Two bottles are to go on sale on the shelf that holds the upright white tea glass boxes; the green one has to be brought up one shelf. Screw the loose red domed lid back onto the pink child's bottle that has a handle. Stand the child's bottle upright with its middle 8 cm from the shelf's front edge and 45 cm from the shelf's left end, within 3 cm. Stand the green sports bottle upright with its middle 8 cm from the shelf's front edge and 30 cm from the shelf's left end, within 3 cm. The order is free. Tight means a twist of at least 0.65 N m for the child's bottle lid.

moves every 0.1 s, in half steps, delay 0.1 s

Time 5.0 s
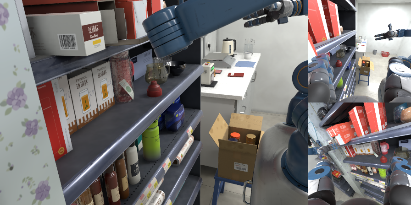C523 R589521488401507486490541591115t500428616i515570617m485570617e681513428 L519519416529507596596492472115t500572616i515429617m485429617e576493350

hold
R500504500 L500504500
R500516500e500516500 L500516500e500516500
R500530500e500534500 L500530500e500534500
R500542500e500542500 L500542500e500542500
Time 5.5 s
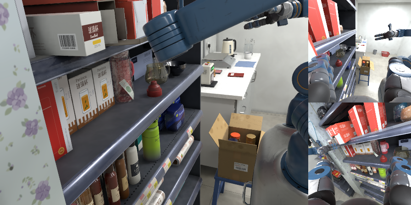C523 R589524488401507486490541591115t500428616i515570617m485570617e682514429 L519522416529507596596492472115t500572616i515429617m485429617e576494350

R500550500e502542501 L500550500e497542501
R500550500e502542501 L500548500e497542501
R500544500e500542500 L500544500e500542500
R500540500e500542500 L500540500e501542498
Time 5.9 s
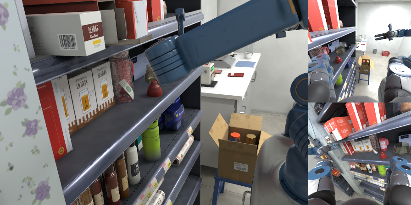C523 R589534488401507486490541591115t500428616i515570617m485570617e682523429 L519533416529507596596492472115t500572616i515429617m485429617e576504350

R500538500e500542500 L501538498e501542498
R500540500e500540500 L501540498e500540500
R502540501e498540499 L500540500e500540500
R502536501e498540499 L501536503e502540501
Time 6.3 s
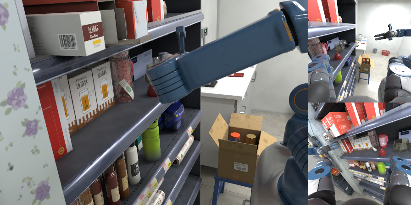C523 R589543488401507486490541591115t500428616i515570617m485570617e682532429 L519542416529507596596492472115t500572616i515429617m485429617e576513350

R500528500e499540497 L502528501e504540500
R500514500e499524497 L500514500e504524500
hold
hold
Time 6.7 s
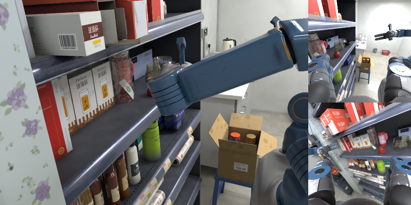C523 R589548488401507486490541591115t500428616i515570617m485570617e681540428 L519547416529507596596492472115t500572616i515429617m485429617e576521350

hold
hold
R489508512506496494500i500499500m500499500 L497508519496494500500t500499500i500501500m500501500
R476514528511492488500t500506500i500493500m500493500 L493516544488488501500t500495500i500505500m500505500
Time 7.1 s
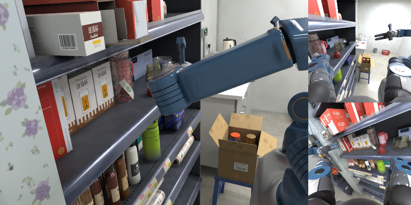C523 R589548488401508486490540591115t500428616i515570617m485570617e681540429 L519547417528507596596492473115t500572616i515429617m485429617e576521350

R464520546518488483500t500512500i500488500m500488500 L488524569481482501500i500505500m500505500
R456526558522486480500i500489500m500489500 L485530583477478501500t500496500
R452528560524484476500t500510499i500490499m500490499 L483532586474476502500t500495502i500504501m500504501
R451526558524484476500t500510499i500490499m500490499 L483532586474474502500t500499500i500501500m500501500
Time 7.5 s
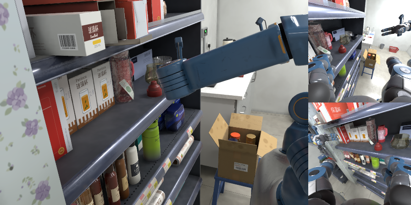C523 R581553499405524478486529595097t500439616i515559618m485559618e676531444 L516553432514522597599489488109t500567616i515435618m485435618e577520351

R449526557524484476500t500501500i500499500m500499500 L486532586474474502500t500496501i500503501m500503501
R451528558524484476500t500510501i500493501m500493501 L486532586474474502500t500492502i500506502m500506502
R452528560524484476500t500504500i500496500m500496500 L483532586474474502500t500502499i500499499m500499499
R453526559524486476500i500496500m500496500 L483532586474474502500t500503499i500498499m500498499
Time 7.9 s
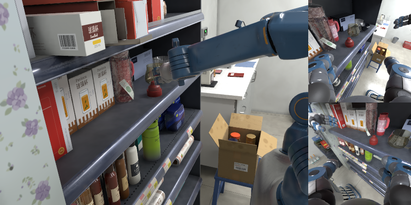C523 R570559512415545473477514596083t500446617i515552618m485552618e662524462 L513560451496541591599490509101t500562618i515438619m485438619e574520353

R457524552523488478500t500502500 L484528580477474501500
R461522547519488481500t500512499i500491499m500491499 L487522575478476502500
R469516538516490483500t500503500i500498500m500498500 L488522573480478503500
R479512527511494488500t500508499i500493499m500493499 L489524576480478503500e472500574
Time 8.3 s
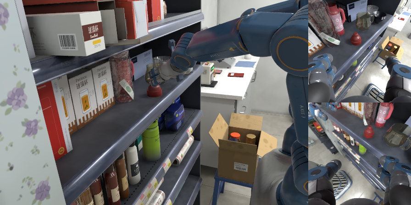C523 R560564523427562473468503595071t500453616i515547617m485547617e648521476 L509566469480556581596494527107t500565616i515436618m485436618e563522359

R486508518508496493500t500495500i500503500m500503500 L488526578478478502500
R495504509 L488528582476476503500
R501500503 L484532585476474503500
L484530585476474503500
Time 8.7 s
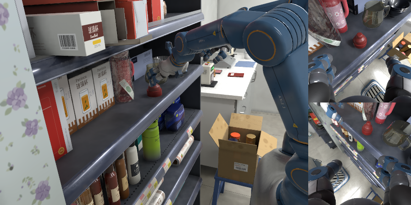C523 R557566526430567474466500594073t500452616i515547617m485547617e643521480 L507572486467568566590501543108t500566616i515436618m485436618e558522379

L486526577478476502500
L490520556483482502500
L493514535489490503500
L497506514
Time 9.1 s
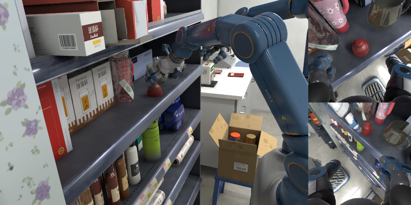C523 R557566527430567474466500594076t500450616i515549617m485549617e643521480 L504577501458576550583509555108t500566616i515436618m485436618e558527402

L499502502500498500500
hold
hold
R500500500 L493512510t500497500i500503500m500503500
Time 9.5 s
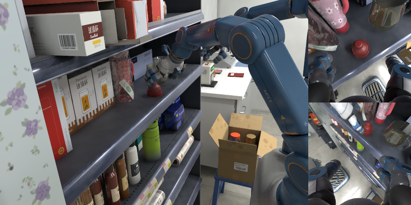C523 R557566526430567474466500594076t500450616i515549617m485549617e643521480 L504578502457576549582510557108t500566616i515436618m485436618e558529406

L483526518t500496500i500505500m500505500
L473540529499500502500
L470548536t500496500i500504500m500504500
L473546533t500496500i500504500m500504500
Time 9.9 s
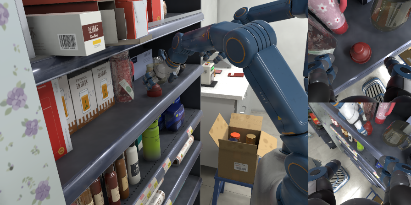C523 R557566526430567474466500594076t500450616i515549617m485549617e643521480 L499585507457576548582511557099t500562616i515440618m485440618e556532410

L477538526500500500500i500504500m500504500
L483528518t500497500i500504500m500504500
L489520512t500497500i500504500m500504500
L494510506t500497500i500504500m500504500
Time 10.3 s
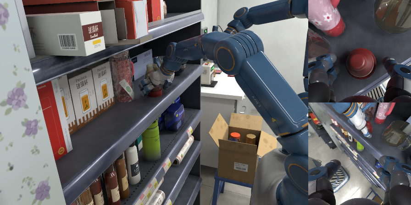C523 R557566526430567474466500594076t500450616i515549617m485549617e643521480 L495593513457576548582511556092t500558616i515444618m485444618e552539418

Lt500497500i500505500m500505500
Lt500497500
Lt500497500i500505500m500505500
Lt500497500i500505500m500505500
Lt500497500i500505500m500505500
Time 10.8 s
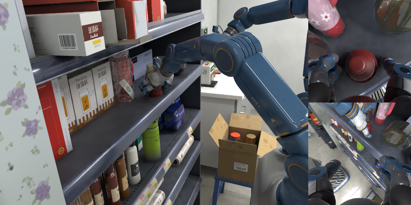C523 R557566526430567474466500594076t500450616i515549617m485549617e643521480 L494594513457576548582511556083t500555616i515449618m485449618e551540419

Lt500496500i500505500m500505500
Li500505500m500505500
Lt500496500i500505500m500505500
Lt500496500i500505500m500505500
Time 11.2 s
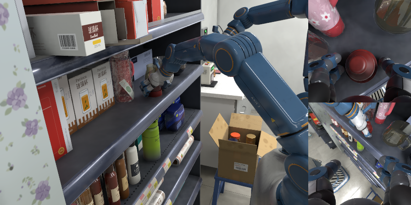C523 R557566526430567474466500594076t500450616i515549617m485549617e643521480 L494594513457576548582511556074t500551616i515455617m485455617e551540419

Lt500496500i500505500m500505500
Lt500496500i500505500m500505500
Lt500496500i500505500m500505500
Lt500496500i500505500m500505500
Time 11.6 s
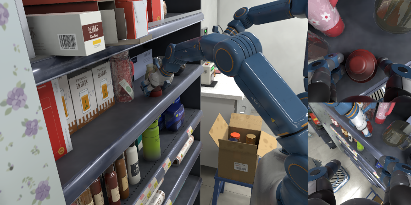C523 R557566526430567474466500594076t500450616i515549617m485549617e643521480 L494593513457576548582511556065t500547616i515460618m485460618e551540419

Lt500496500i500505500m500505500
Lt500501500i500505500m500500499
Li500505500
Li500505500
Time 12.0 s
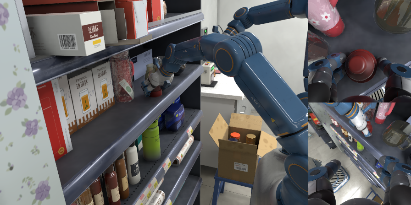C523 R557566526430567474466500594076t500450616i515549617m485549617e643521480 L494593513457576548582511556059t500545616i515465618m485462618e551540419

L503496499i500505500
L507482490i500506500
L513464480i500506500m500500501
L518454462500498500500t500497499i500503499m500502500
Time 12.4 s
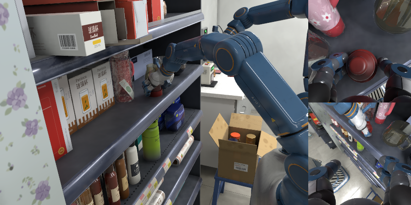C523 R557566527430567474466500594076t500450616i515549617m485549617e643521480 L495592513457576548582511557059t500547616i515469618m485462617e552539418

R500498500 L522454446t500492499i500504498m500505500
R490498502498498508500 L521462427500496500500t500488498i500506497m500507499
R478500504494496515500 L520470411500492500500t500490499i500507497
R467502507490496522500 L520474404500492500500t500489499i499510497m500508499
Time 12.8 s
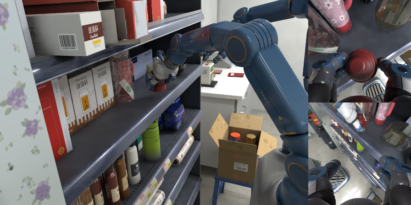C523 R556566527429565473465500594076t500450616i515549617m485549617e642522480 L499583501456576548581511558056t500545616i516470618m485463617e556530407

R459500510488494527500 L520476404498494499500
R453500511486494531500 L520476404498494499500
R449500511487494534500 L519476406498492499500
R441500514487494534500 L520474407498492499500
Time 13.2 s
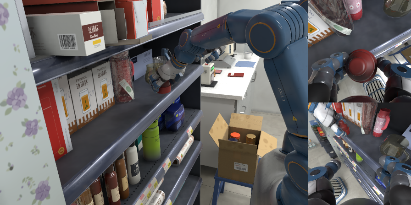C523 R547566529419547465461501592076t500450616i515549617m485549617e635523487 L503577480453576545578511562055t500544616i516470618m484464617e563521388

R430500517488494532500 L520474404498492499500
R416502521488494527500 L520476404500492500500
R405502522490494522500 L518476403500492500500
R400502522495494513500 L518474403498492499500
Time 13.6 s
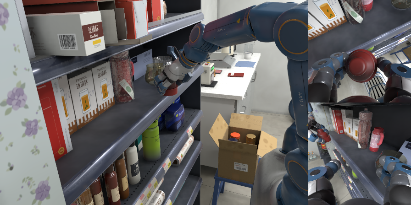C523 R532566533413524457456500590076t500450616i515549617m485549617e622528497 L508572459450576543574511567055t500544616i515470618m484464617e569519368

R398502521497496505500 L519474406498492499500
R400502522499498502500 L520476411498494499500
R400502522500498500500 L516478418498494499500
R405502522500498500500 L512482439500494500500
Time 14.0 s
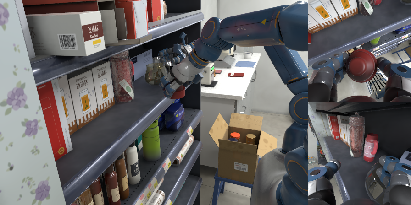C523 R509567538414518453452500588076t500450616i515549617m485549617e605539506 L512567438449576540570511570055t500544616i515470618m484464617e575522348

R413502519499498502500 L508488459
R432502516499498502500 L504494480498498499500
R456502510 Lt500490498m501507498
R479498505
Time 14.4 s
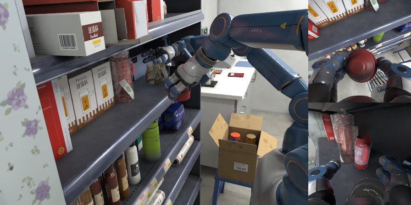C523 R491568542415517450450500586076t500450616i515549617m485549617e589554511 L514564428447576539568510572055t500544616i515470618m484464617e579525339

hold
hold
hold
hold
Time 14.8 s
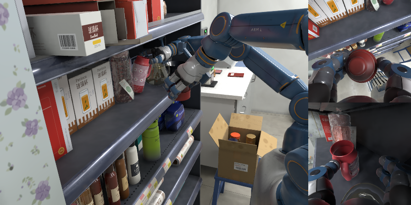C523 R488567542415517451450500587076t500450616i515549617m485549617e586557512 L514564428448576538568511572055t500544616i516470618m484464617e579525339

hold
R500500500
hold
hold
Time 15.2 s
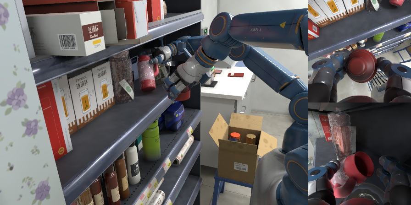C523 R488568543415517451450500587076t500450616i515549617m485549617e586557512 L514564428448576538568511572055t500544616i516470618m484464617e579525339

R501496494
R502492488
R502488483
R502490483
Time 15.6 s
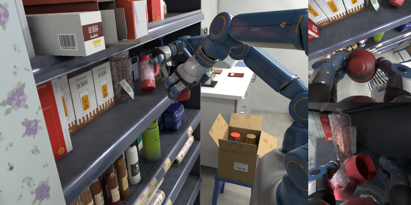C523 R488567541415517451450500587076t500450616i515549617m485549617e587555511 L514564428448576538568511572055t500544616i516470618m484464617e579525339

R501492485
R500494484 Li498509497m502508498
R499496481
R500494482
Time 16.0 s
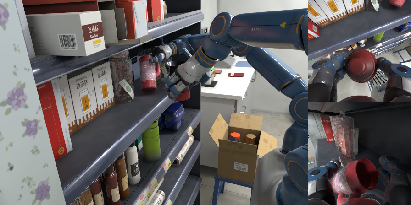C523 R488565538415517451450500587076t500450616i515549617m485549617e589551509 L514564428448576538568511572055t500544616i515470618m485464617e579525339

hold
R502498496
hold
hold
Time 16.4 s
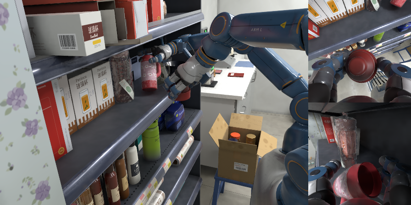C523 R488565535415517451450500587076t500450616i515549617m485549617e590549508 L514564428448576538568511573055t500544616i515470618m485464617e579525339

R500496491t500502500i500497500m500497500
R501492480i500498500m500498500
R501490478t500509500i500493500m500493500
R500492479t500504500i500497500m500497500
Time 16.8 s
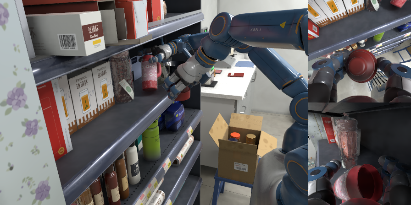C523 R488564534415517451450500587074t500451616i515547617m485548617e590548507 L514564428448576538568511572055t500544616i515470618m485464617e579525339

R501494480t500507500i500494500m500494500
R501494478t500499500i500499500m500499500
R502494476t500499500
R502496476i500501500m500501500
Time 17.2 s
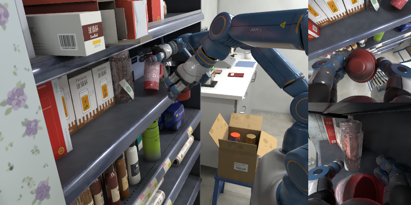C523 R488563529415517451450500587064t500457616i515543617m485543617e592544505 L514564428448576538568511572055t500544616i515470618m485464617e579525339

R502498476
R503498477
R503500477m500501500
R503502477
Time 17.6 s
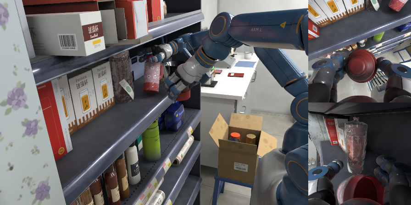C523 R488562524415517451450500587066t500455616i515543617m485544617e595541503 L514564428448576538568511572055t500544616i515470618m485464617e579525339

R505500478
R505500478
R503500486
hold
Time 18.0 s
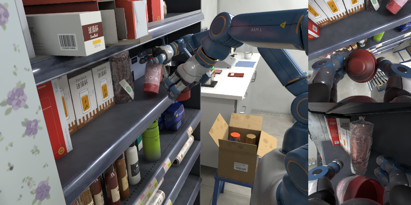C523 R489562519415517451450500587066t500455616i515543617m485544617e597538501 L514564428448576538568511572055t500544616i515470618m485464617e579525339

hold
hold
R499498493m500499500
R497494485
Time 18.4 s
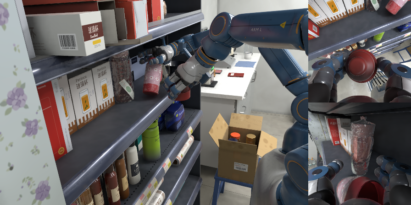C523 R489562518415517451450500587067t500455616i515543617m485544617e597538501 L514564428448576538568511572055t500544616i515470618m485464617e579525339

R494492481
R495494484
R497494485
R495492484 Lt500490499i497509497
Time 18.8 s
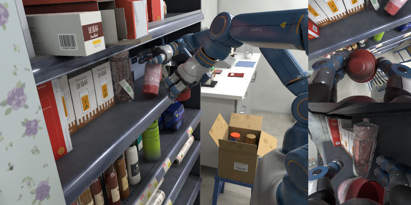C523 R488561515415517451450500587066t500455616i515543617m485544617e597537499 L514564428448576538568511573055t500544616i515470618m485464617e579525339

R495492484
R497494485
R498496490
hold
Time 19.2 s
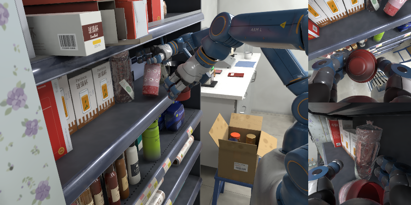C523 R487560512415517451450500587066t500455616i515543617m485544617e598535498 L514564428448576538568511573055t500545616i515470618m485464617e579525339

hold
hold
hold
hold
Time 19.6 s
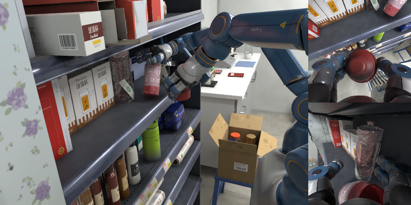C523 R487560511415517451450500587066t500455616i515543617m485544617e598535498 L514564428448576538568511572055t500545616i515470618m485464617e579525339

hold
R500498496
R498498490
R498496487
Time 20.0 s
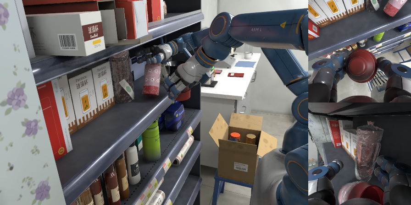C523 R487560511415517451450500587066t500455616i515543617m485544617e598535498 L514564428448576538568511572055t500545616i515470618m485464617e579525339

R498496487
R497496489
R497496489
R498496490
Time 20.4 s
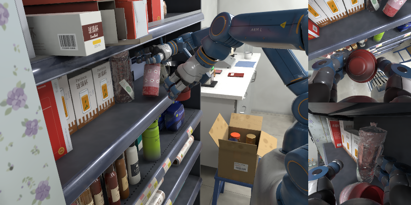C523 R486559508415517451450500587066t500455616i515543617m485544617e598535497 L514564428448576538568511572055t500545616i515470618m485464617e579525339

R498498490
R498498487m499500500
R498498487
R498498487
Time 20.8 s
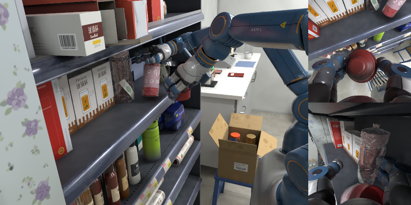C523 R486559506415517451450500587066t500455616i515543617m485544617e599534496 L514564428448576538568511572055t500545616i515470618m485464617e579525339

R497498489
R497498489
R497500489
R498500487
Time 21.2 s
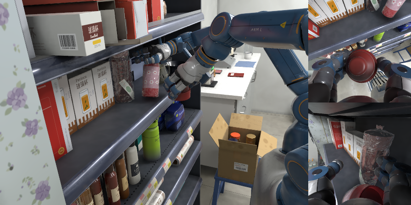C523 R485558504415517451450500587066t500455616i515543617m485544617e599533495 L514564428448576538568511572055t500545616i515470618m485464617e579525339

R498500487m499500500
R498500487
R498500487501500498500
R498500490
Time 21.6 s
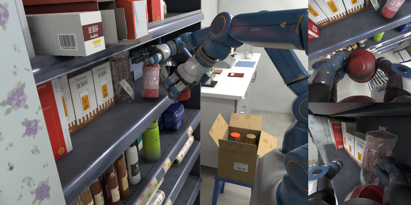C523 R485558502415516451450500587066t500455616i515543617m486544617e599533495 L514564428448576538568511572055t500545616i515470618m485464617e579525339

hold
R499500493
Rm497499500
R499500493499500497500
R501498494497496501500
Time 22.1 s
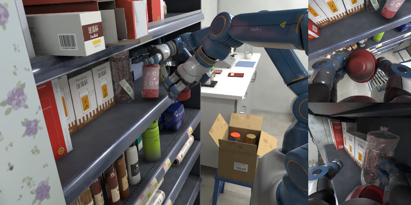C523 R484558501415516450450499586067t500455616i515543617m486545617e599533495 L514564428448576538568511572055t500545616i515470618m485464617e579525339

R502496492495494502500
R504494493492492502500m497499500
R506492494490492506500m497499500
R506492497488492505500
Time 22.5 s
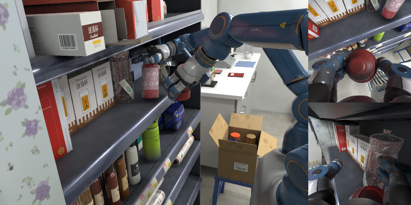C523 R484557499417511445445501584067t500455616i515543617m485544617e598534496 L514564428448576538568511572055t500545616i515470618m485464617e579525339

R506492494488490505500m497499500
R504494493490490506500
R502494492490492506500
R502494492488492505500m499499500e488508501
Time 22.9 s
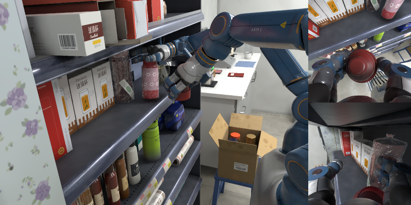C523 R485555498421503439439504579066t500455616i515543617m483544617e596536497 L514564428448576538568511572055t500545616i515470618m485464617e579525339

R502494492488492505500m500499500
R500494491490492506500
R499496493491494504500m501499501
R500496491494494503500
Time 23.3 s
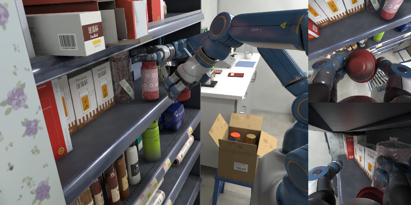C523 R485554496424496435435508575066t500455616i515543617m483543617e594538498 L514564428448576538568511573055t500545616i515470618m485464617e579525339

R498496490m501500500
R498498492
hold
R501500498m501501500
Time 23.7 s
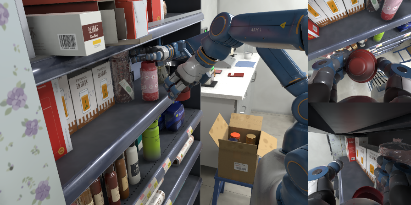C523 R485554494426494433433508574066t500455616i515543617m484543618e593538498 L514564428448576538568511572055t500545616i515470618m485464617e579525339

hold
hold
hold
hold
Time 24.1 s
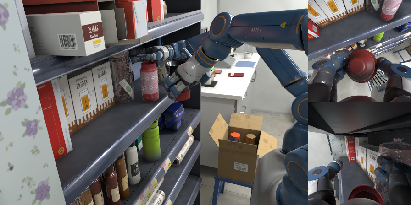C523 R485554494426493433433508574066t500455616i515543617m485544618e593538498 L514564428448576538568511572055t500545616i515470618m485464617e579525339

hold
hold
hold
hold
R499496502499500502500t500496500i500504500m500504500
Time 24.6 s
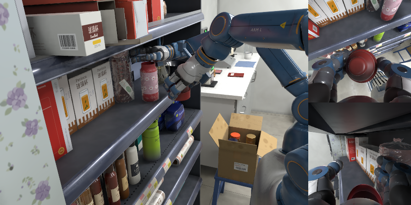C523 R485554494426493433433508574066t500455616i515543617m485544618e593538498 L514564428448576538568511572055t500545616i515470618m485464617e579525339

R497496505500498504500t500494500i500506500m500506500
R498498512
R500498521502498501500
R507500524
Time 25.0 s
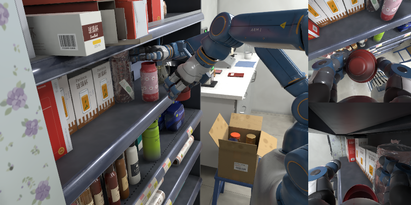C523 R484553496427492433432507573076t500450616i515548617m485548618e592540499 L514564428448576538568511572055t500545616i515470618m485464617e579525339

R514506525504500502500
R519514524506502501500
R523524521507504499500
R527536512510506498500
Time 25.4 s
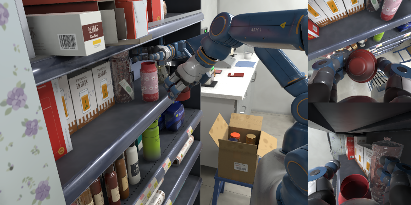C523 R487555502426494433433504574077t500449616i515549617m485549618e592541501 L514564428448576538568511572055t500545616i515470618m485464617e579525339

R530546503513508498500
R521548500509506496500
R507550499505502496500
R500556500503500495500
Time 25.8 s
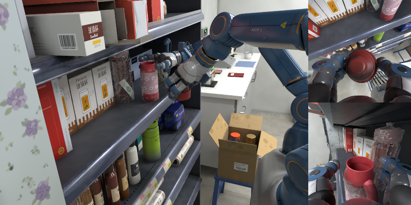C523 R492565503423500436436500577078t500449616i515549617m485549618e597538501 L514564428448576538568511572055t500545616i515470618m485464617e579525339

R497560501504502497500
R498562499504502497500
R502560496
R501550498501500498500
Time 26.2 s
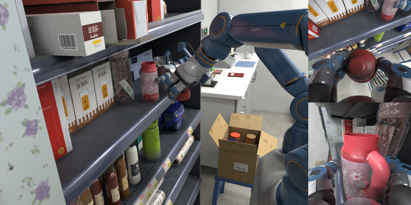C523 R492579503423504437437500578078t500449616i515549617m485549618e595541503 L514564428448576538568511572055t500545616i515470618m485464617e579525339

R498538499501500498500
R498520499
hold
Li497510496m503508497
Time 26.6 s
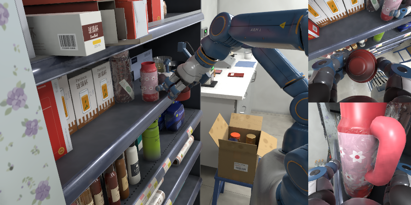C523 R492586503422504437437500578078t500449616i515549617m485549618e593544505 L514564428448576538568511572055t500545616i515470618m485464617e579525339

hold
hold
hold
Rt500504500i500495500m500496500
hold
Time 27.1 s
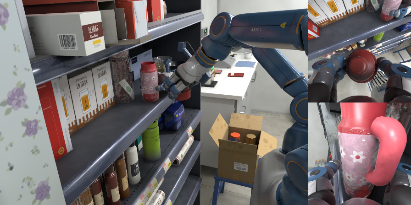C523 R492586503422504437437500578078t500449616i515549617m485549618e593544505 L514564428448576538568511572055t500545616i515471617m485464616e579525339

Rt500504500i500495500m500496500
R501500498t500505500i500495500m500495500
Ri500495500
Rt500505500i500495500m500495500
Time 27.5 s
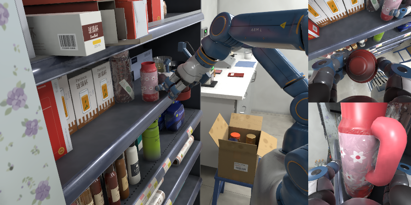C523 R492586502422504437437500578069t500453616i515544617m485545618e593544505 L514564428448576538568511572055t500545616i515471617m485464616e579525339

Rt500505500i500495500m500495500
Rt500502500i500499500m500495500
Rm500499500
Rt500509498i500493499m500494499
Rt500517496i500486497m500488497
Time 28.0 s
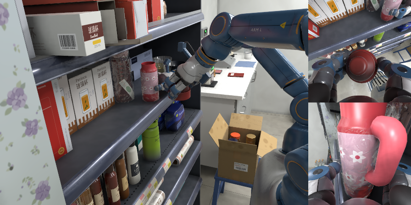C523 R492586502422504437437500578062t500457616i515542618m485541618e593544505 L514564428448576538568511572055t500545616i515471617m485464616e579525339

Rt500522493i500482495m500482495
hold
Rt500522493i500481495m500482495
Rt500521493
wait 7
R514490494500502500500
R534480484500504500500
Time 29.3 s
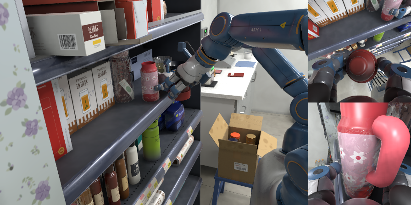C523 R492586502422504437437500578059t500459615i515540617m485540617e593544505 L514564428448576538568511572055t500545616i515471617m485464616e579525339

R553484460500506500500
R567492438500506500500
R574496426500508500500
R572502425501508498500
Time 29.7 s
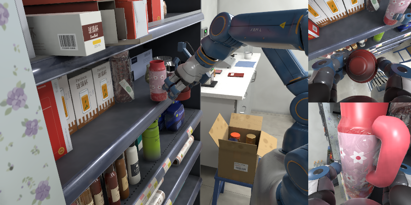C523 R502583494420504440440500580059t500459615i515540617m485540617e603536501 L514564428448576538568511572055t500545616i515471617m485464616e579525339

R566518427501508498500
R556536430500508500500
R537560438500506500500
R518580449500506500500 L501500503
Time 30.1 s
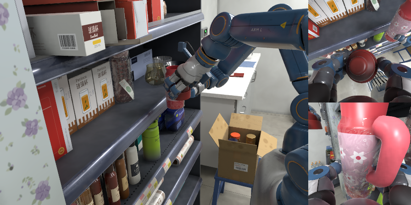C523 R517587478416505447447500584059t500459615i515540617m485540617e614528495 L514564428448576538568511573055t500545616i515471617m485464616e579525339

R510586456500506500500e438528519 L508504518
R510580460500504500500 L518508534
R508560468501504498500 L529510547
R507540479 L534510555
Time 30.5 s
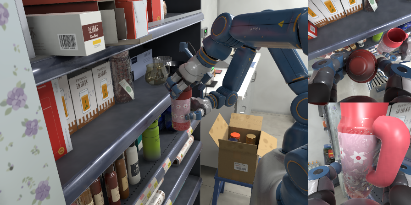C523 R520605468413504450450500587059t500459615i515540617m485540617e603534499 L516565432448576538568510573055t500545616i515471617m485464616e578524341

R506518489 L530508546
R502504496 L520506531
L510502515500502500500
hold
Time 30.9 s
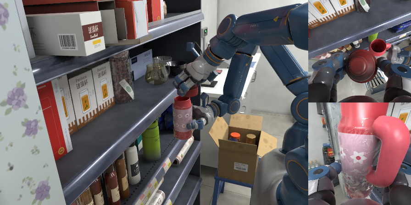C523 R521611465413505452451501587059t500459615i515540617m485540617e598537500 L522567442447576538568511573055t500545616i515471617m485464616e576521348

hold
hold
L501508523504500505500
L501518548510500512500
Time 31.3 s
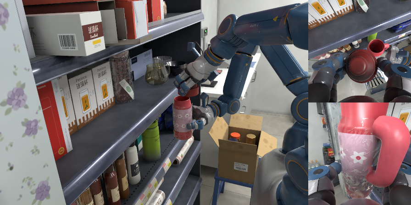C523 R521611465413505451451501587059t500459615i515540617m485540617e598537500 L522567442448576538569511572055t500545616i515471617m485464616e576521349

L504526568513500518500
L504530577514500521500
L501532562510500515500
L498532538507500508500
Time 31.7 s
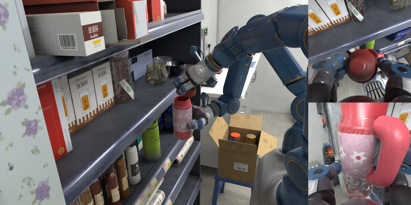C523 R521611465413505451451501587059t500459615i515540617m485540617e598537500 L522572456439566544567513573055t500545616i515471617m485464616e574519359

R501500498 L496526516
L499518502
L498512499
L496508503
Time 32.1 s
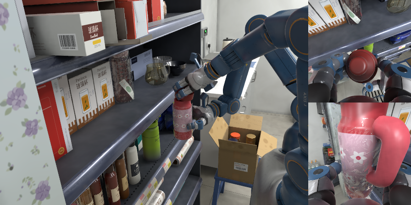C523 R521611465413505451451501587059t500459615i515540617m485540617e598537500 L522578461437562546566513574055t500545616i515471617m485464616e572518365

R500498500499502502500 L494504503
L493502505
R501500498502500501500 L493500505
L495500504
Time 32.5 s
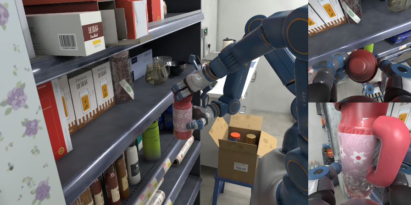C523 R521611465412505452452501588059t500459615i515540617m485540617e598537500 L520580462437562546566513574055t500545616i515471617m485464616e571518367

L498502504m502507499
L498502504497500496500
L497502501495500493500
L497504501494500490500
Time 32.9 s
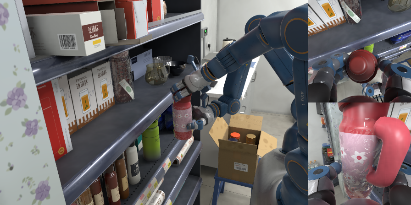C523 R521611465412505452452500588059t500459615i514541617m484540617e598537500 L519580463437564545566513574055t500545616i515471617m485464616e571518368

L497504501490500488500
L499504502489500487500
L499504502490500485500
L500506500491502486500
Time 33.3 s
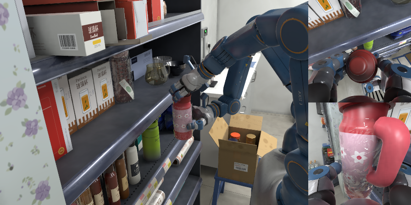C523 R521611465412505452452500588059t500459615i514541617m484540617e598537500 L519581463443572540568512573055t500545616i515471617m485464616e570518370

L501506498494508490500
L503504499496516495500
L501502498499526497500
L500500500501536498500
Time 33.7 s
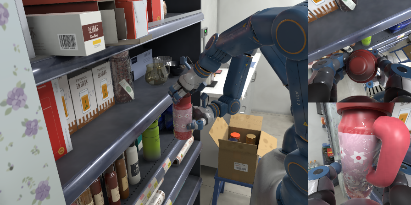C523 R521611465412505452452500588059t500459615i515541617m484540617e598537500 L519582463452578540573511568055t500545616i515471617m485464617e568519371

L500500500500538500500
L500500500500538500500
Rt500521494i502481495m502482496 L500500500500532500500
L500500500502524501500
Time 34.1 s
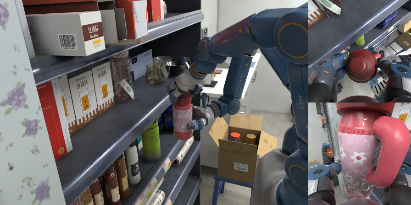C523 R521611465412505452452500588059t500459615i515541617m484540617e598537500 L519582463465578551589511545055t500545616i515471617m485464617e567519367

L500500500502514501500
hold
hold
Lt500492500i498507498m502506499
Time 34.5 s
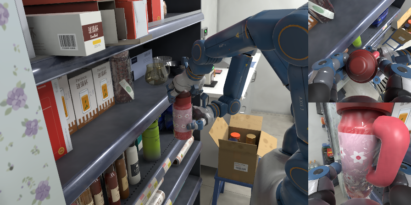C523 R521611465412505452452500588059t500459615i515541617m485540617e598537500 L518582463470578555593511535055t500545616i515471617m485464617e567520365

Lt500497500i499503499m501502500
Lt500501500i500499500m500499500
Lt500501500
Lt500502500i500498500m500498500
Lt500502500i500497500m500497500
Lt500506500i500492500m500492500
Lt500509500i500481500m500489501
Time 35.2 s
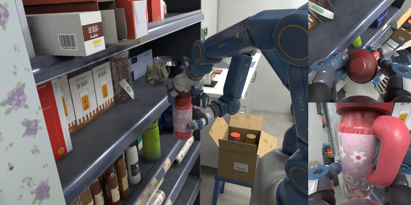C523 R521611465412505452452500588059t500459615i516540617m485540617e598537500 L518582463470578555593511535061t500548616i515468617m484462617e567520365

Lt500506500
Lt500502500i500488500
Lt500498500
Lt500496500
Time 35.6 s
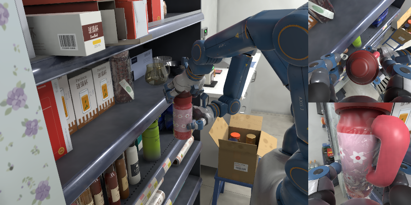C523 R521611465412505452452500588059t500459615i516540617m486541617e598537500 L518583463470578555593511535080t500554616i515452618m484452618e567520365

L503500499496500498500
L502500501486500492500
L502502501475500487500
L501502503470500484500
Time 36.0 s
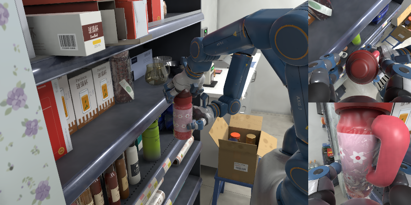C523 R521611465412505452452500588059t500459615i516540617m486541617e598537500 L519583463473583549593510534077t500551616i515451618m484452618e566520367

L501502503468500483500
L502502501468500483500
L500502500468500483500
Ri500481495m499481495 L500500500468500483500
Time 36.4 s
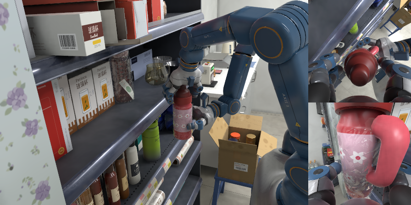C523 R521611465412505452452500588059t500459615i516540617m486541617e598537500 L519583463485595528594505532077t500551616i515451618m484451618e561521377

L501502503468500483500
L501502503470500484500e481520565
L502502501473494483500
L502502501483458489500
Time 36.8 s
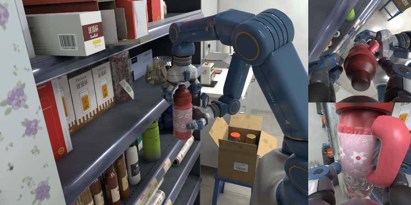C523 R521611465412505452452500588059t500459615i516540617m485540617e598537500 L519583464498600505595500532077t500551616i515451618m484451618e555525391

L500500500495422497500
L501498498500406500500
L502500496500404500500
L503500499500402500500
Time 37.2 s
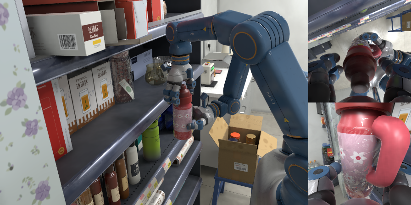C523 R521611465412505452452500588059t500459615i516540617m485540617e598537500 L519583464501600500561499579077t500551616i515451618m484451618e556526396

L500500500500410500500
L500500500500444500500
hold
hold
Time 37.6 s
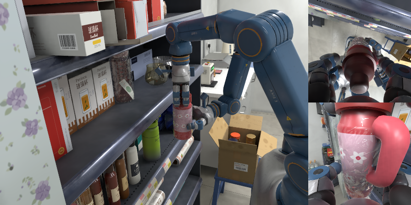C523 R521611465412505452452500588059t500459615i516540617m485540617e598537500 L519584464501600501513499599077t500551616i515451618m484451618e559525398

hold
L500498500500454500500t500496500i500504500m501504500
L500498500498414499500
L503498499500438500500t500496500i500504500m500504500
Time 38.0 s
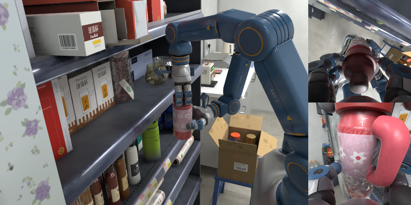C523 R521611465412505452452500588059t500459615i516540617m485540617e598537500 L518584464501600501489499599074t500549616i515452618m485453618e559525398

L503500499t500496500i500505500m500505500
Lt500495500i500505500m500505500
Li500505500m500505500
Lt500495500i500505500m500505500
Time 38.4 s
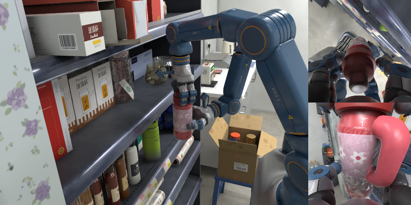C523 R521611465412505452452500588059t500459615i516540617m485540617e598537500 L519584464501600501471499596065t500544616i515457618m485458618e561525399

Lt500495500i500505500m500505500
L502502501t500497500i500505500m500500499
L500504500500504500500t500500499i500506500
R500498500500496500500 L501504498500526500500t500495499i500503499m500505499
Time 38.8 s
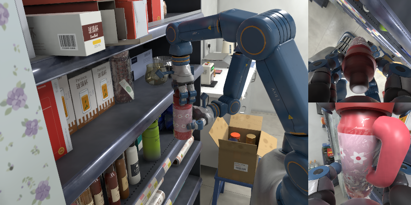C523 R521611465412505452452500588059t500459615i515540617m485540617e598537500 L519584464501600501472499596059t500542616i515461618m485459617e561525399

R500498500500494500500 L501502498500554500500t500487496i500509497m500512498
R500498500500492500500 L502502501500582500500t500479493i500515495m500517496
R500498500500490500500 L502502501500602500500t500478493i500517495m501518496
R500498500500488500500 L500500500502608501500
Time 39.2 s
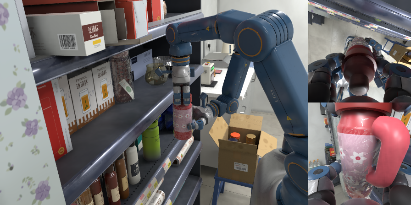C523 R521611465415505448448500585059t500459616i515540617m485540617e598537500 L519584464501600500520500598056t500540615i515462617m484461617e559525398

R500498500500486500500 L501500498502608501500
R502498501500484500500 L501500498502610501500
R502498501500486500500 L501500498502610501500m501518495
R500498500498486499500 L500502500502608501500
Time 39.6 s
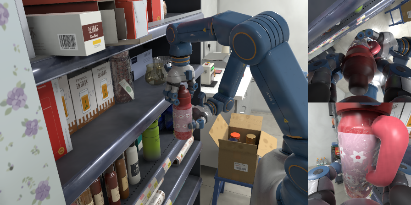C523 R521611465421505439439500579059t500459616i515540617m485540617e598538501 L519584464501600501586499551056t500540615i515462617m484461617e556526396

R500500500500486500500 L500502500500608500500
R502500501500486500500 L501502498500610500500
R502498501500486500500 L500500500502610501500
R500498500499486502500i501481495m502482495 L500500500502610501500
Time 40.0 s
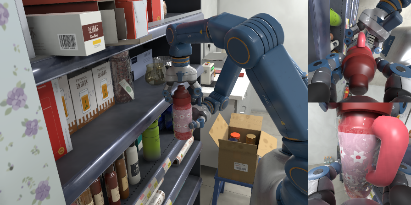C523 R521611465428505431431500572059t500459616i515540617m484540617e596539502 L519585464501600500595499470056t500540615i515462617m484461617e552527394

R500498500499484502500 L500500500502610501500
R502498501500484500500 L500500500502610501500
R502498501500486500500 L500500500502608501500
R501498498499486502500 L500500500502608501500
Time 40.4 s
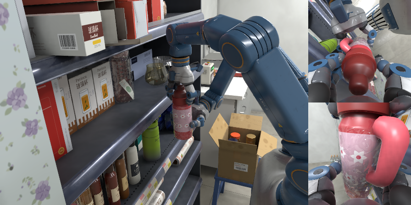C523 R520611466436505424423501564059t500459616i515540617m484540617e595541503 L519585464501600501542500409056t500540615i515462617m484461617e549529393

R501500498501486503500 L502500501502610501500
R500500500502486501500 L500500500502610501500
R500500500502488501500 L500500500502610501500
L502500501502610501500e477514492
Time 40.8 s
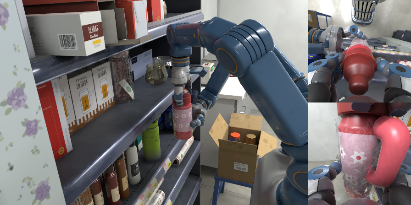C523 R520611466444505417417501556059t500459616i515540617m484540617e592543504 L519585464501600501460501408056t500540615i516462617m484461617e546530391

L502500501500606500500
L501498498500588500500
L500498500502566501500i499517495m502518495
R503498499 L502500501502548501500
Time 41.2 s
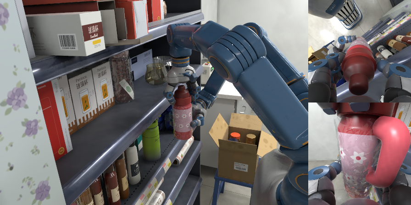C523 R520611466445505417417500555059t500459616i515540617m485540617e592543504 L519585464501600500409501458056t500540615i516462617m484461617e541533390

L503500499500538500500
L501500498500536500500
L500500500500536500500
L500500500500536500500
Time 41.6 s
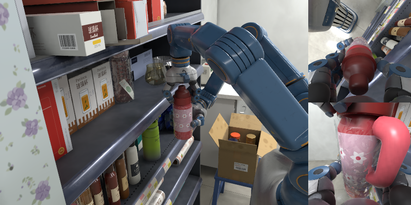C523 R520611466445505417417500555059t500459616i515540617m485540617e592543504 L519585464501600501401501487056t500540615i516462617m485461617e540534389

L500500500500534500500
L502500501500534500500
R501498498500498500500 L502500501500532500500
L501500498500524500500
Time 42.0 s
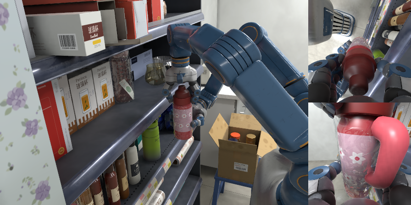C523 R520611466444505417417500556059t500458616i515540617m485539617e592543504 L519585464501600500401501513056t500540615i514462617m483461617e539535389

L501500498500516500500m505517495
L502500501500512500500
L502500501500512500500
R500498500500500500500 L501500498500500500500i504518495m507517496
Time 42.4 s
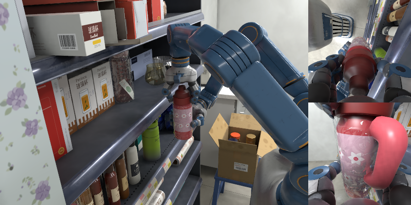C523 R520611466444505417417501556059t500458616i515539616m485539617e592543504 L519585464501600500403501522056t500540615i512462617m482461617e538535389

L501500498
R501498498
hold
hold
L500500500500516500500
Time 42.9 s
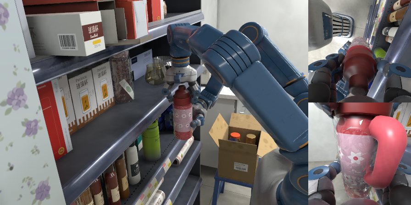C523 R520611466443505418418501557059t500458616i515539616m485539617e592543504 L519585464501600500402501520056t500540615i514462617m483461617e538535389

L500500500500528500500
L503500499500520500500
Rm502484497 L503500499500510500500
Lm508517495
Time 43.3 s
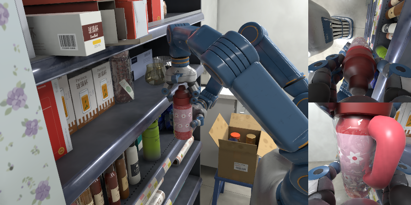C523 R520611466442505418418501558059t500457616i515539616m485539616e593543504 L518585464501600500405501530056t500540615i513462617m482461617e538536389

hold
hold
L500500500500514500500
L500500500500522500500
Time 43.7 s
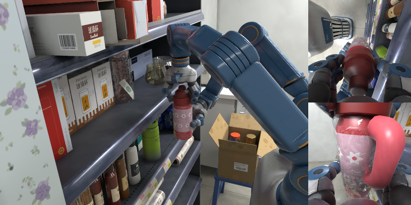C523 R520611466442505419419501558059t500457616i515539616m485538616e593543504 L519585464501600500405501532056t500540615i513462617m482461617e538536389

Rt500524492i501484497 L502500501500518500500
hold
Li506518495m509517495
hold
L501500498
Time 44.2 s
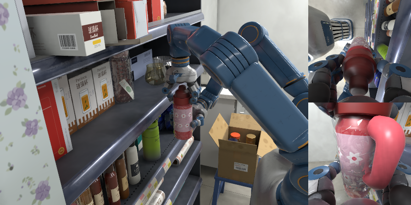C523 R520611466442505419419501558059t500457616i515539616m485538616e593543504 L519585464501600500408501538056t500540615i512461617m482461617e537536389

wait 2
Lm510517495
Lt500484496i505514496m505514496
Lt500495499i502505499m502505499
Lt500501500i500499500m500499500
Lt500501500
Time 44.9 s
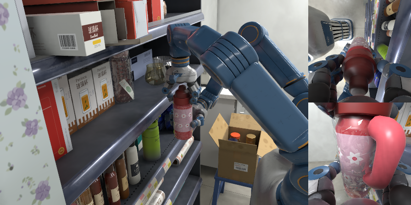C523 R520611466442505419419501558059t500457616i515539616m485539617e593543504 L519585464501600500408501539057t500540615i512461617m480461617e537536389

Lt500502500i500499500m502498500
Lt500502500i500498500m502498500
Lt500506500i501494500m502494500
Lt500513500i502487500m503489500
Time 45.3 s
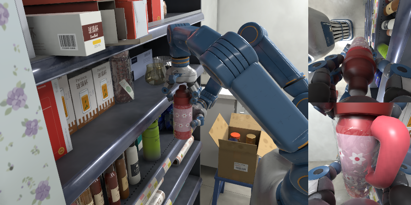C523 R520611466444505418417501556059t500459616i516540617m486540617e592543504 L519585464501600500409501540062t500543615i512459617m481459617e537536389

Rt500522493i500482495m500482495 Lm503489500
Lt500507500i502492500
Li501497500m502496500
hold
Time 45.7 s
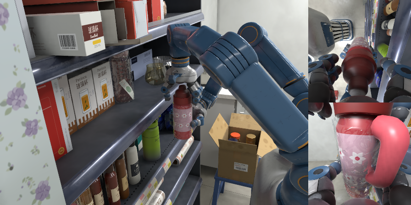C523 R520611466444505417417501556059t500459616i516540617m486540617e592543504 L519585464501600500409501541083t500554615i515448617m484448617e537536389

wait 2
L500494500
L500476500
L503454499
L503430499500494500500
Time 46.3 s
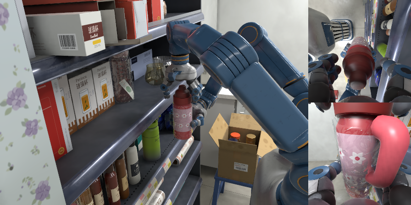C523 R520611466444505417417501556059t500459616i516540617m486540617e592543504 L518582464501600500409501541083t500554615i515448617m485448617e538536389

L503416495500484500500
L508428468500472500500
L512452436499466502500
L516476411499462502500
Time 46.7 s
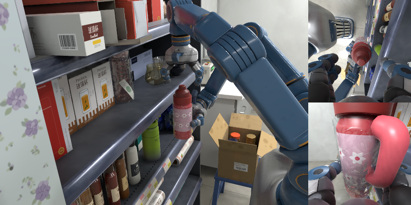C523 R520611466444505417417501556059t500459616i516540617m486540617e592543504 L519566459501600500403501526083t500554615i515448617m485448617e542533389

R502496496 L519492401500462500500
R499482497500508500500 L520500399498462499500
R494464499500516500500 L519502401498462499500
R488444498500524500500 L519502401498462499500
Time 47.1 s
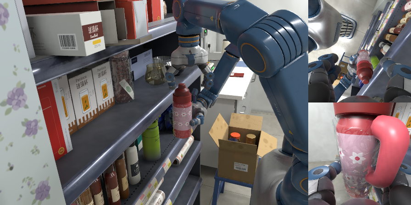C523 R520608466441505420420501560059t500459616i516540617m486540617e593542503 L523565438501600500400501497083t500554615i515448617m485448617e552525370

R484430492500530500500 L517502400498462499500
R484424492502534501500 L509502398500462500500
R483424493502536501500 L500502398500462500500
R477428497500536500500 L489504401498462499500
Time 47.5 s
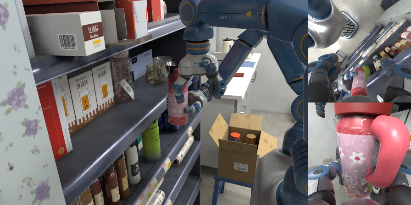C523 R516593464424505436436500577059t500459616i516540617m486540617e605532496 L526566415500600501405501468083t500554615i515448617m485448617e571520356

R468436501500534500500 L479506403498462499500
R443458513500534500500 L472508404498462499500
R422480522500532500500 L469508404498462499500
R411496527500530500500 L468508411498462499500
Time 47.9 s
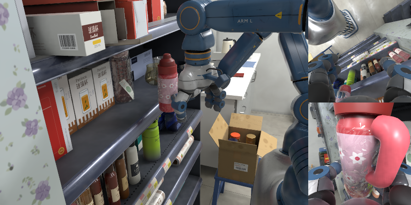C523 R506582466410505458458501591059t500459616i516540617m486540617e612526489 L521567393501600501419501441083t500554615i515448617m485448617e584519352

R407504525500528500500 L473506420497462501500
R412506516500522500500 L481504438497462501500
R418504506501516503500i499482496m499482495 L489502458497458501500
R424504498501512503500 L495502479498438499500
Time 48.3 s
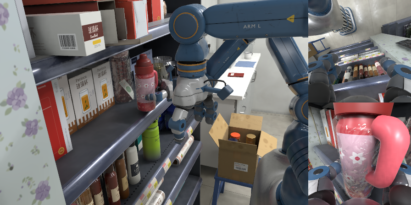C523 R486582470403505475475501597059t500459616i516540617m486540617e600529488 L516568378501600500440501420083t500554615i515448617m485448617e588520351

R430504492500508500500 L500500496500418500500
R437506491500506500500 L502500501497410501500e506496514
R447508492502504501500 L502500501497408501500
R469512495502504501500 L502498501500408500500
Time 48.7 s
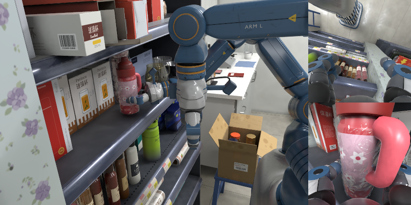C523 R471583468402505480480501598059t500459616i515540617m485540617e588534485 L515569376501600499498499400083t500554615i515448617m485448617e588519353

R488516498 L502498501500408500500
R498510499 L501500498498406499500
L501500498498406499500
L502498501499408502500
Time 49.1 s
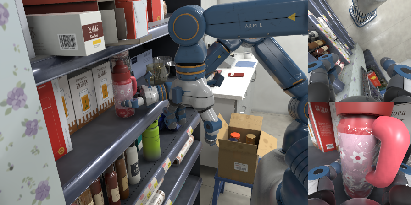C523 R469586468402505482482500598059t500459616i515540617m485540617e583536484 L515569376502600500564499423083t500554615i515448617m485448617e589519355

L502498501499408502500e507496517
L500500500498408499500
L500500500498414499500
L500500500500446500500
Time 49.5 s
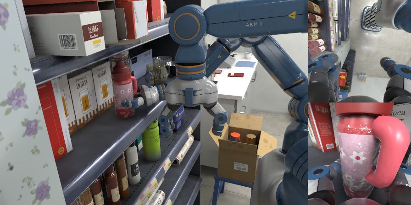C523 R469586468402505482482500598059t500459616i515540617m485540617e583536484 L515569376502600500599498483083t500554615i515448617m485448617e589518358

hold
hold
hold
Rt500511497i500490498m500491498 L496518512505498503500t500505501i500495500m500495500
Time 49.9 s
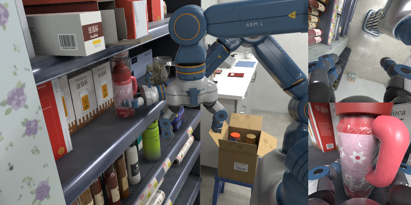C523 R469586468402505482482500598059t500459616i515540617m485540617e583536484 L515569376502600500600498499083t500554615i515448617m485448617e590518358

Rt500501500i500499500m500499500 L490538527513496505500t500511501i500490500m500490500
Rt500499500i500501500m500501500 L485558542521494507500t500513501i500486500m500486500
Rt500499500i500502500m500501500 L481572553526492507500
Rt500499500i500502500m500502500 L480578559528490508500t500507500
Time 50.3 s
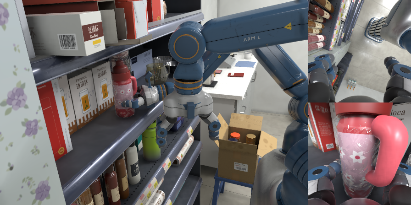C523 R469586468402505482482500598062t500457616i516542617m485541617e583536484 L513579383498599512600502502105t500564617i515437618m485437618e589518358

R504500500t500498500i500502500m500502500 L480578564529490509500
R525498504t500491500i500508500m500509500 L482574568532490508500t500502499m500499500
R549492510t500489500i500510500m500511500 L481572569533490511500
R577488514t500492500m500509500 L482570572533490511500
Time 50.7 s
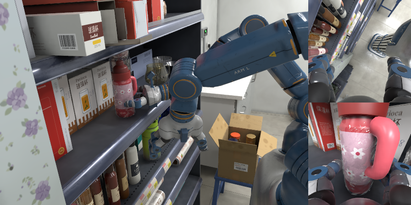C523 R472586469402505482482500598071t500452616i516546617m485546618e585535485 L508596398491594533599506511114t500569616i515433617m485433617e583519355

R595488517499498497500 L485568576533490511500
R602488521502498492500 L485566578533490511500
R600488521502500488500 L485562578533490511500
R588488518502500488500 L487552570529492509500
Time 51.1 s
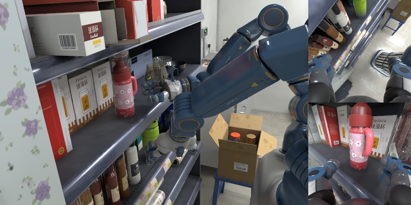C523 R493583473402509481481501598083t500446616i516552617m485553618e601528486 L504611415481582554597509520114t500569616i515433617m485432617e571521352

R577490516502500488500 L489544560525492509500
R568490516502500488500 L490540556523492508500e414556452
R562490520502502488500 L494538549520494506500
R554492522502502488500 L494528542520494506500
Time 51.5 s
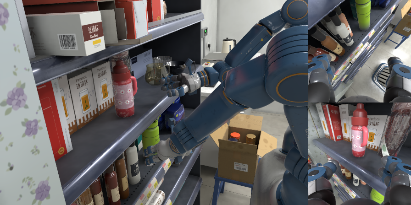C523 R510581477403518482482501598084t500446616i516553617m485553618e620523485 L502622428474570566596510528114t500569616i515433617m485432617e553530347

R551494523502504488500 L491522543521494507500
R552494534500506487500 L490524549523492508500e412654440
R557492555500512484500 L494534562525492509500e412664474
R559494572499518481500 L497538578529490509500e415672502
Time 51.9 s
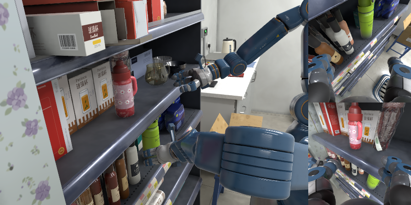C523 R522579483405527486486502599084t500446616i516553617m485553618e635521482 L501628438467558574594509534114t500569616i515433617m485432617e532559329

R554496581498520478500 L498540580533490511500e430678526
R550496585498522478500 L501542580533490511500e448690538
R549494587500524479500e529502475 L503540579534490509500
R549494587500524479500e513496464 L504538577532490508500
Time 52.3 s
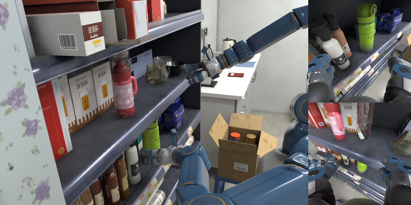C523 R534578502409542501503504600084t500446616i516553617m485553618e648522478 L500637456458537583590506543114t500570616i515433617m485432617e517598333

R549496587498526478500e496490464 L506536574531490510500
R550496590498526478500e486488467 L509536573531490510500
R550498590498524478500e479490475 L511530560525492509500
R548498584498522478500e478492486 L509524543515496506500e522566544
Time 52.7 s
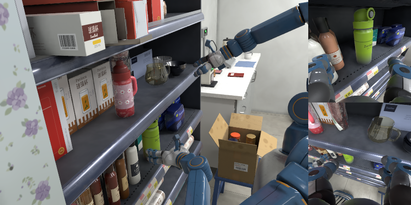C523 R545577522419555517522503597084t500446616i516553617m485553618e648520470 L501645472450515585586501550114t500570616i515433617m485432617e519635347

R539496566498518483500 L506512523508498502500e507524522
R527498546499514488500 L503504506504500502500e502508508
R515500524 Le502502501
hold
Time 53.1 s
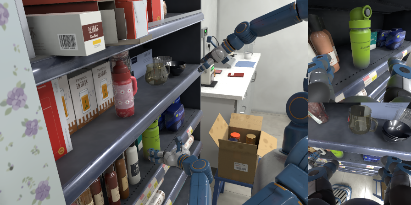C523 R552577535428564526534501594084t500446616i516553617m485553618e644519469 L502647476448509585586500552114t500570616i515433617m485432617e522644352

R502500501500502500500
R500500500
hold
L499500502t500498500i500501500m500502500
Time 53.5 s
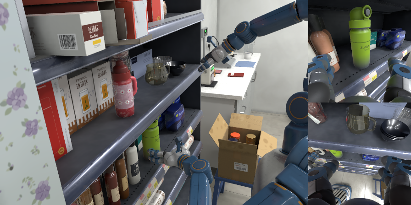C523 R552577535428564527535501594084t500446616i516553617m485553618e644519469 L502647476449509585586500552114t500570616i515433617m485432617e522644352

L492500516t500494500i500505500m500505500
L481500535
L471504559t500495500i500504500m500504500e473482558
L460506576t500495500i500504500m500504500e471476575
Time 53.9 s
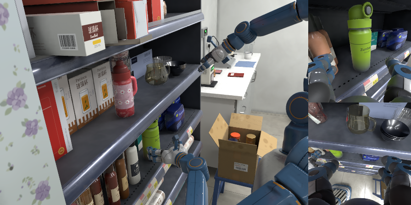C523 R552577535428564527535500594084t500446616i516553617m485553618e644519469 L499648481449509585586500551105t500564616i515437618m485437618e521643356

L455504580t500495500i500504500m500504500e478482579
L458506575501500498500t500495500i500504500m500504500e481474578
L466504559t500495500i500504500m500504500e485472562
L477502540t500495500i500504500m500504500e493484544
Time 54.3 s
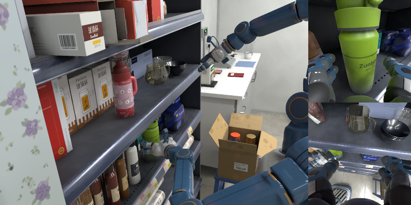C523 R552577535428564527535500594084t500446616i516553617m485553618e644519469 L490649498449509585586500551095t500559616i515441618m485441618e516638373

L487502520t500495500i500504500m500504500e498496524
Lt500495500i500504500m500505500e500498509
Lt500495500i500504500m500505500
Lt500495500i500504500m500505500
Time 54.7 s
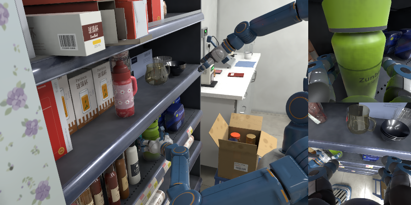C523 R552577535428564527535500594084t500446616i516553617m485553618e644519469 L487650502449509585586500551085t500553616i515446618m485446617e515636379

Lt500495500i500505500m500505500
Lt500495500m500505500
Lt500498500i500505500m500505500
Lt500501500i500505500m500505500
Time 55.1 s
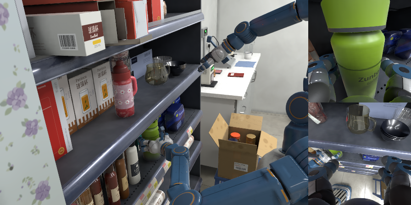C523 R552577535428564527535501594084t500446616i516553617m485553618e644519469 L487650502449509585586500551076t500549616i515450618m485451617e515636379

Lt500501500i500505500m500499500
Li500505500m500499500
Lt500494500i500502500m500503500
Lt500488499i500507499m500509499
Lt500482498i500512499m500514499
Li500513498
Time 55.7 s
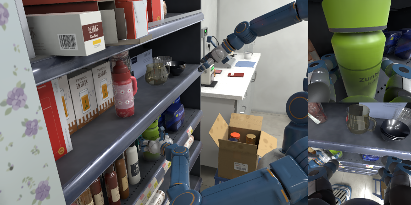C523 R552577535428564527535501594084t500446616i516553617m485553618e644519469 L487650502449509585586500551072t500548616i515454617m485453617e515636379

Lt500482497i500514498m500515498
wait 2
L511490483
L523484465
L536486442
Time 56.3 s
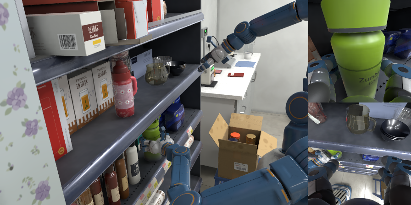C523 R552577535428564527535501594084t500446616i516553617m485553618e644519469 L489649500449509585586500551071t500547616i514454617m485453617e514636377

L546492422500504500500
L552496412500510500500
L552496410502516501500
L554498411502520501500
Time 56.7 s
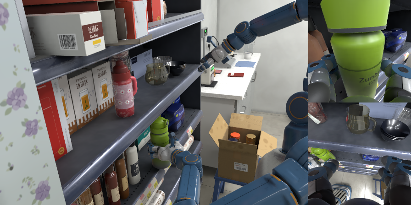C523 R552577535428564526535501594084t500446616i516553617m485553618e644519469 L499647483453509588588500547071t500547616i514454617m484454617e515635361

L554496411500522500500
L549486413500522500500
L540474412500520500500
L519448422500514500500
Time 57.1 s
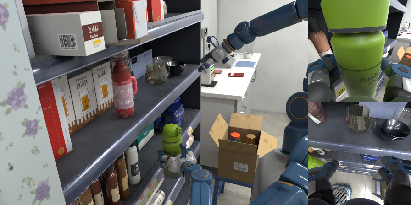C523 R552577535428564526535501594084t500446616i516553617m485553618e644519469 L510645463467509594594499533071t500547616i514454617m484454617e522631338

L498426436502510501500
L484414446
L477410449
L478410452500502500500
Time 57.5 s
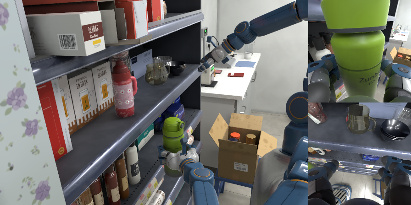C523 R552577535428564527535501594084t500446616i516553617m485553618e644519469 L509629449473508596596499527071t500547616i514454617m484454617e527616321

L478410452
L476408451
L475410453
L475410453501502503500
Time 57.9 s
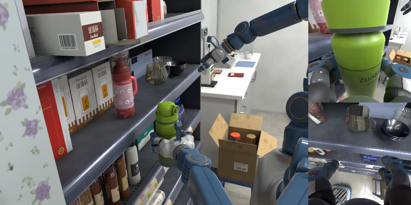C523 R552577535428564527535501594084t500446616i516553617m485553618e644519469 L504609438474509596596499527071t500547616i514454617m484454617e535596312

L478410452
L476410451
L475410453
L472410455
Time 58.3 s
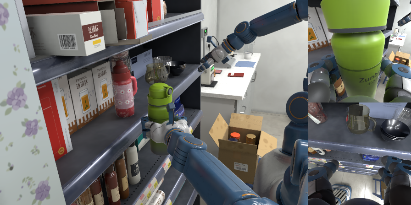C523 R552577535428564527535501594084t500446616i516553617m485553618e644519469 L499589427474509596597500526071t500547616i514454617m484454617e546583306

L462416461500496500500
L439438483500486500500i502514498
L417460508502476501500
L405482524503470499500
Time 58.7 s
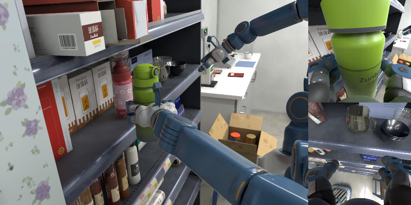C523 R552577535428564527535500594084t500446616i516553617m485553618e644519469 L488574421468509594595500532071t500547616i515454617m485454617e551573306

L402496534500466500500
L402500536500464500500
L407500534500464500500
L419502529500468500500
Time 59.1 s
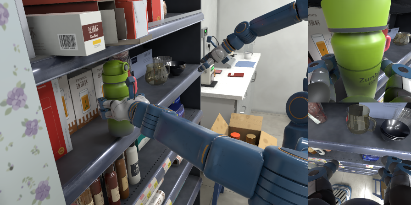C523 R552577535428564527535500594084t500446616i516553617m485553618e644519469 L466572428446509583584499555071t500547616i515454617m485454617e541563318

L433504523499474502500
L458510514499484502500
L484516505
L497514501
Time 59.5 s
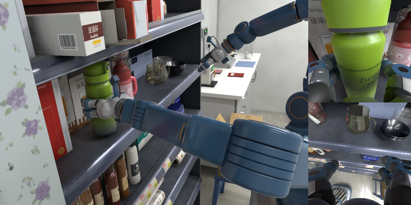C523 R552577535428564527535501594084t500446616i516553617m485553618e644519469 L454574433434508574575500567071t500547616i515454617m485454617e534557329

L501506498500498500500
hold
hold
hold
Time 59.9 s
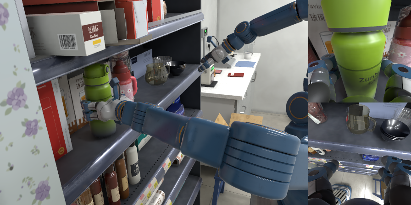C523 R552577535428564527535501594084t500446616i516553617m485553618e644519469 L454575433433508574574500567071t500547616i515454617m485453617e533558329

Lt500487498i500511499m500511499
Lt500495500i500504500m500504500
Lt500501500i500499500m500499500
Lt500501500m500499500
Lt500502500i500498500m500498500
Lt500502500i500498500m500498500
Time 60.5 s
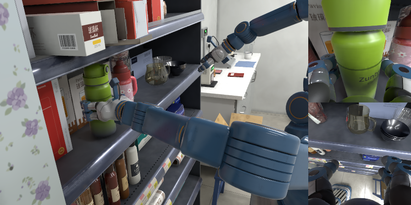C523 R552577535428564527535501594084t500446616i516553617m485553618e644519469 L454575433433508574574500568074t500549616i515453617m485452617e533558329

Lt500506500i500494500m500495500
Lt500511500i500489500m499490500
Lt500515500i500485500m499487500
Lm499488500
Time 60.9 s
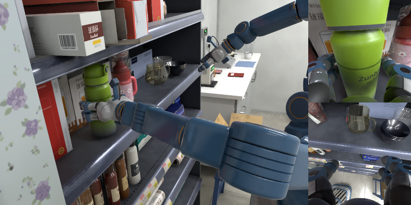C523 R552577535428564527535501594084t500446616i516553617m485553618e644519469 L454575433433508574574500567088t500556616i516445618m485445618e533558329

Lm500492500
hold
hold
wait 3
L504500497
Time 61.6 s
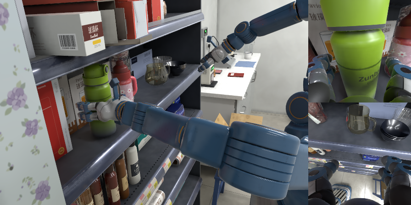C523 R552577535428564527535501594084t500446616i516553617m485553618e644519469 L454575433433508574574500567108t500566616i516436617m485435618e533558329

L517498482
L534496462
L553492440497502496500
L561490424494502494500
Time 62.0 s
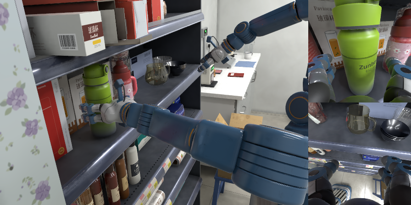C523 R552577535428564526535501594084t500446616i516553617m485553618e644519469 L459575427433509574574500567108t500566616i516436617m485435618e537558325

L556486421486504488500
L543482423476506481500
L533482434473508479500
L525486445476508478500
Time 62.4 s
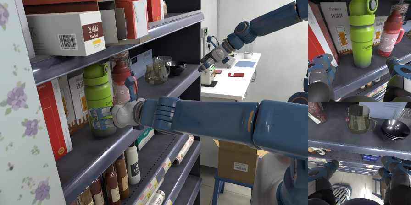C523 R552577535428564527535500594084t500446616i516553617m485553618e644519469 L470571410437526573576500565108t500566616i516436617m485435618e558547318

L516488457480506482500
L510492469486504488500
L504496484492502494500
hold
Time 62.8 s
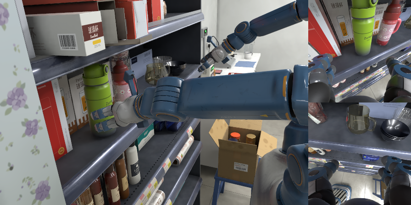C523 R552577535428564527535501594084t500446616i516553617m485553618e644519469 L473569401444542571578500562108t500566616i516436617m485435618e570537323

hold
hold
hold
hold
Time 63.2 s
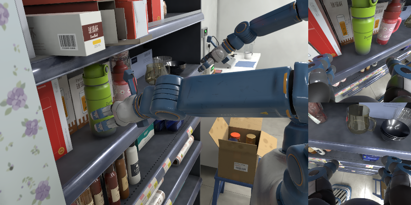C523 R552577535428564527535501594084t500446616i516553617m485553618e644519469 L473569401444543571578500562108t500566616i516436617m485435618e570536324

hold
hold
hold
hold
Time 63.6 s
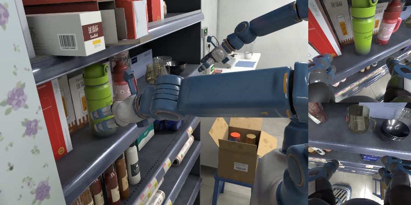C523 R552577535428564527535501594084t500446616i516553617m485553618e644519469 L473569401444543571578500562108t500566616i516436617m485435618e570536324

done
